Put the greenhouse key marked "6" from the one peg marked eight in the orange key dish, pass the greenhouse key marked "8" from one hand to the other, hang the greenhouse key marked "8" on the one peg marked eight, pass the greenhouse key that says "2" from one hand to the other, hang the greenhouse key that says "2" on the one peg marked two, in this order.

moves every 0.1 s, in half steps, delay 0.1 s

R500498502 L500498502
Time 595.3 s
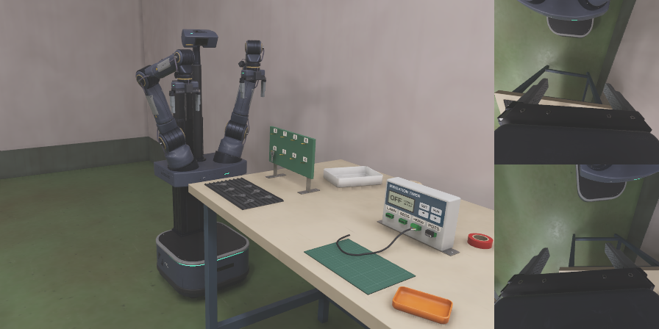C516 R434573715500600500582500558110e382539768 L509562765500600500582500558110e506536836

B500497502
B502491508
B504482516
B506472524
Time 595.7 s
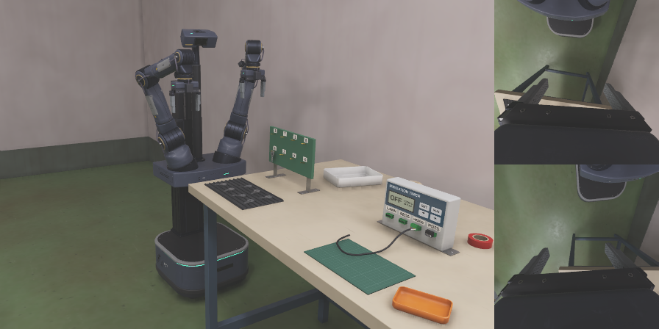C516 R434572714500600500581500559110e381539766 L508562764500600500581500559110e505536835

L496500499 B508463532
B510456538
B512448545
B514444549
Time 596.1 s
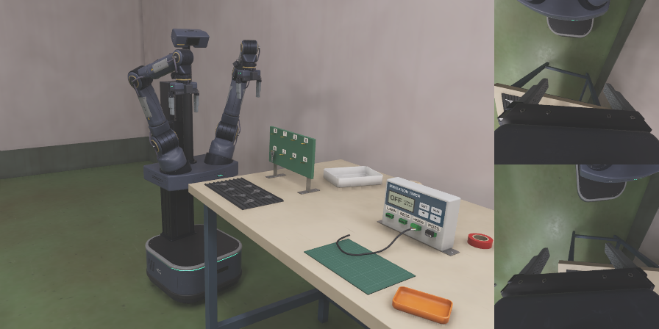C516 R434573701500600500574500567110e377539750 L503562759500600500574500567110e494536830

B515439554
B516435557
B516434557
B517433559
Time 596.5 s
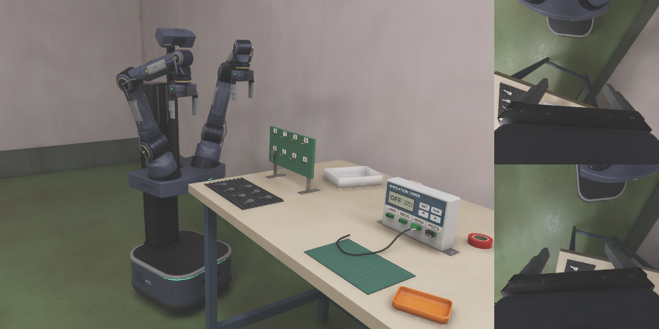C516 R437573680500600500562500578110e373539720 L495562749500600500562500578110e476536818

B516434558
B516435557
B515439553
B514444549
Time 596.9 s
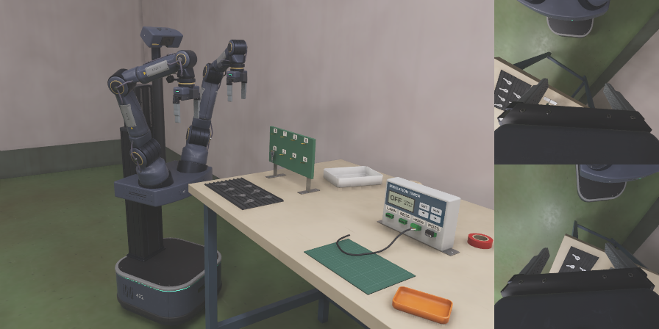C516 R444573659500600501548500588110e374539688 L490562737500600500548500588110e458536801

B512448545
B510456538
B508463532
B506473523
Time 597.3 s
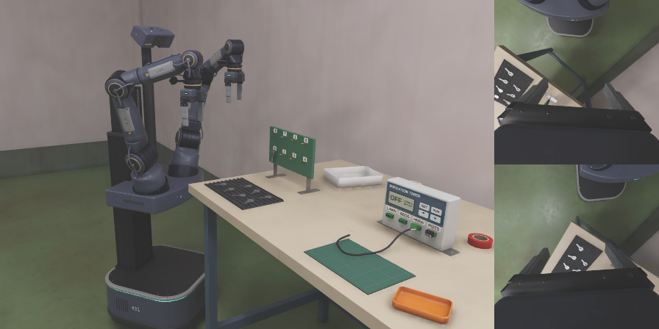C516 R452573645500600501536499593110e379539663 L487562727500600500536500593110e447536787

B504482516
B502491508
hold
hold
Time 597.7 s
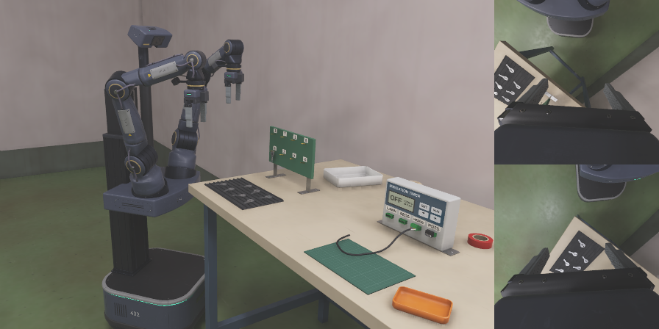C516 R455573641500600500533500595110e381539653 L486562725500600500532500595110e443536781

hold
hold
R506502503503494496460
R513508508505486493460
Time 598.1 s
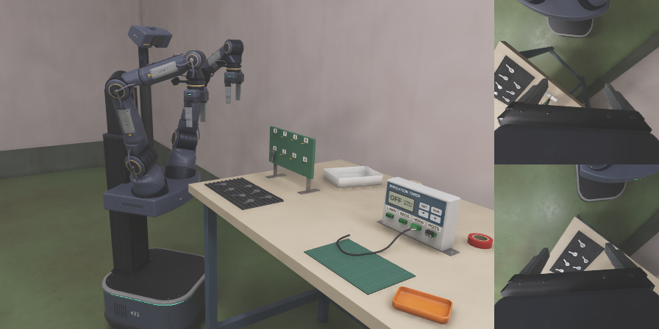C516 R455573641500600501532499595110e381539653 L486562725500600500532500595110e443536781

R521514511510480489460
R527516512514474486500
R533518512514470484460
R535520513515468482460
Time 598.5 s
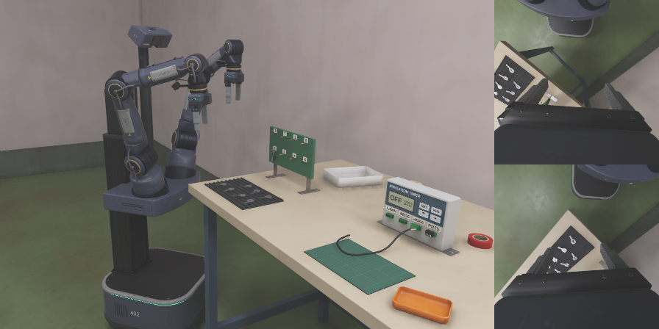C516 R460576643508599510515489598085e381539653 L486562725500600500532500595110e443536781

R535520513515468482467
R534520515515470480500
R536520515515472478500
R536520515515472476500
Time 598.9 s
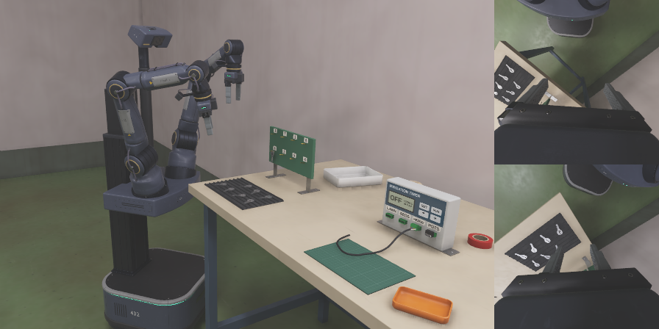C516 R468581645518596523490478597046e383539653 L486562725500600500532500595110e443536781

R538522515514474474500
R541522514514476472500
R542522516514478472500
R544522516512480469500
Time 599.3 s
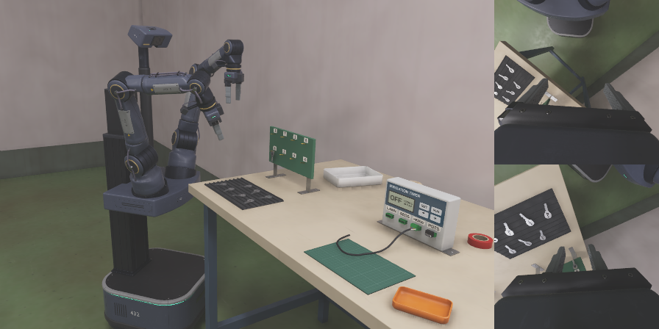C516 R477586648530587538467472590045e385539651 L486562725500600500532500595110e443536781

R548524517511484465500
R548526515511486465500
R550526515509490465500
R557528514505494462500
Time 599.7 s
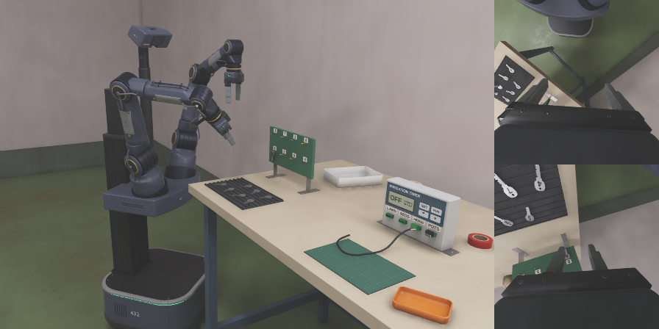C516 R488591651545575549450475583045e388540650 L486562725500600500532500595110e443536781

R560528516503498460500
R562530517501502460500
R568534517497508463500
R574536520495512465500
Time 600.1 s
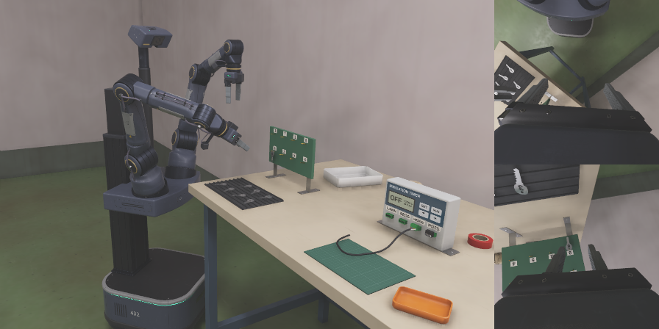C516 R501598654564558551444489582045e391541647 L486562725500600500532500595110e443536781

R573528528495510475500
R570520534498506488500
R560512534499504494500
R541506528
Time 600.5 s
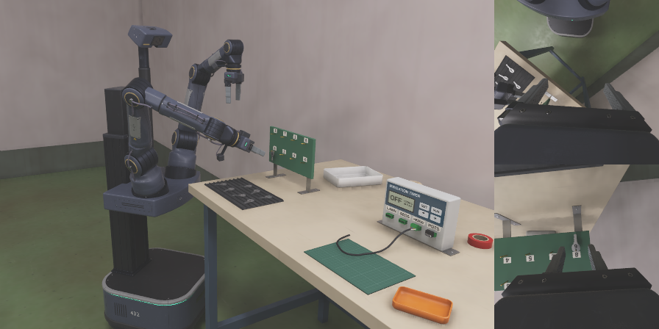C516 R517605660574549545448499586045e401544642 L486562725500600500532500595110e443536781

R520500517
hold
R500498502
hold
hold
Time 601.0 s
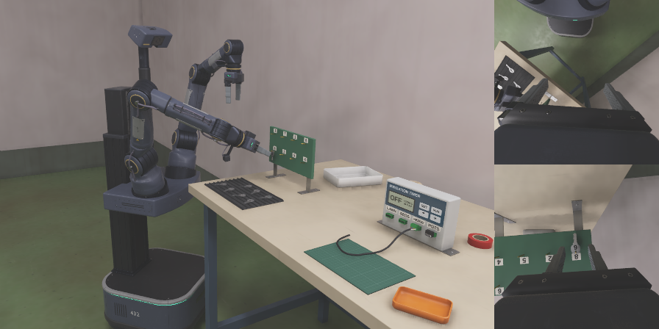C516 R522605662575548545449500586045e405545641 L486562725500600500532500595110e443536781

hold
hold
R497496504
hold
R498498502
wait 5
R507502505500500500492
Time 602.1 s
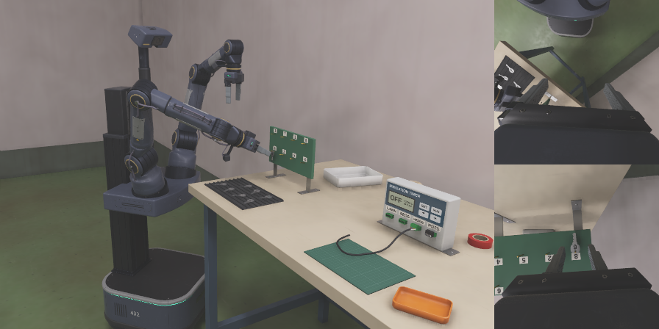C516 R521605663575548545449500586045e405545641 L486562725500600500532500595110e443536781

R519506511
R523506511
R521504511500502500500
R517502510
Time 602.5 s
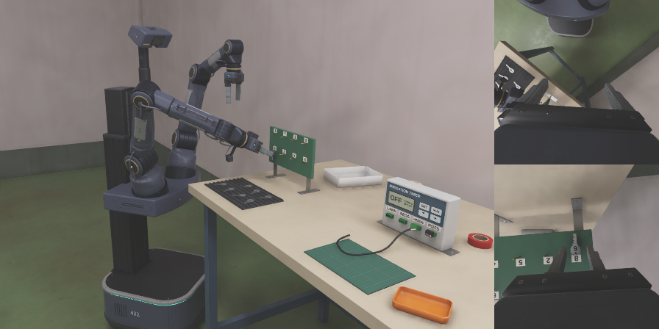C516 R525606664575549545449500586037e409547640 L486562725500600500532500595110e443536781

R515502512
hold
R502498502
hold
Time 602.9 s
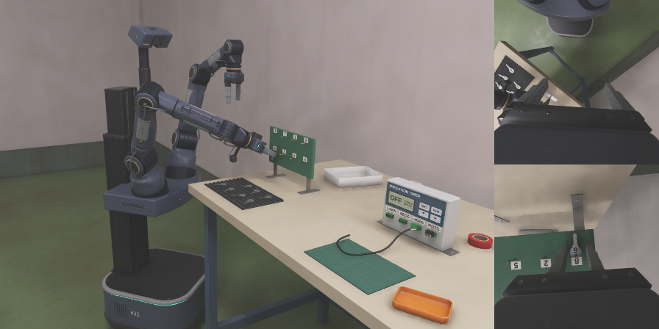C516 R528607666575549544450500586037e412547640 L486562725500600500532500595110e443536781

R498498502500500500464
hold
hold
hold
hold
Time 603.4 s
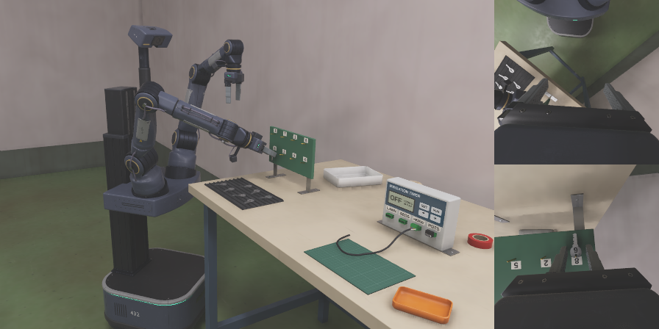C516 R528607666575549544450500586030e412547640 L486562725500600500532500595110e443536781

hold
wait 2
R492496497
R485496492
R476494487
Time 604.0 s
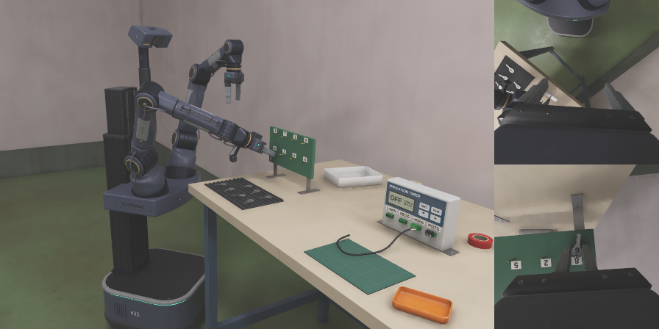C516 R528607666575549544450500586022e411547640 L486562725500600500532500595110e443536781

R466492481
R446488468498498502500
R428486452495496503500
R424488435486492510500
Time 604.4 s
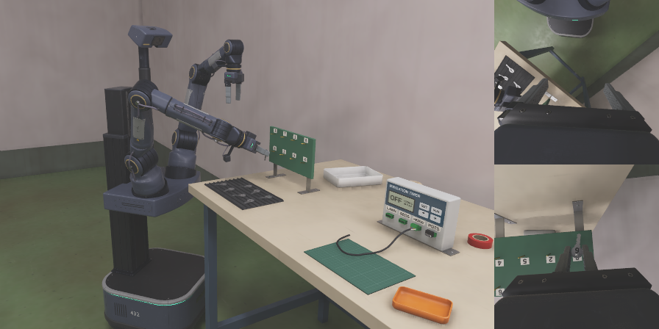C516 R520605661575549544449500586022e404545641 L486562725500600500532500595110e443536781

R433492426479488519500
R446496424473486523500
R454498425470484524500
R457498428470486524500
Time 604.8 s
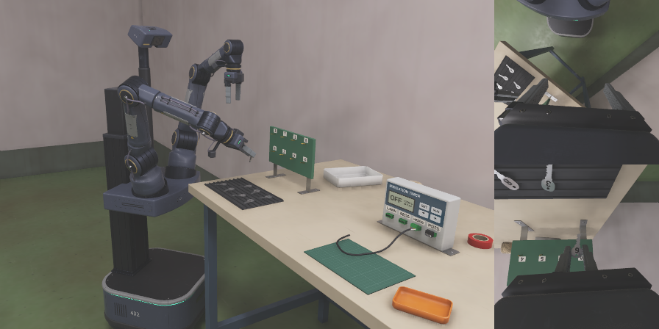C516 R506604646566563542443506582022e396542644 L486562725500600500532500595110e443536781

R457498428470486524500
R457496430473484523500
R457496428472484525500
R457496428470486524500
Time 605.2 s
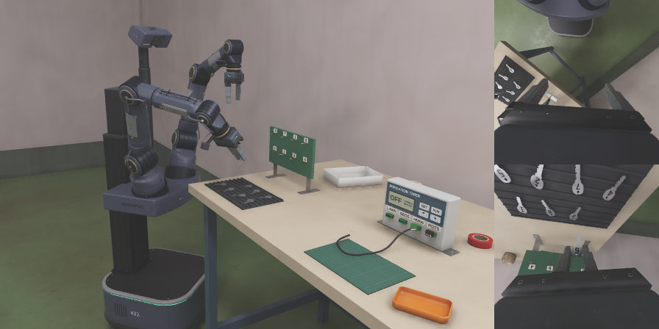C516 R496603628547582532431512571022e399543643 L486562725500600500532500595110e443536781

R459494430471486522500
R457494428471484522500
R458494426470484524500
R458494426470486524500
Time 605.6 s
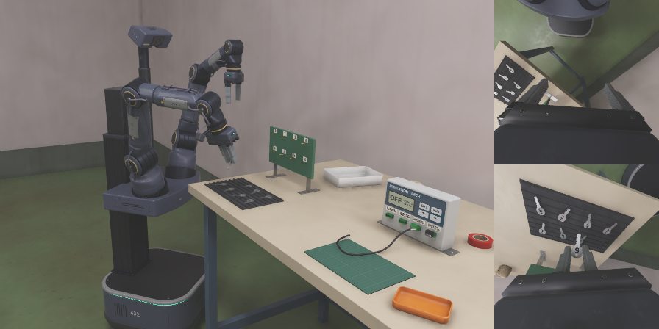C516 R488602615531593520422513562022e401544642 L486562725500600500532500595110e443536781

R459492428471486522500
R459492430473484523500
R457492428471484522500
R460490426471486522500
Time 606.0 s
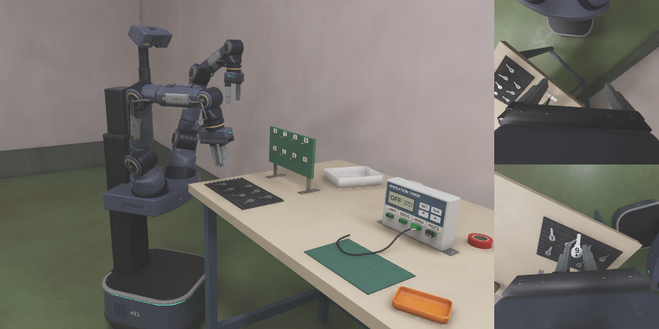C516 R479601598513599502414511550022e405546640 L486562725500600500532500595110e443536781

R459488428471486522500
R459490428473486523500
R461490432473486521500
R469490447480490515500
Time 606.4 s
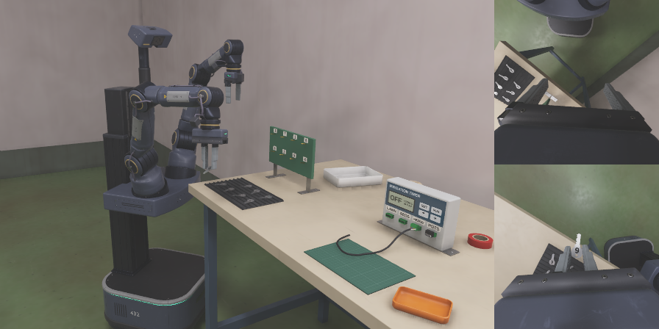C516 R470599582498598482408505538022e408547639 L486562725500600500532500595110e443536781

R479492465484492512500
R490496483
R496498497
hold
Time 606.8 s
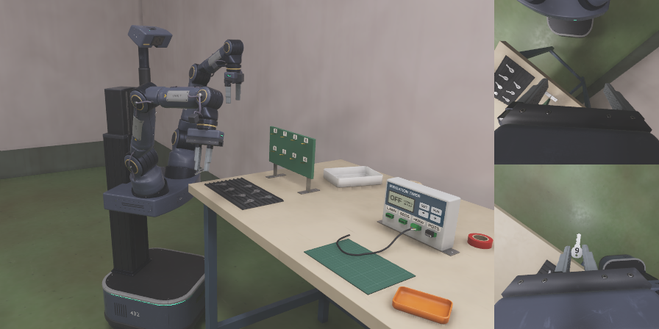C516 R466598573490595470405500532022e409547639 L486562725500600500532500595110e443536781

hold
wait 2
B499497500
B496489500
B491478499
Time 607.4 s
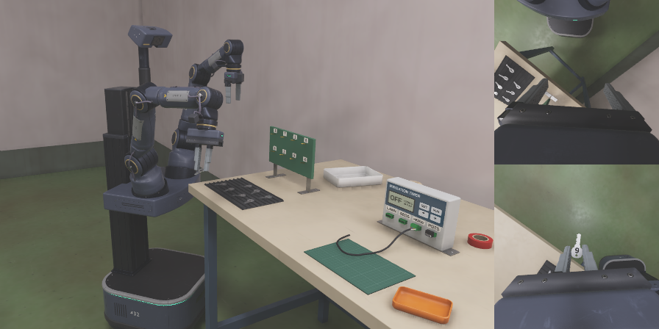C516 R465598573490595470405500532022e408547637 L486562724500600500532500595110e442536779

B486468499
B483459499
B479450498
B477444498
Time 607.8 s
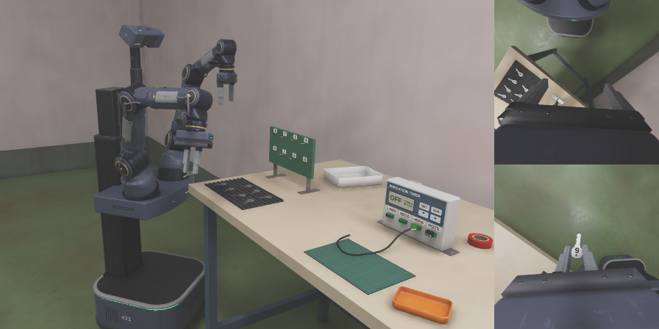C516 R456598563490595470405501533022e399547628 L477562714500600500533500595110e433536770

B476441498
B476441498
B476442498
B477445498
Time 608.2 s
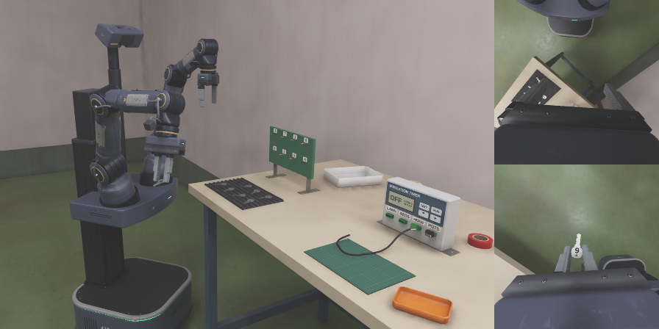C516 R437598542490595470406501533022e380547607 L459562693500600500533500594110e416536749

B480451498
B483458498
B488470499
L503500508 B492480499
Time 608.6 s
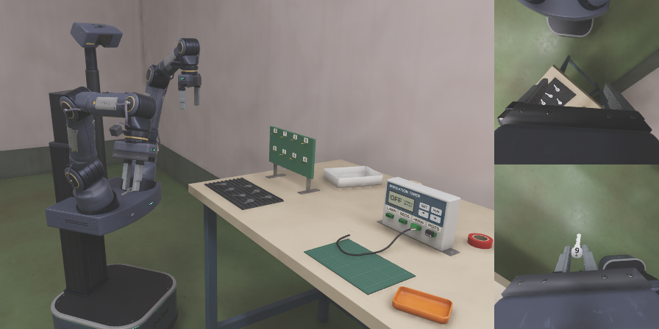C516 R420598523490595471406501534022e365547590 L443562674500600500534500594110e401536732

R501496504 B496491500
B499496501
B502494504
B504487508
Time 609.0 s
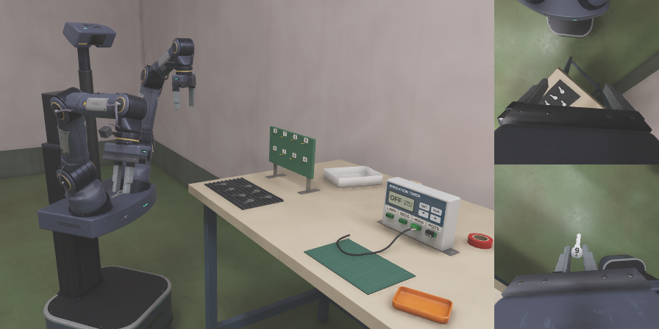C516 R417598520490595470406500534022e361547586 L440562671500600500534500594110e397536728

B506482512
B508476516
B510471519
B511467521
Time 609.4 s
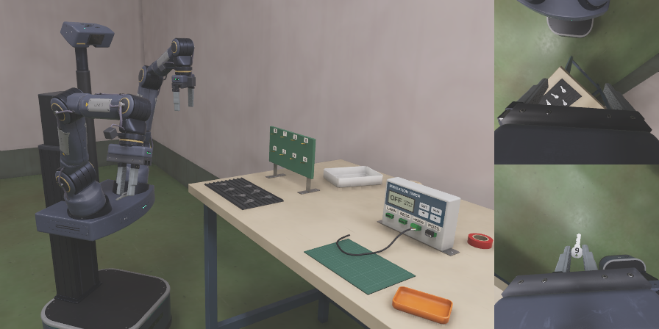C516 R422598514491595470405501530022e364548578 L440562666500600500531500595110e395536721

B513462524
B515458527
B517452531
B518449533
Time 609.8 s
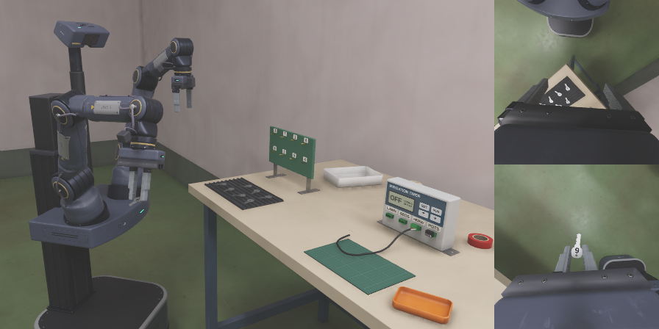C516 R433598503493595469403501524022e371547563 L440562656500600500524500597110e392536708

B519445536
B519443537
B521439540
B523436542
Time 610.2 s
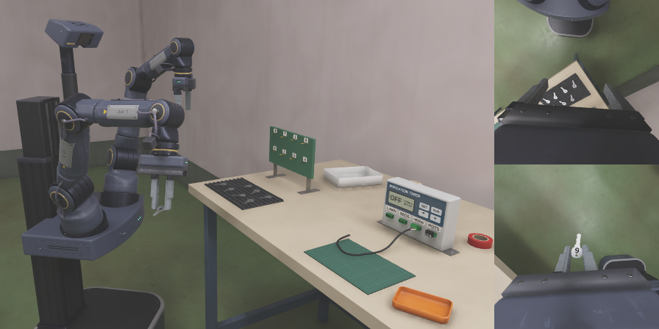C516 R452598489496595469401500513022e384548542 L443562641500600500513500599110e389536688

B524434543
B524434543
B525430545
B524431544
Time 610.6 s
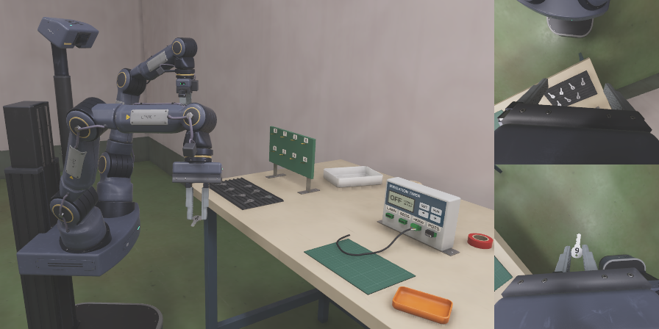C516 R477598474501595469400501500022e402548518 L448562624500600500500500600110e389536663

B525429546
B525431545
B525430545
B524432544
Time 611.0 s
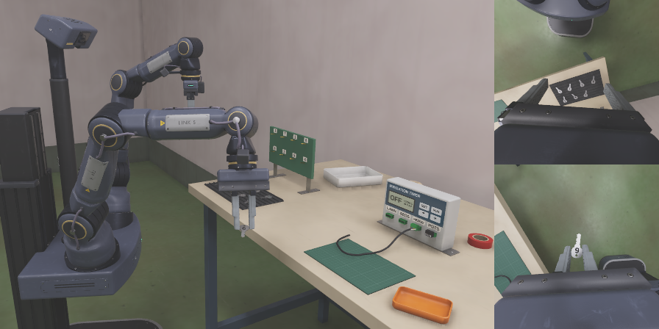C516 R505598461505595469401501486022e425548494 L455562606500600500487500599110e391536637

B525432545
B524435542
B522437541
B521438540
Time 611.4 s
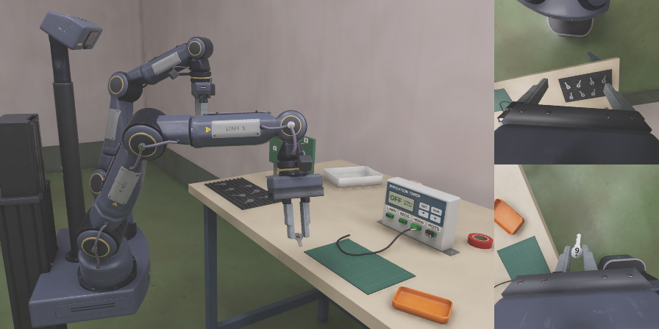C516 R533598453509595470404500474022e450548476 L465562590500600500474500597110e398536612

B520442537
B520445536
B518449533
B516453530
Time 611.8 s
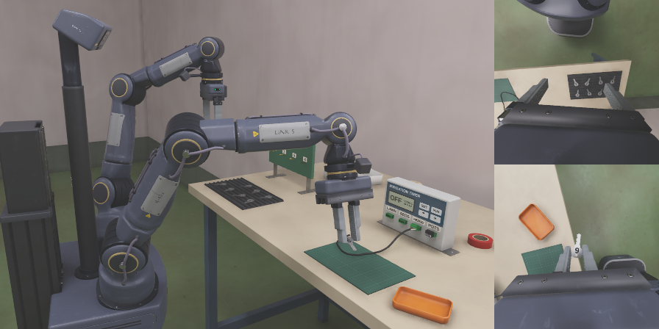C516 R559598449512595471407501463022e473547462 L475562577500600500463500593110e406536592

B515457528
B513461525
B512464523
B510470519
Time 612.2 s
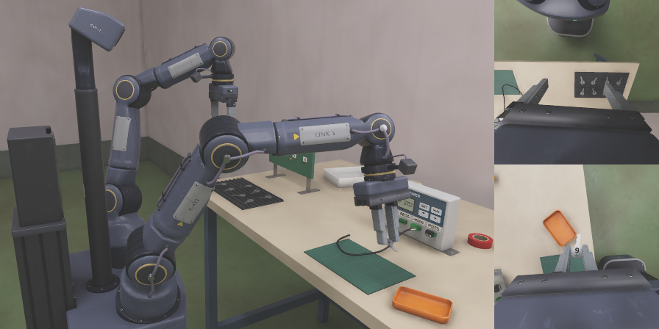C516 R578598448515595472411501455022e491547453 L484562569500600500455500589110e413536577

B508475516
B506481513
B504486509
B503492505
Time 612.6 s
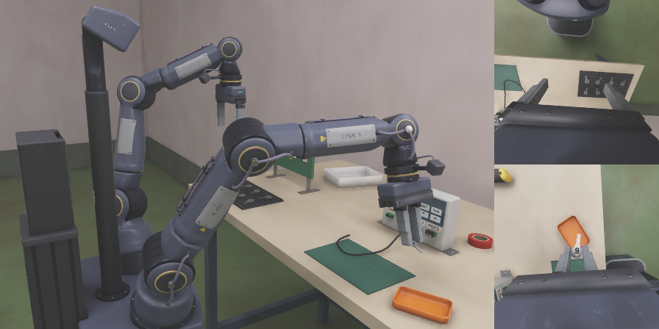C516 R589598448516595473413500450022e502547449 L489562564500600500450500587110e418536569

hold
hold
hold
hold
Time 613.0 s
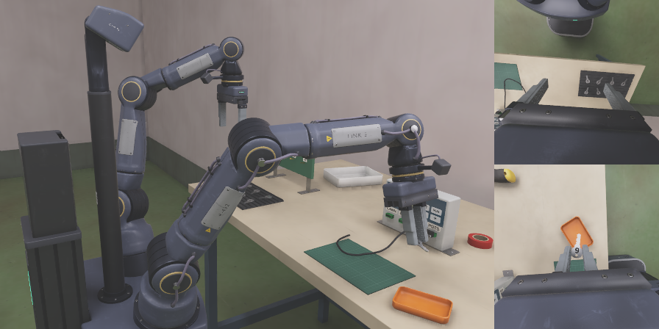C516 R591598449516595473414501450022e505547448 L490562564500600500450500586110e419536567

hold
hold
R498500500
R498514498498496498500
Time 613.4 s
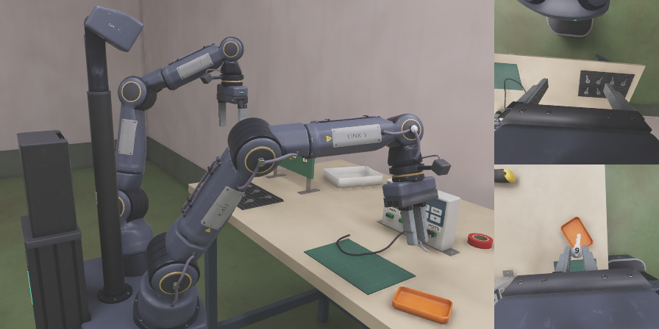C516 R591598448516595473414501450022e505547448 L490562563500600500450500586110e419536567

R501530494498492498500
R503552490497486495500
R508570487497482495500
R506574487497482495500
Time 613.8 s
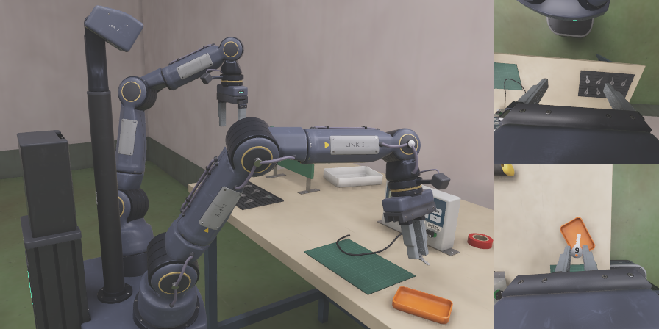C516 R592607447520594473418501443022e503547447 L490562563500600500450500586110e419536567

R506572489497484495500
R503568492497488495500
R500558498
R498544500
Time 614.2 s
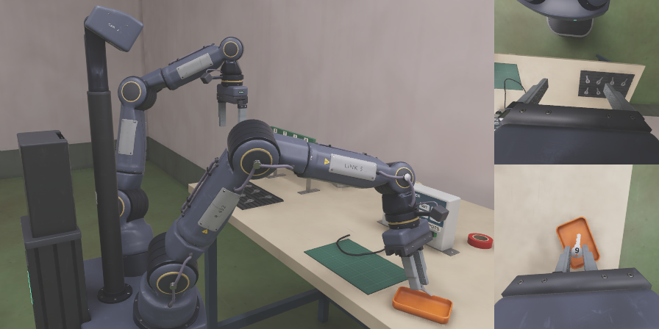C516 R593623445525593473424502435022e504548445 L490562563500600500450500586110e419536567

R498532500
R498522500
R498514500
hold
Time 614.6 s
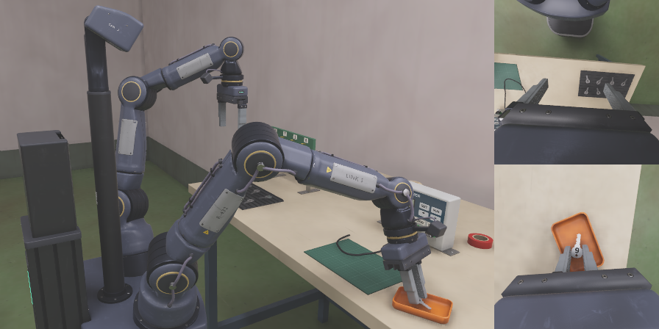C516 R594630444525593473424502435022e506549446 L490562563500600500450500586110e419536567

hold
R498498502
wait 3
R498498500500498500512
hold
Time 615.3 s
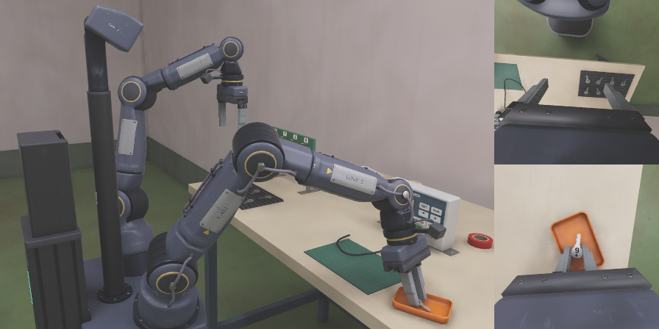C516 R593631445525593473424502435022e506549446 L490562563500600500450500586110e419536567

R498498500500500500500
hold
hold
hold
R498486502
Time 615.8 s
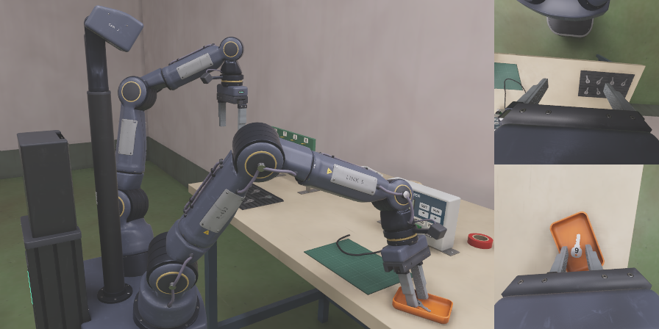C516 R594631444525593473424502435034e506549446 L490562563500600500450500586110e419536567

R496466501
R496438499
R498414500
R498400500
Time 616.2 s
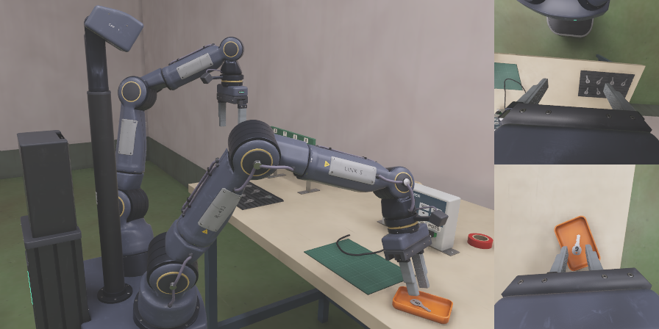C516 R593621444525593473424502435034e504548445 L490562563500600500450500586110e419536567

R498396500
R498410502
R498434500
R498460500
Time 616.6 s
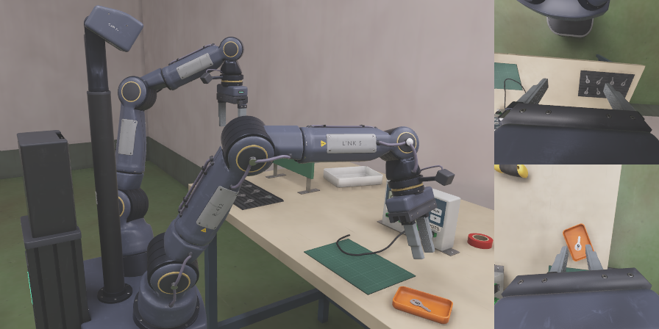C516 R593601445526593473424502435034e501546445 L490562563500600500450500586110e419536567

R498484500
hold
hold
B500503500
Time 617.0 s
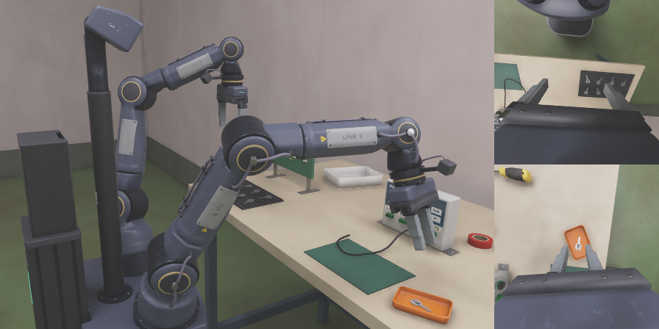C516 R594598444525593473424502435034e501546446 L490562563500600500450500586110e419536567

B500513500
R495496503 B499527500
B498542501
B498551501
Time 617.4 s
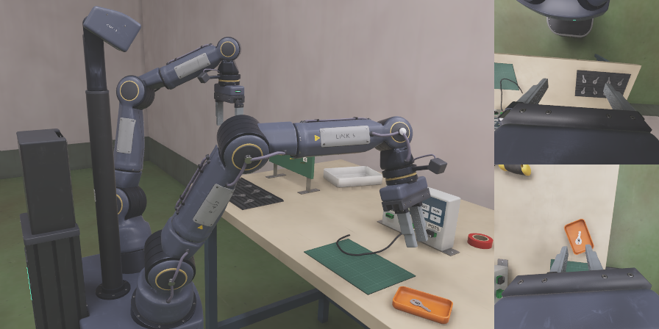C516 R589598451525593473424502435034e498546451 L486562570500600500450500586110e416536572

B498558501
B498559501
B499558501
B499551501
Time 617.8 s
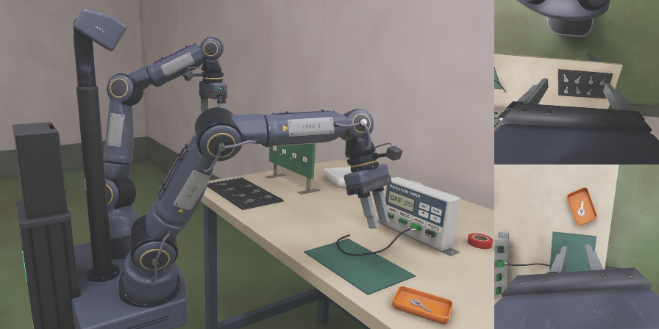C516 R576598473526593473425502434034e485546471 L472562592500600500449500586110e403536593

B499545500
B499531500
B499518500
hold
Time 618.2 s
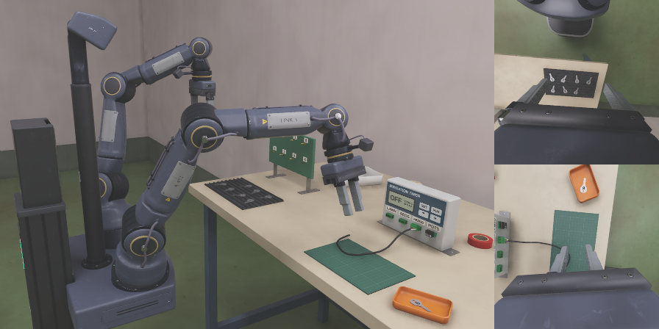C516 R567598488526593473425502434034e476546487 L463562607500600500449500586110e393536609

hold
hold
hold
hold
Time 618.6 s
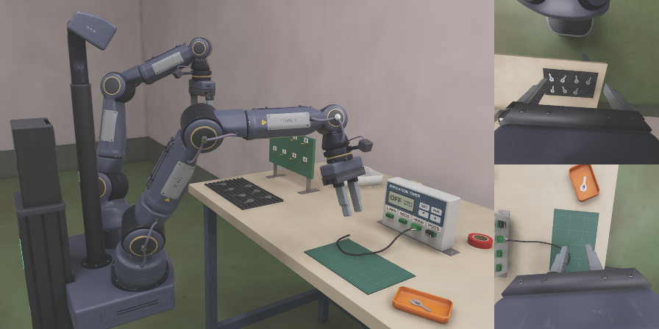C516 R567598488526593473425502434034e475546489 L463562606500600500449500586110e392536610

R487500518504506499497 L499504506497502495460
R478502541508512499500 L501508510495506489460
R466504570512518498500 L502512518492508483460
R457508591517524496500 L503514523491510481460
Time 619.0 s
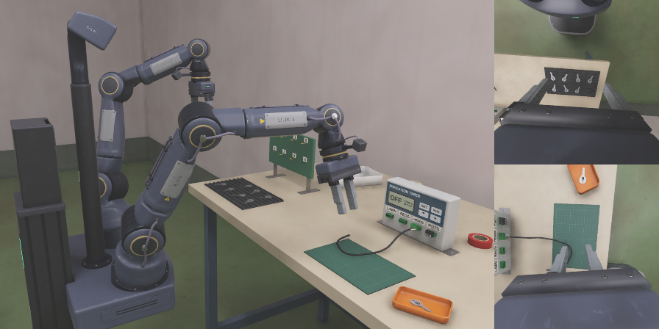C516 R564599494525594475421505439034e474545489 L464563608505600498452504588100e390536611

R452510600521528497500 L504516527489510476460
R450510602520530499500 L506518529487512474465
R450510602520530501500 L506520529487514474500
R452510600518528500500 L506520529487514474500
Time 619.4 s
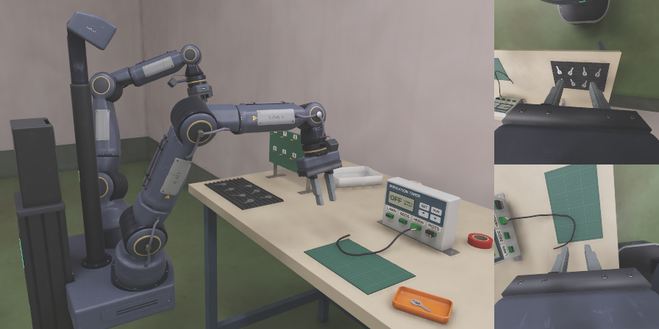C516 R554601515522596484410514458031e470543491 L465567613521597488462520590044e380537615

R452512600516528500500 L506518527487512474500
R452510600516530502500 L506516527487512474500
R450510602516530504500 L506518527487514474500
R450510600516530504500 L506518529487512474500
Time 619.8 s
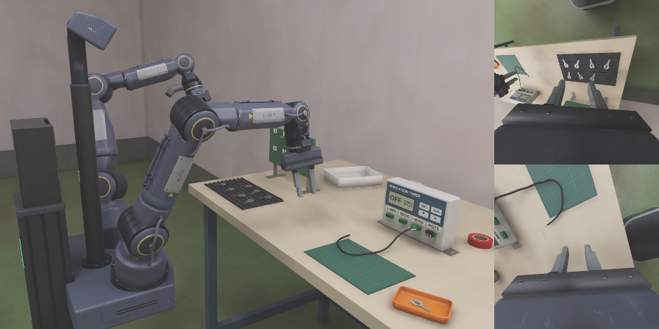C516 R544604537519598491403517481031e470542495 L467572620538589476476535591044e372538616

R450510598514530504500 L504516527487512474500
R450510600511530506500 L504516527487514474500
R452510598509528505500 L504516527487512474500
R452510600509530507500 L506518527487512474500
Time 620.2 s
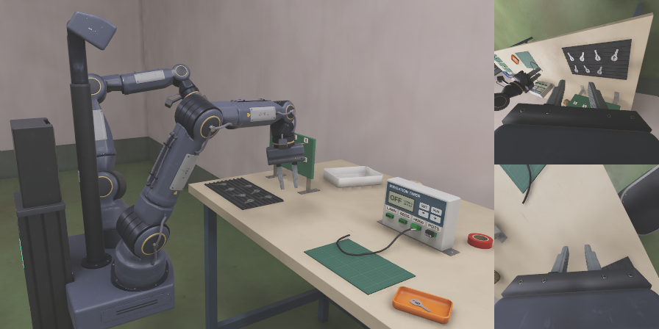C516 R534606559514599496401514504031e472543502 L469576626551578463493546588044e368539616

R450508598509530507500 L504516527487514474500
R450510600507530507500 L504516527487514474500
R450510598505530507500 L504516527487512474500
R451510596505530507500 L504516527487512474500
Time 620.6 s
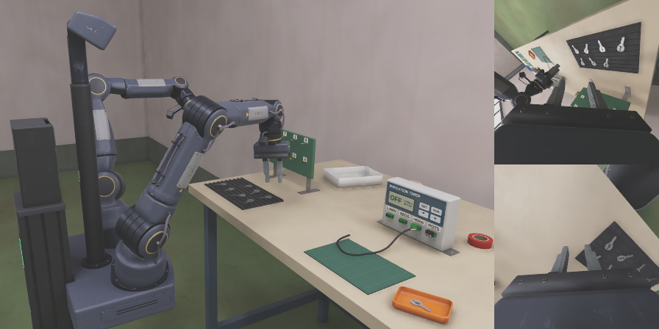C516 R523609581508600499404508527031e475545515 L470579632560563451511554583044e369539617

R450510598505532507500 L502516527487514474500
R453510597503530506500 L502514527487514474500
R455514591501528506500 L502514527487512474500
R456520585501526506500 L502514527487512474500
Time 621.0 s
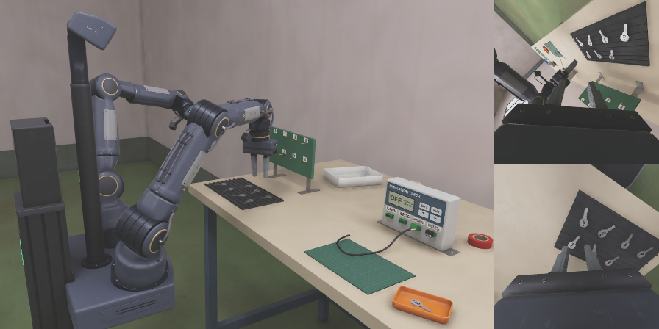C516 R513611602503600500412503548031e475549530 L471583638565545439530558576044e377539619

R470538558501520504500 L503512523489512476500
R481552536502512502500 L501512520491510479500
R492552513 L500508514492508485500
R498544502 L501506510493506489500
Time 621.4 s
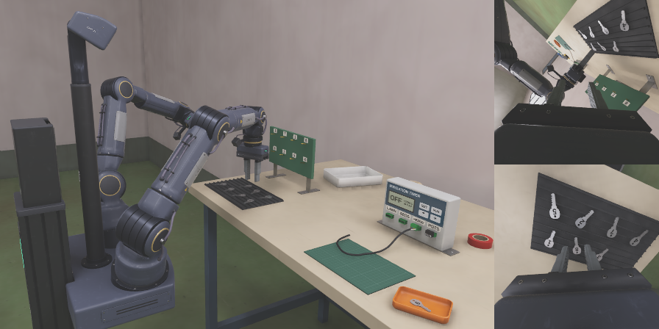C516 R507620614500600499419500559031e475555543 L471586644566529431545558568044e387541625

R501524496 L501502504
hold
hold
R498498498
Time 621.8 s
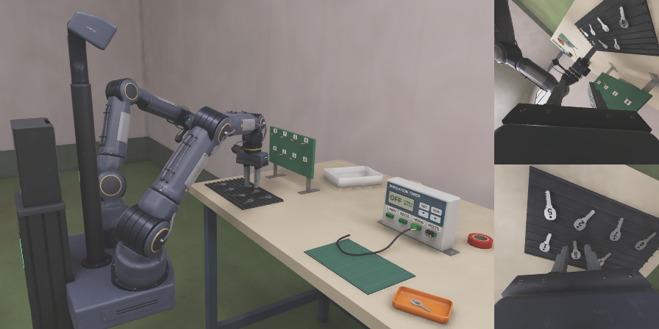C516 R507625614500600500419500559031e476556543 L472587645566525429549558566044e390542628

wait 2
L499498496
R501500496 L499496494
hold
L499498496
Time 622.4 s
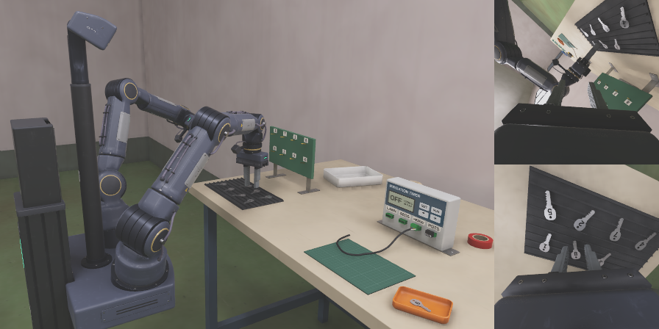C516 R507625614500600500419500559031e476556543 L472586645566525429549558566044e390542628

hold
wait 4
R501510496500500500491
R501522496
R501524496
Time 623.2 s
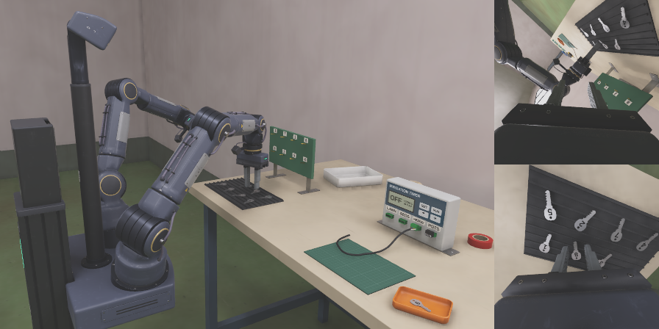C516 R507627614500600500419500559031e476556543 L472586645566525429549558566044e390542627

R501518496
R501514496
R500512498
R500506498
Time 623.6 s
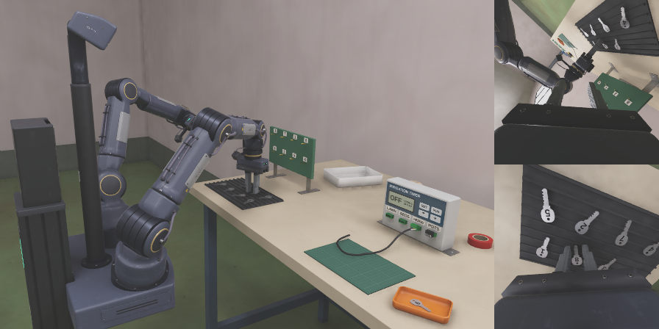C516 R508631614500600500419500559022e477556543 L472586645566525429549558566044e390542627

hold
R500502498500500500478
hold
hold
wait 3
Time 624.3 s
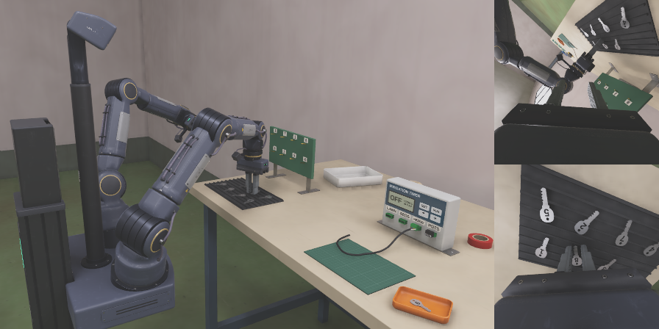C516 R507631614500600500419500559010e477557543 L472586645566525429549558566044e390542628

hold
hold
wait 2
R501482494 L503498492500502500500
R501462494502498500500 L506500487500504500500
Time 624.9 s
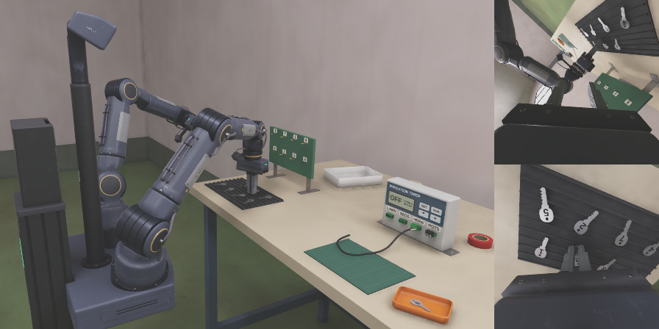C516 R507631614500600500419500559007e477557543 L472586645566525429549558566044e390542628

R495450493514494504500 L507500481500504498500
R489452488523490507500 L507500477500506498500
R488460486529486510500 L512498471500508500500
R486470486531484512500 L516500468502510500500
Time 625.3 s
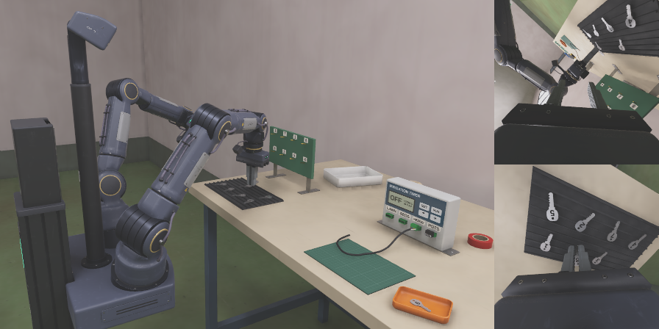C516 R506621612496599511416491554007e477553536 L474587641563525426552557564044e391542628

R486474486532484514500 L519502464502510500500
R486476486533484512500 L517500462500510500500
R486476484533484512500 L518500460500512500500
R486476484533484512500 L520502460500512500500
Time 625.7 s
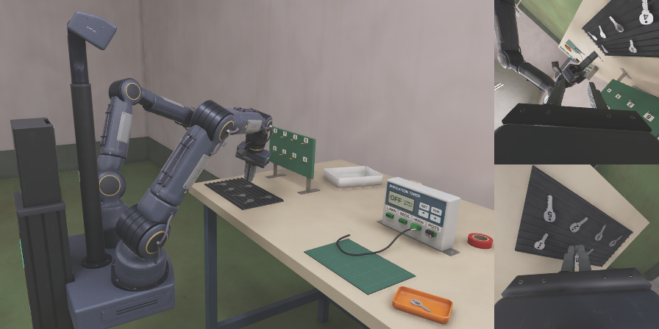C516 R503615609483592536412469537007e479548519 L478587632556525421557557559044e394542627

R486476484533484512500 L520502458500512500500
R486476484535484513500 L520502458500512500500
R486474484534484515500 L520502460500512500500e527502494
R484474484532484514500 L520502460500512500500
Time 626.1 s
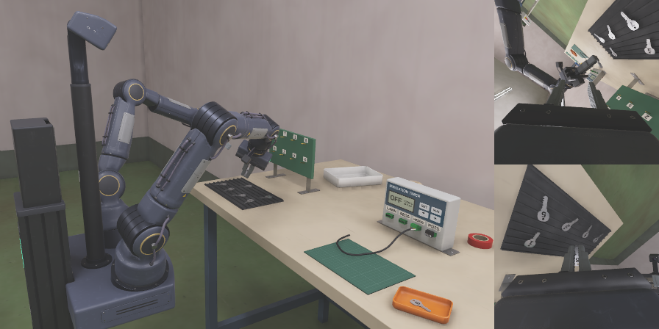C516 R500610606469578555413454517007e482549507 L483588624549525416562557553044e398543627

R484474482533484512500 L520500460500512500500
R484474482533484512500 L518500460500512500500
R486472482533484512500 L520502460500512500500
R484472482533484512500 L519502462500510500500
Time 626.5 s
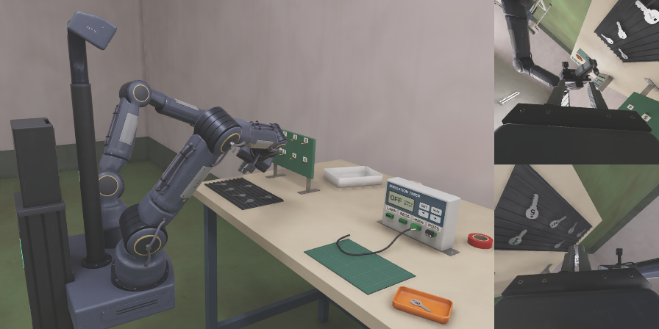C516 R498605603458562566416446497007e484550500 L487588616542525413566557548044e402543626

R484472482533484512500 L517502466500510498500
R484472482533484512500 L512500469500508498500
R484474482531484512500 L509500475500506500500
R487476480529486512500 L508500483500506500500
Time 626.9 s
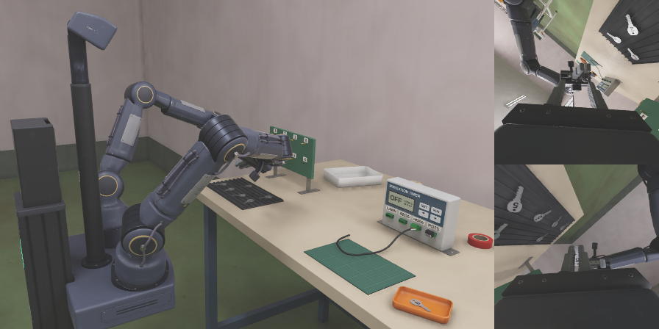C516 R495599599445541573423442474007e487554493 L490589609536525410570557543044e406545626

R488480484523488509500 L506500487
R493486491515492506500 L503500490500504500500
R495492495508496503500 L501498494
hold
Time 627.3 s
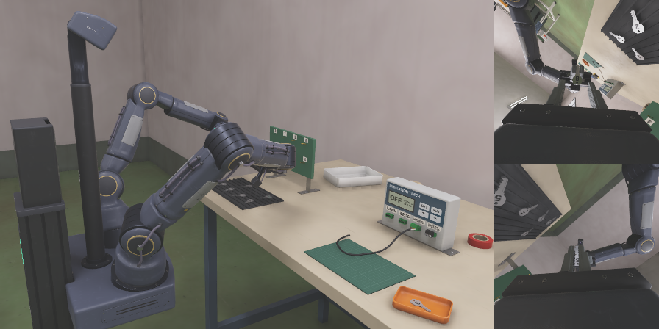C516 R493596597437526573429443460007e491557490 L492589607532525409571557541044e409545626

R498498500502500500500 L498498498
R498498500
hold
hold
hold
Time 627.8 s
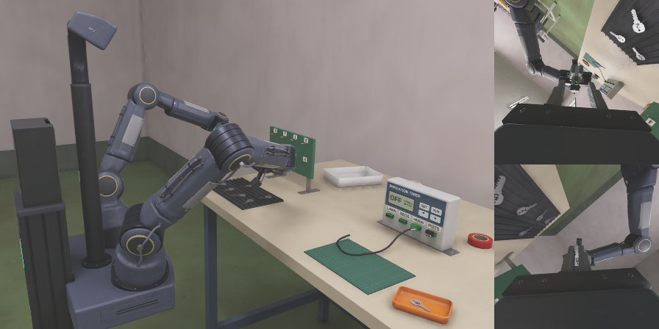C516 R493596596437525574429443459007e491558489 L492589607532525409571557541044e409545625

hold
hold
L496498501
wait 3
L502504484500500500492
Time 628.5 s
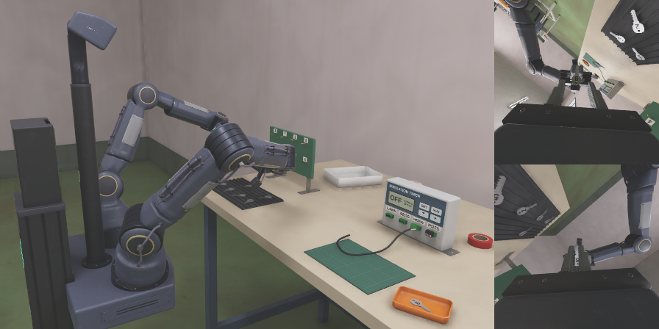C516 R493596596437525574429443459007e491558489 L492589607532525409571557541044e409545626

L506506471
R498498500 L507506467
L506506473
L505506476
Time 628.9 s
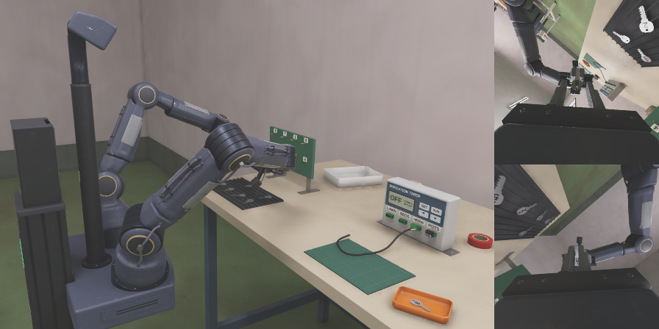C516 R493596597437525574429443459007e491558489 L493591602532525409571557541036e409545624

L505504480
hold
L499500496
hold
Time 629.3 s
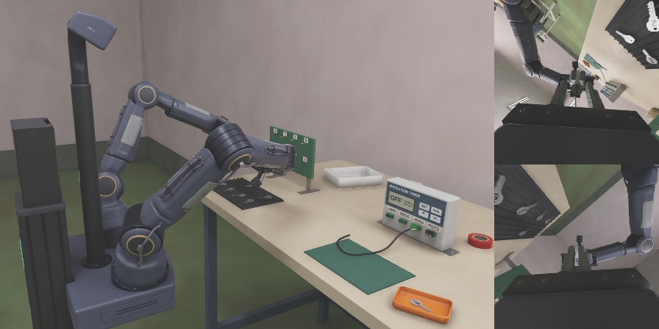C516 R493596597437525574429443459007e491558489 L494591598532525409571557541036e410545624

L498500500500500500464
hold
hold
L498498500
hold
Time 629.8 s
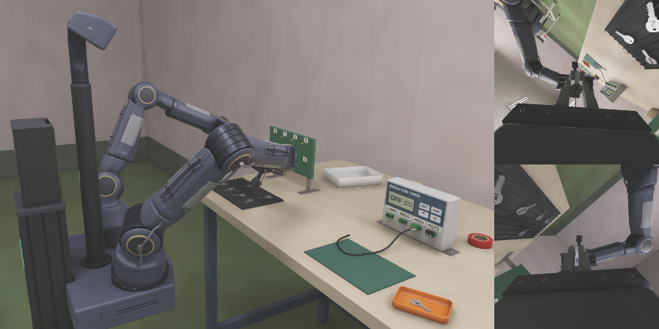C516 R493596597437525573429443459007e491558489 L495592599532525409571557541021e410545624

hold
hold
hold
R498500500500500500523
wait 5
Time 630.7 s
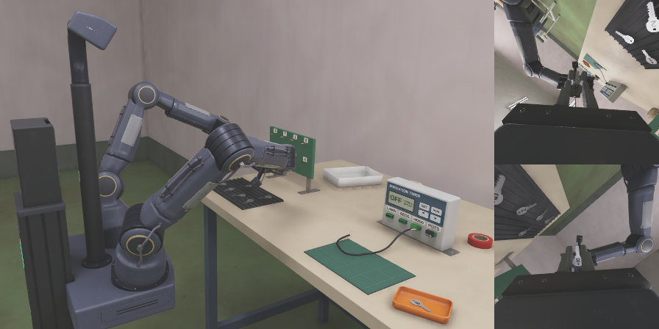C516 R493596597437525573429443459023e491558489 L494592598532525409571557541021e410545624

hold
hold
R505496493498500500500 L497498508500498498500
R515492480 L495494522503496496500
R522492473494506499500 L499496534503488492500
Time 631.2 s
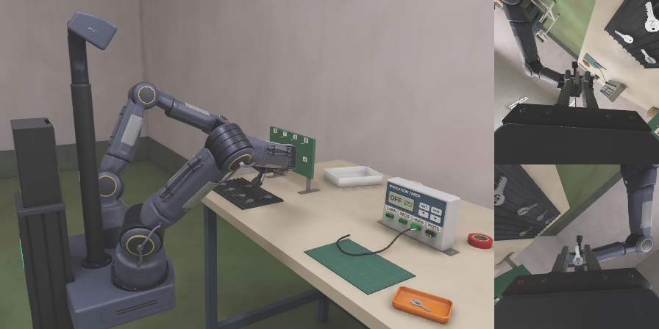C516 R494595596437526573429442459030e491558489 L494591600533525409571557542021e409545624

R522494475484516502500 L507500535506478487500
R517498482477522503500 L514504534506472483500
R512502487474524500500 L518504535506468483500
R512504489474524500500 L519506535506466483500e477490493
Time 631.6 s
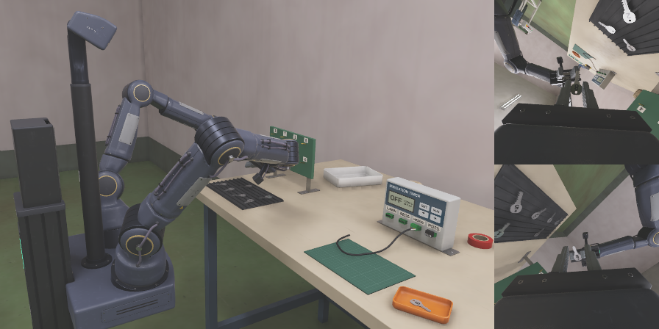C516 R499595591446534577426437476030e485554486 L497592607551524417568548556021e405543624

R509504491473524502500 L518504535506468483500
R509504491473526502500 L518506535508466485500
R509504491473526502500 L517506537510464485500
R508504489474524500500 L517506539510464487500
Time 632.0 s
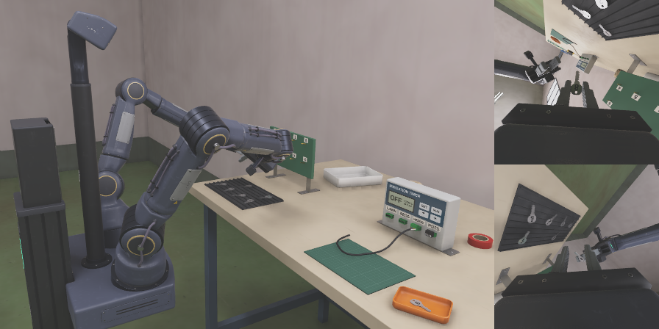C516 R501596589460549577425434503030e477548486 L501593615572521434557536574021e399541623

R507504491474524500500 L519506539507466491500
R507506491473524502500 L519506541509464493500
R507506491473524502500 L517506541509464495500
R508504489474524500500 L515508540508464499500
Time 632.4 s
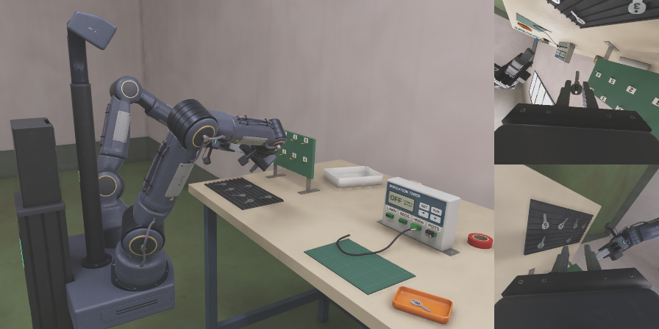C516 R503597587472564572429436529030e470544486 L505595624588519457538528588021e395540622

R508504489474526500500 L514508542510462501500
R508502487473526502500 L514508542510462503500
R508502487473526502500 L514510542509464507500
R508504489473524502500 L514510544509464511500
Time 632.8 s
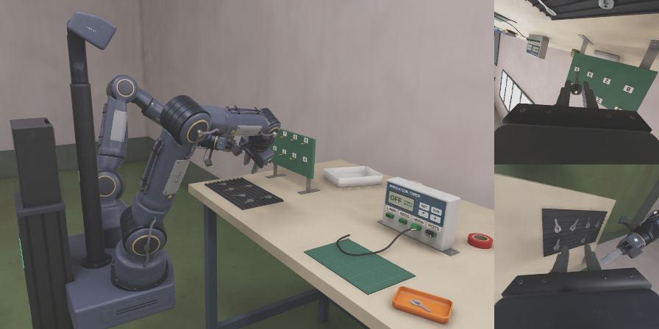C516 R505598585484577562438443554030e466542488 L509597633596523483512522597021e392539621

R506504487473524502500 L512510546508464513500
R506504487472524500500 L512512544506466515500
R506504487472526500500 L512512544506468519500
R506504487473526502500 L510512542505470521500
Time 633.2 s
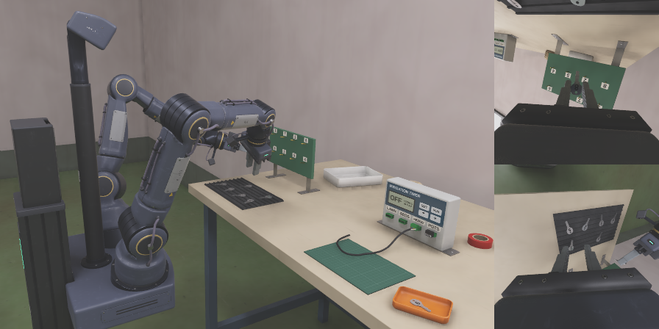C516 R507599582493588547450456575030e466541490 L512600643594533509484517597021e393539618

R506502487475524503500 L509512540505472523500
R504502486473524502500 L509512540504474527500
R504502486473524502500 L509512542502474529500
R504500486474524500500 L512512542502476527500
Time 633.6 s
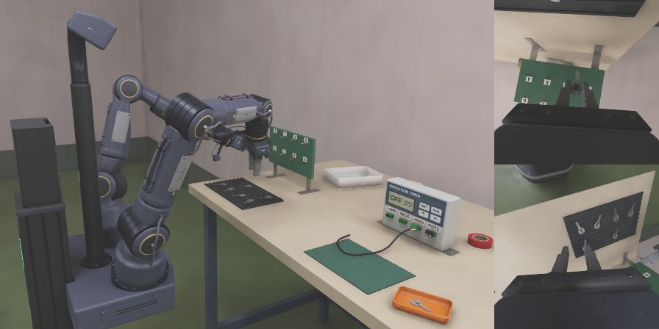C516 R508600579498596529467472590030e467541495 L514603652582550529462508592021e399538614

R504500486474524500500 L519512539503482523500
R502500486473524502500 L523512535502486516500
R502502486475522503500 L527508528501492508500
R502500488478520501500 L528504520
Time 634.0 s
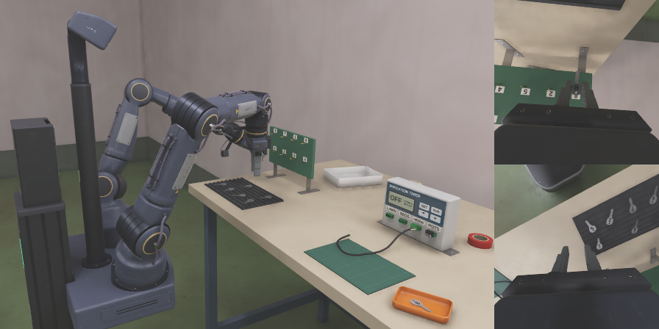C516 R509601577500599511484490598030e470542501 L519606660569561539450501587021e407541617

R501500490484516500500 L526504516
R499500494490508501500 L517502510
L508500503
hold
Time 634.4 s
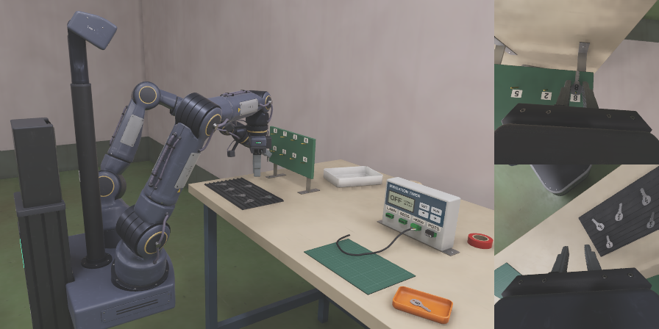C516 R510601575500600500494500600030e471542506 L524607664569561540450500587021e413544619

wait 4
L500498500
L504498503
L507498505
L507500505
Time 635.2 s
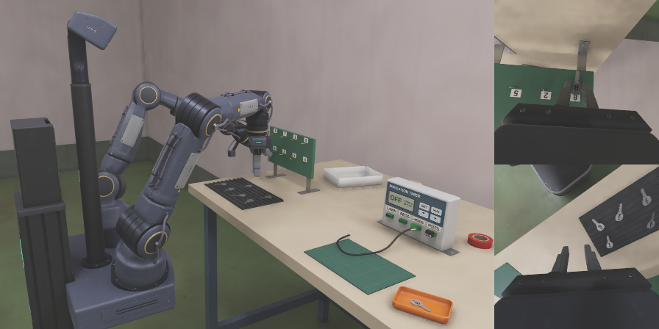C516 R510601575500600500493500600030e471542507 L525607664569561540450500587021e413544619

L507500505
L507500505
L507500505e507510511
L508500503e507510511
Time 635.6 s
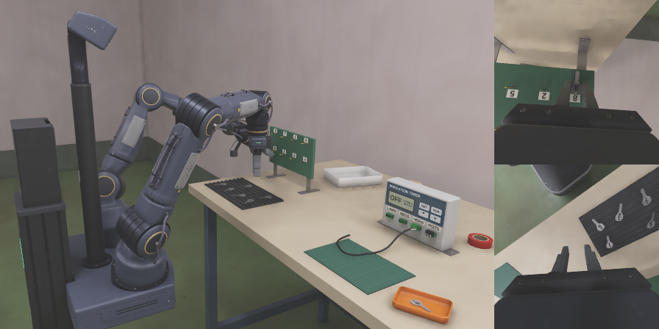C516 R510601575500600500493500600030e471542507 L527607665569561540450500587021e415546621

L506500503
hold
hold
hold
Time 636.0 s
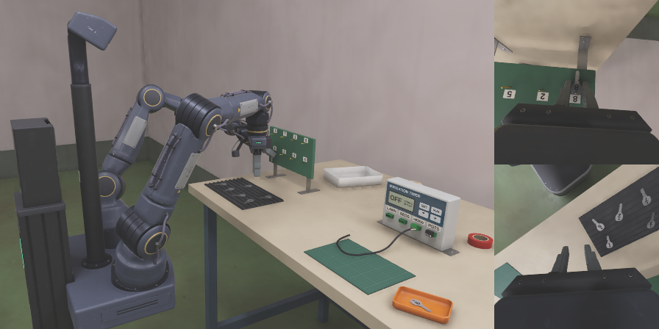C516 R510601575500600500493500600030e471543507 L528608666569561540450500587021e416547622

L498498498500500500519
hold
hold
L498498500
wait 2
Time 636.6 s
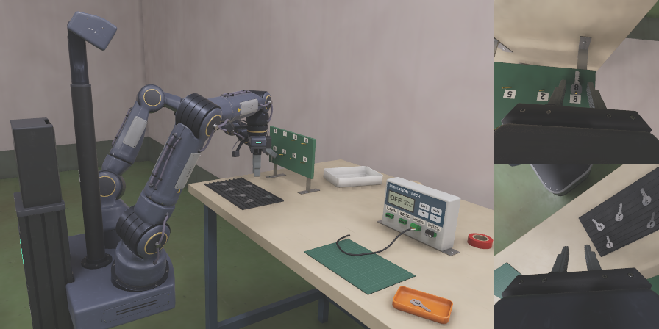C516 R510601575500600500493500600030e471543507 L528608666569561540450500587040e416547622

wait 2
R493502509 L479494489
R485506520 L459490476500500498500
R477510537 L436480465499504490500
R471516549 L425474460500510484504
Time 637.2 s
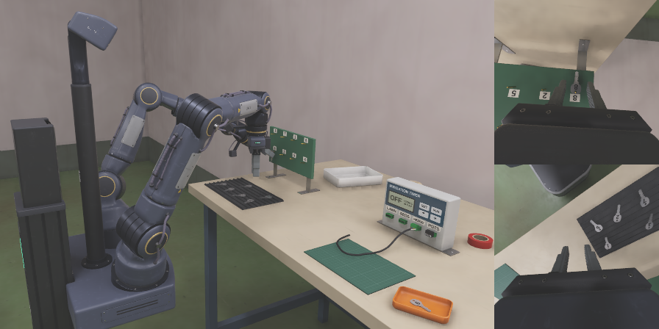C516 R509602577500600500493500600030e472543508 L524607664569560540450500587040e412545621

R464520556 L430474468499514476500
R461520561 L443476476498518471500
R463520564 L454478482496522471500
R461522563 L458476484496526471500
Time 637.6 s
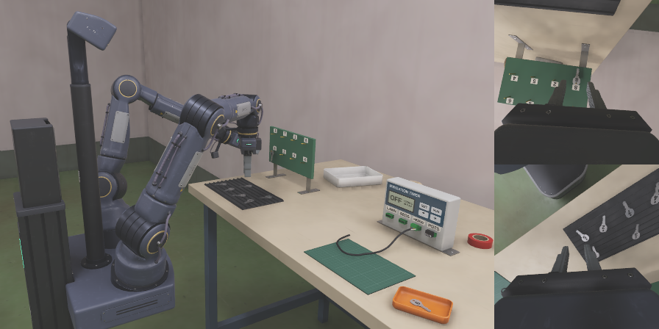C516 R502606589500600499493501600030e473544516 L510601657582548532460509591041e395538615

R462524559 L457478486493528475500
R466526556e508516545 L458478484491532479500
R474534545 L458478482490534485500
R479540534 L460482480489536488500
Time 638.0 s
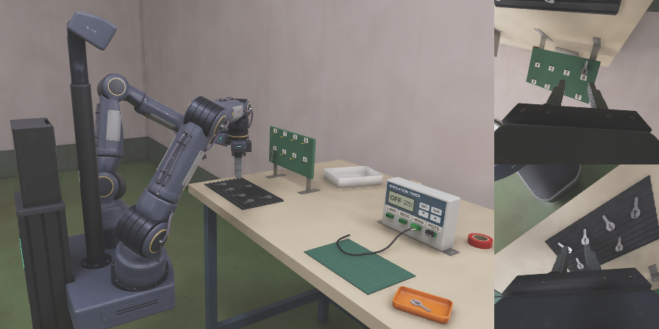C516 R493612604500600499493501600030e474548529 L500596654595530508485520597044e383538619

R488544516 L462482483487534492500
R495546505 L464484483487534494500
R498540498 L470486486490526497500
R500526498 L481492491494518499500
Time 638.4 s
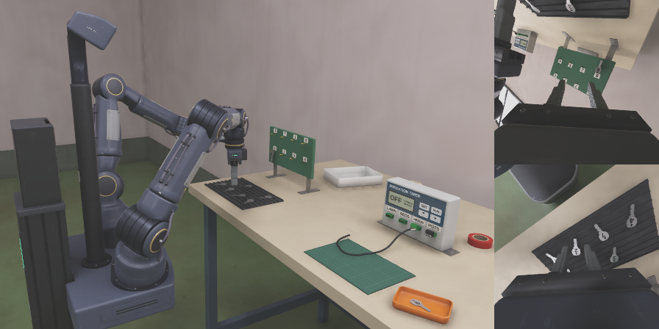C516 R491621607500600499493501600030e475550532 L492593650596525484508528596044e381539620

R501512496 L491494495
hold
R498498498
hold
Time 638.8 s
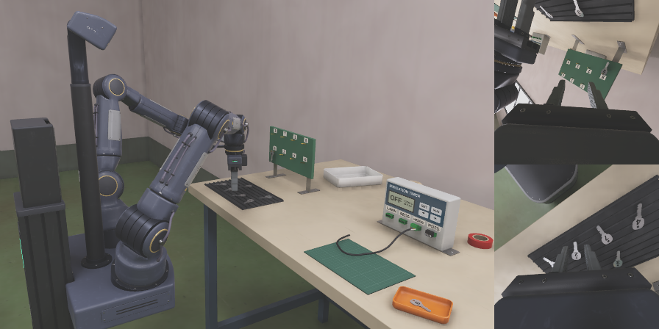C516 R491625607500600500493500600030e475550532 L490592650594524476516531594044e382539621

hold
L498498498
hold
R501498496
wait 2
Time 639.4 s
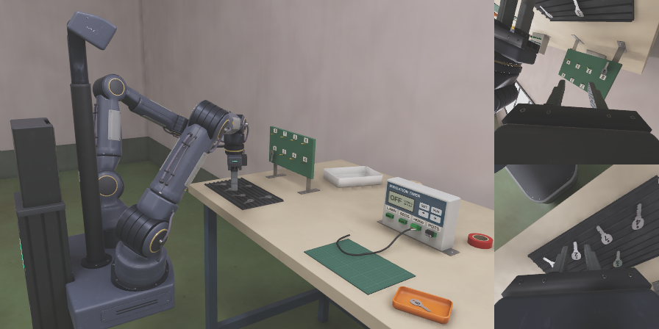C516 R491625607500600500493500600030e475550532 L490592650594524476516531594044e382539621

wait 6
L501498496
hold
hold
hold
R501512496502500500492
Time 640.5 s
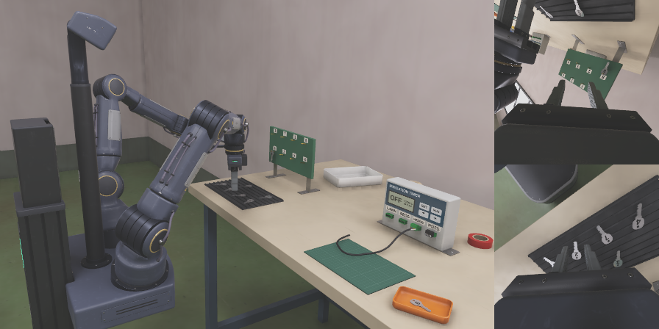C516 R491625607500600500493500600030e475550532 L490592649594524476516531594044e382539621

R501522496
R501524496
R498520498
R498516498
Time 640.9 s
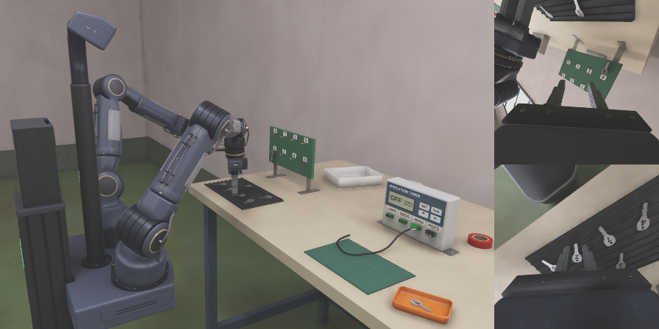C516 R492628607500600500493500600022e476550532 L490592649594524476516531594044e382539621

R500512498
hold
hold
R498502498500500500478
hold
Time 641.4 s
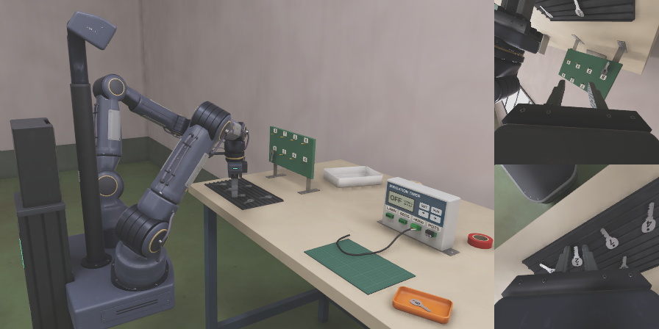C516 R491631607500600500493500600022e477551533 L490592649594524476516531594044e382539621

hold
hold
hold
hold
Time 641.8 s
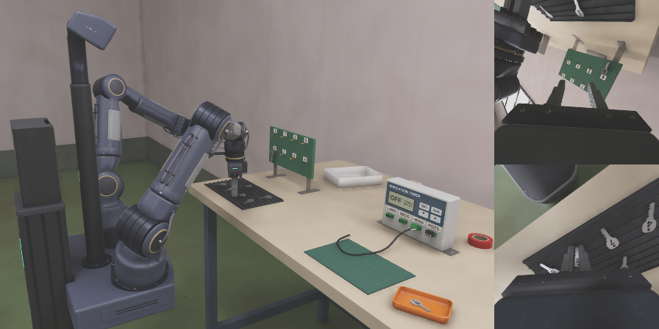C516 R491631607500600500493500600007e477551533 L490592649594524476516531594044e382539621

hold
hold
R500482498 L496498497498504500500
R500464498502496500500 L495496495498506502500
R499454496505488507500 L491494495498508502500
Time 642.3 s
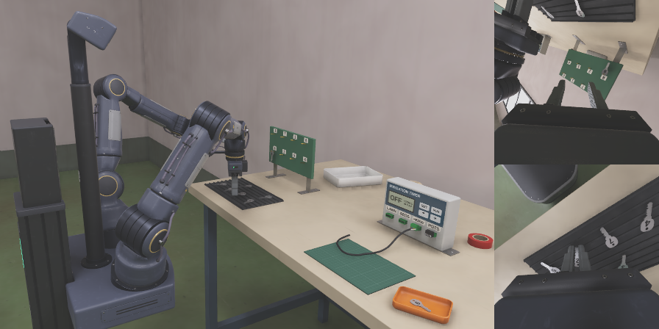C516 R492628607500600501492499600007e476550532 L489592649593524474518532593044e382539621

R497456494508478513500 L489492492496510499500
R497468492510472517500 L487494492494512501500
R497476492511470520500 L483494492494514503500
R497482490513468520500 L479492491494516503500
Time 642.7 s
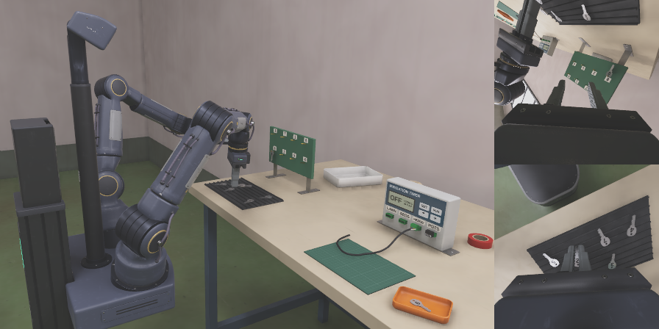C516 R491621606489599506477492597007e478550528 L487591648591524466524535590044e383539621

R499484490514470518500 L479492491494516503500
R499484490516470516500 L479492491493516505500
R497484492518470517500 L479492491491518505500
R497484492520472517500e530516476 L479492491491518505500
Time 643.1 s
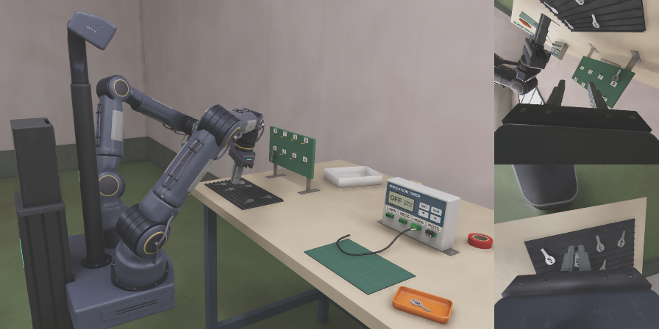C516 R491617604474596513457477587007e483552523 L483589647585525454534541585044e384539622

R497484492520472517500 L481494491493516507500
R497484490522474515500 L479492491493516507500
R497484492524476513500 L479492491491516507500
R499482492529476512500 L481492489491516507500
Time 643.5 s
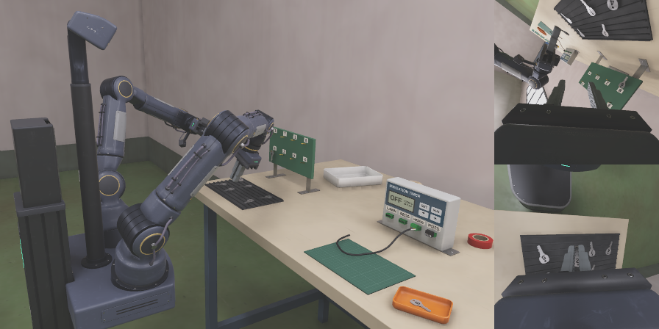C516 R491614603460589521445458572007e488555517 L478588645578525443541548577044e387540624

R499482492529476512500 L486494486493516505500
R499482492529478510500 L491494479495518505500
R499482494531480510500 L496496473495518505500
R499482492533480509500 L503496466495518503500
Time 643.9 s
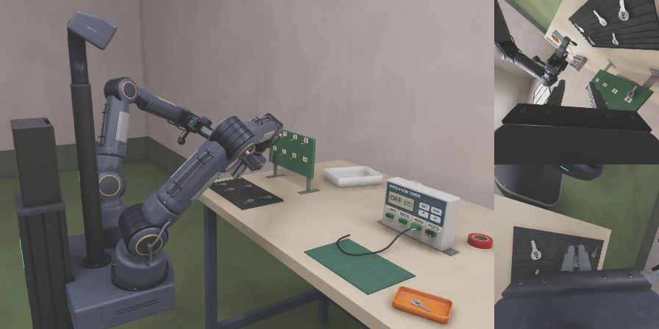C516 R491610601449580532438440551007e492557511 L476587642569526432548554569044e390541626

R499482492533482507500 L508498459495518503500
R499482494534484505500 L514500454497518504500
R501482494534486503500 L517500452498518502500
R501482492536486503500 L521502450498518500500
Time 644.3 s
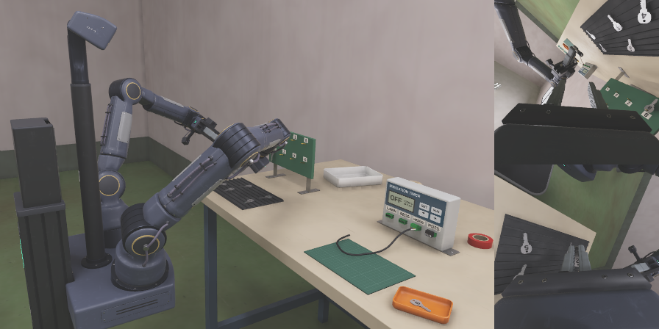C516 R491607600441568543436428525007e495560504 L478587633558526423555557561044e393542626

R501482492536488501500 L523502451500518500500
R501482494536490499500 L523502451500516500500
R501480494537492497500 L523502451500514500500
R501482494537494497500e513526461 L523502453500514500500
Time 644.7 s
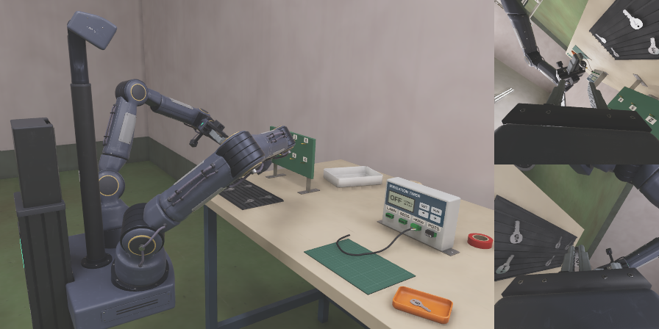C516 R492603599437554555435424499007e498563496 L483588623548525416563557553044e399543626

R501482492539494495500 L525502451500514500500
R503482492537496493500 L522502455500514500500
R503482494537498493500 L520502458500514500500
R501482494537498493500 L517500464500512500500
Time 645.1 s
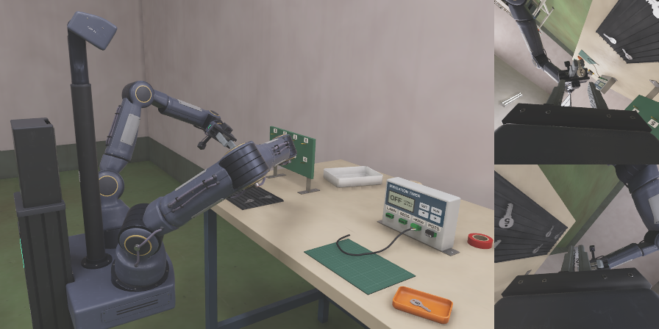C516 R492599598437540566432431476007e500568487 L489589613538525411568557546044e404544626

R503482494535498495500 L514500470500508500500
R501486496525498495500 L509500479500506498500
R499490496517498496500 L504500486
R498494498510498497500 L501500494500502500500
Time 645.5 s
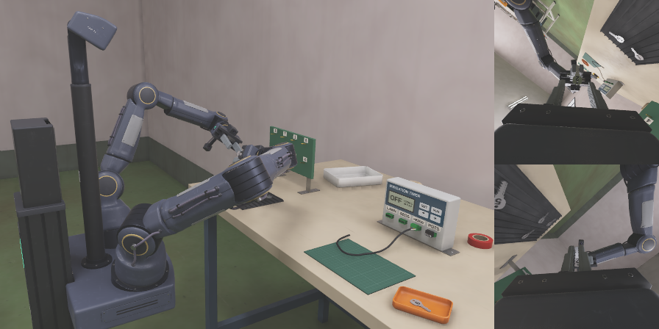C516 R493596596437526573429442460007e502575481 L492589607533525409571557541044e409545625

hold
hold
L498498500
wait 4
R496498501 L496498501
hold
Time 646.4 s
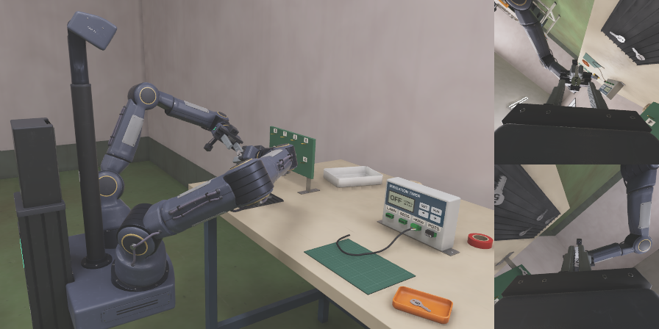C516 R493596596437525573429443459007e503576480 L492589607532525409571557541044e409545625

hold
hold
L502502486500500500492
L506506473
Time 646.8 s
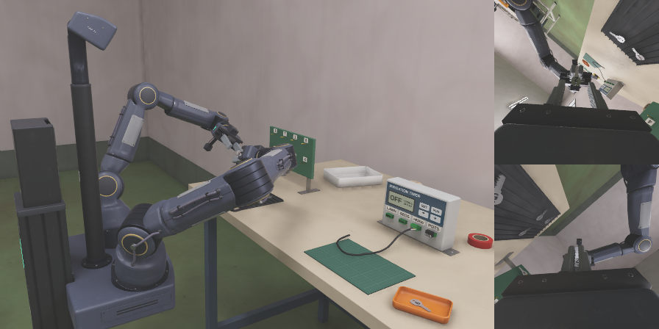C516 R493596597437525573429443459007e503576481 L492589607532525409571557541044e409545625

L508506469
L508504471
L505504476
L502504482
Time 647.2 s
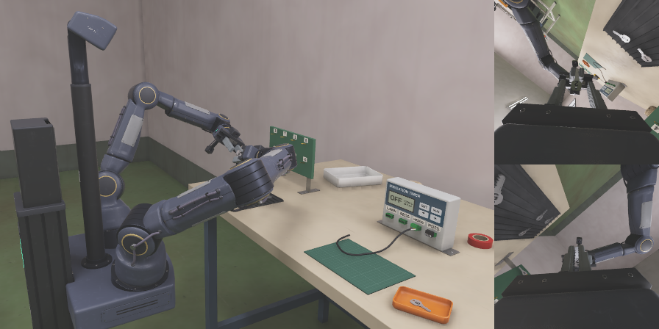C516 R493596597437525573429443459007e503576481 L494590601532525409571557541036e410545624

L501502492
hold
hold
L498498500500500500464
hold
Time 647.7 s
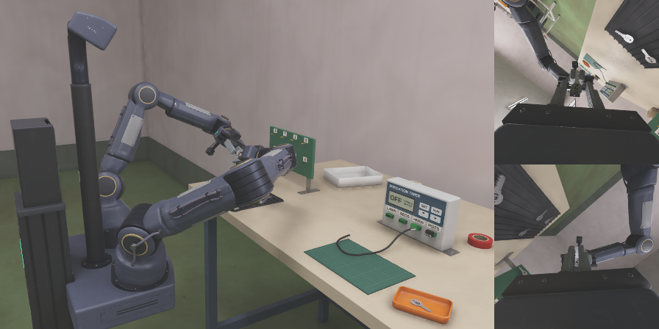C516 R493596597437525573429443459007e503576481 L495591599532525409571557541036e410545623

hold
hold
hold
hold
hold
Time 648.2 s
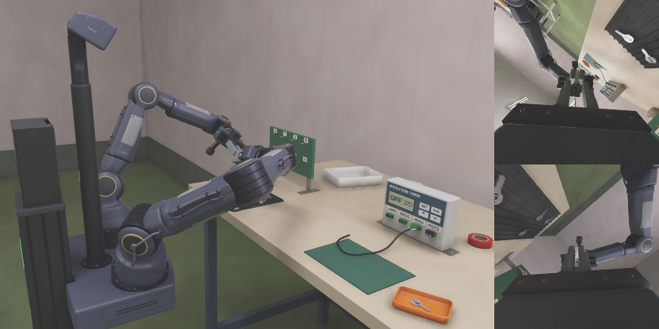C516 R493596597437525573429443459007e503576481 L495591599532525409571558541021e410545623

hold
hold
hold
R498500500500500500523
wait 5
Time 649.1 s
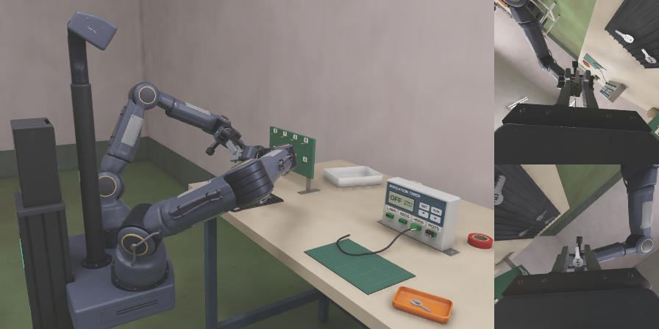C516 R493596597437525573429443459030e503576481 L495591599532525409571558541021e410545623

R501496496 L497498508502498500500
R508494489 L497496522502494500500e496498497
R515492480498502500500 L504498533506486501500e491494495
R520490472494502499500 L516504532512476502500
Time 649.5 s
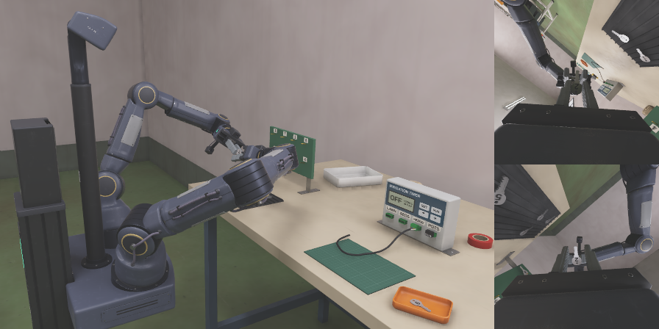C516 R495595595437525573429443459030e502576480 L495591602535527410569557544021e409545623

R520490470488502498500 L524510532516470504500
R518494474482504498500 L526514534518466504500
R511498479478506495500 L526514534518466504500
R506498483478508495500 L528512534520464505500
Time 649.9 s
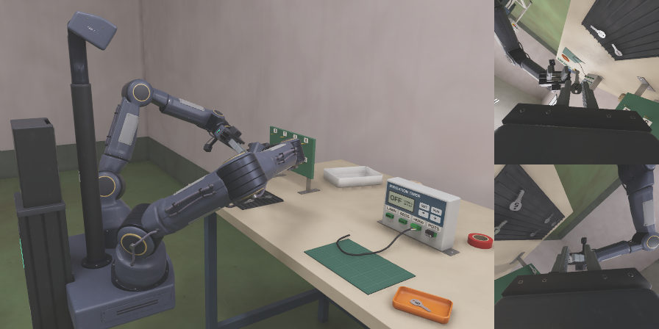C516 R499594589439534572427440467030e499572478 L500593609553538424555553565021e405542621

R506498485478508497500 L528512534518466504500
R508500485478508497500 L526512534518466504500
R506498485478510495500 L525512536518466504500
R506498485478510495500 L526510534518466502500
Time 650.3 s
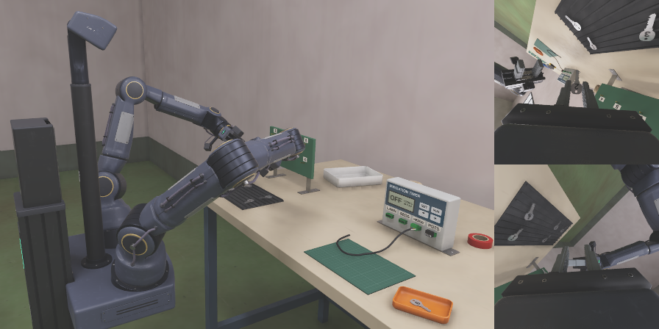C516 R501594586445547569424437482030e493564478 L507596617568549445534545583021e401540618

R506498485478510495500 L523510535518466504500
R508500483478512495500 L523512535518466504500
R508498485480512495500 L523510535518466504500
R508498485480514495500 L521512535518466504500
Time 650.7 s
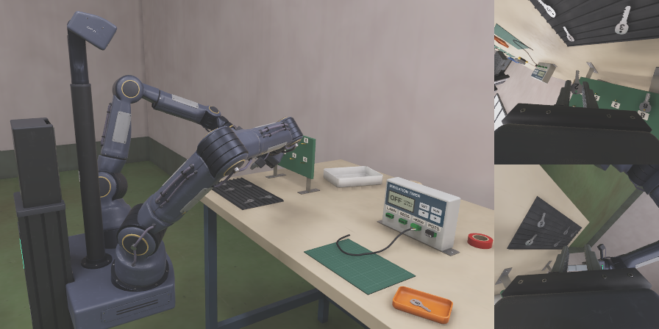C516 R503594582452559565421439498030e487558479 L512599625577556470511534593021e399538615

R508498485480514495500 L523512535520464505500e520494460
R506498483482514496500 L521510535518464504500e529496451
R508498483482516496500 L521510535518466504500e536500444
R508496485482516496500 L521510537518466504500
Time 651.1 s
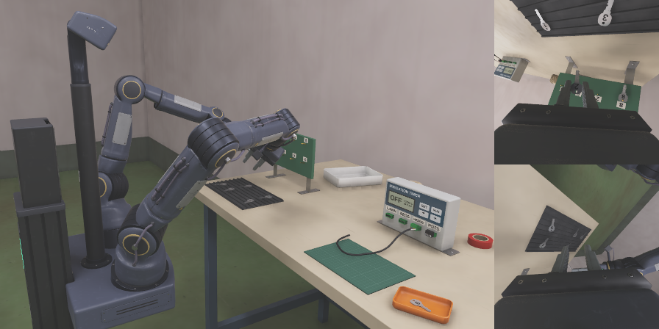C516 R505594579461569561420442515030e482553480 L517602633579561499485521597021e402537607

R508496485483516494500 L521508537518466504500
R508496485483516494500 L521508537518466504500
R508498485485518494500 L523508537518468504500
R508498485487518494500 L527508536516472502500
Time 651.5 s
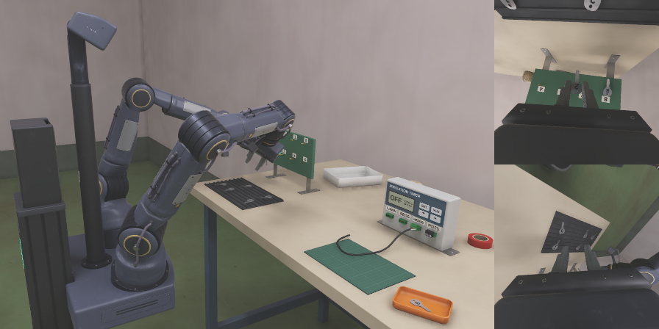C516 R507593576471578555421448532030e477549481 L523604641573563526460508591021e413539591

R506496485487516494500 L528508532512480502500
R506496489489514494500 L529508526506488501500
R503496492490512497500 L527506522
R501498494494508497500 L524506517
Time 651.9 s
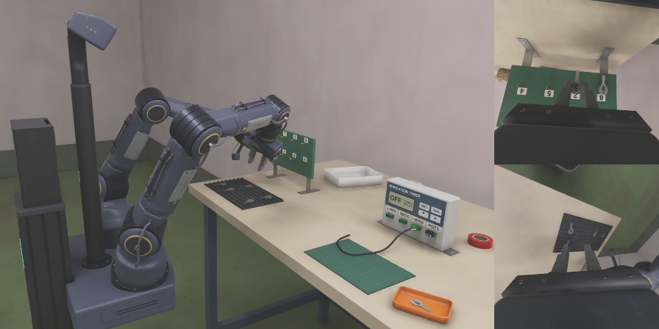C516 R509593573481584550424455547030e472546482 L530606648568561540449501586021e428548581

R498498498496504497500 L516504512
L507500505
R498498500
hold
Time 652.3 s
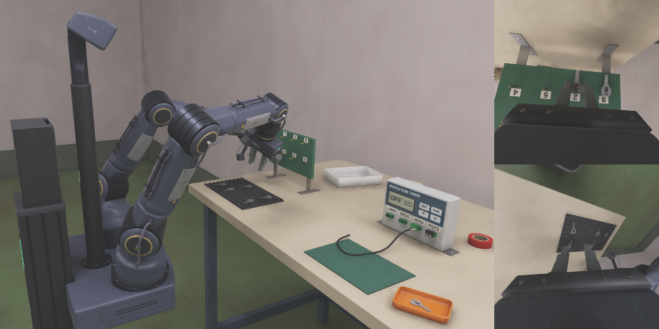C516 R509593572483585549425456549030e471546482 L533607649568561540449501586021e431549583

hold
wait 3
L500498502
L501498504
L505498507
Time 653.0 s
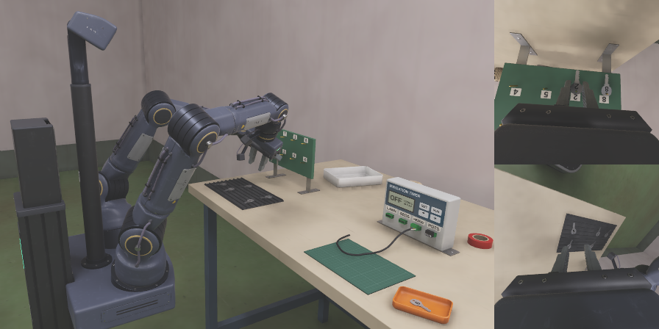C516 R509593572483585549425456549030e471546482 L533607650568561540449501586021e431549583

L507500507
L507500507
L505500505
L505500505
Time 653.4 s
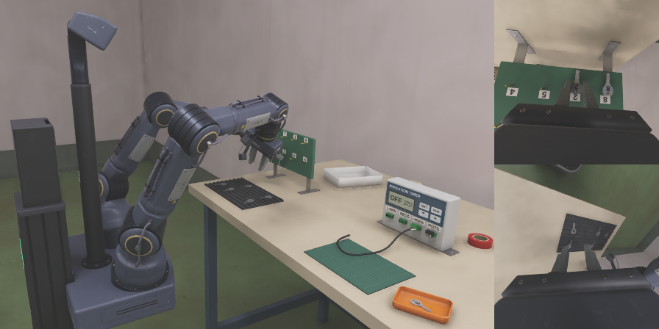C516 R509593572483585549425456549030e471546482 L535607651568561540449501586021e433550584

L505500505
L503500505
hold
hold
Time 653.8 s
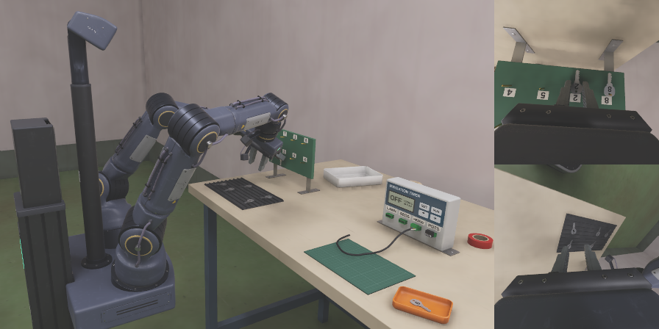C516 R509593572483585549425456549030e471546482 L536607652568561540449501586021e434551585

L498498500
hold
L498498502500500500519
L498498502
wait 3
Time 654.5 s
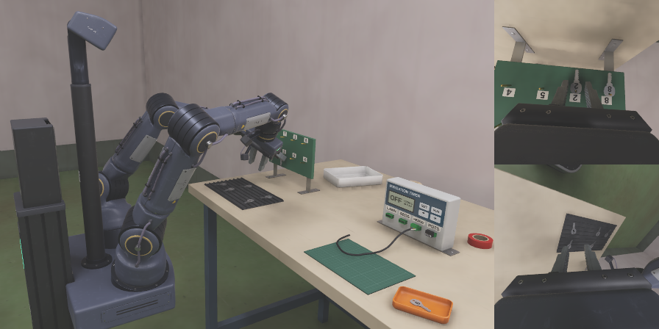C516 R509593572483585549425456549030e471546482 L536607652568561540449501586039e434552585

hold
L489498494500500500520
L474494486
L453488473
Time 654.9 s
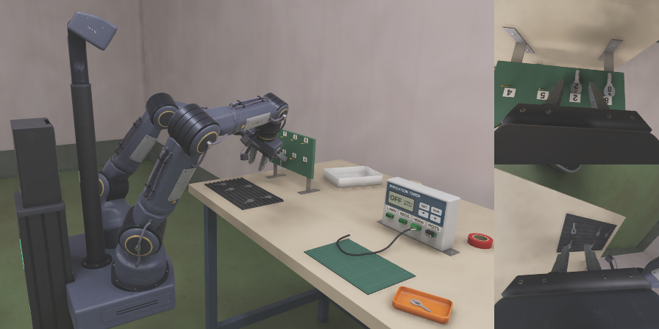C516 R510593572483585549425456549030e471546482 L536607651568561540449501586054e434551584

L431484460e443468462
L421482455
L418482453
L427486460
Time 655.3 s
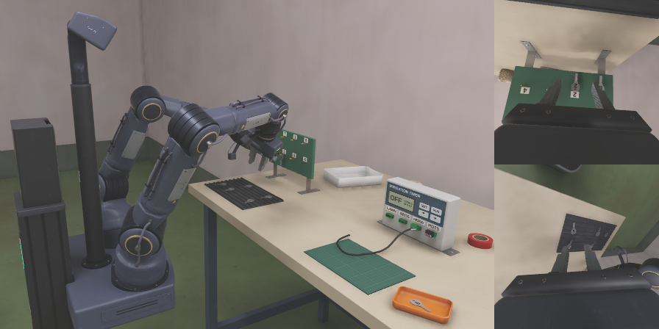C516 R509593572483585549425456549030e471546482 L523604644569561540449501586060e421544578

L446488468
L468492484
hold
hold
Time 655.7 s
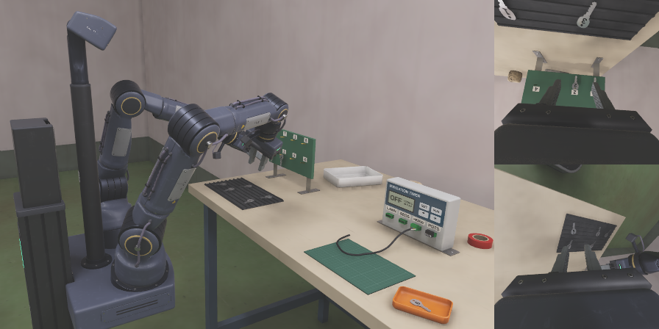C516 R509593572483585549425456549030e471546482 L511602637569561540449501586060e410541572

L498500500
hold
hold
hold
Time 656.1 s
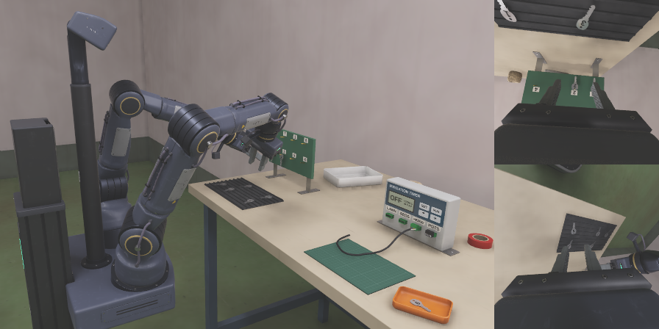C516 R509593572483585549425456549030e471546482 L511602637568561540449501586060e410541572

hold
hold
L498498500
hold
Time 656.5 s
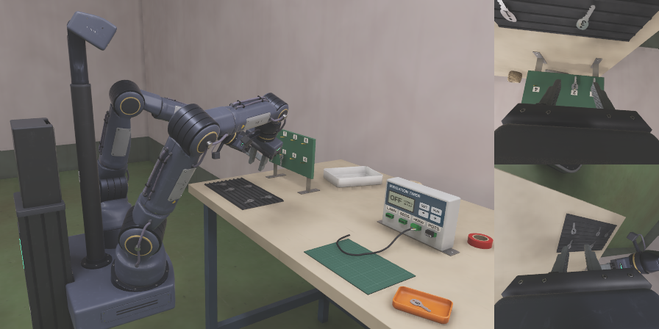C516 R509593572483585549425456549030e471546482 L511602637568561540449501586060e410541572

hold
hold
hold
hold
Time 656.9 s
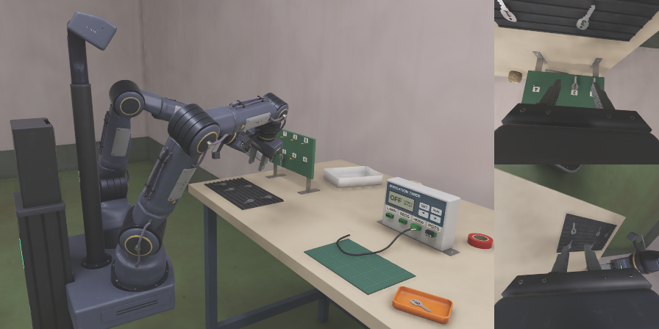C516 R509593572483585549425456549030e471546482 L511602637568561540449501586060e410541572

done
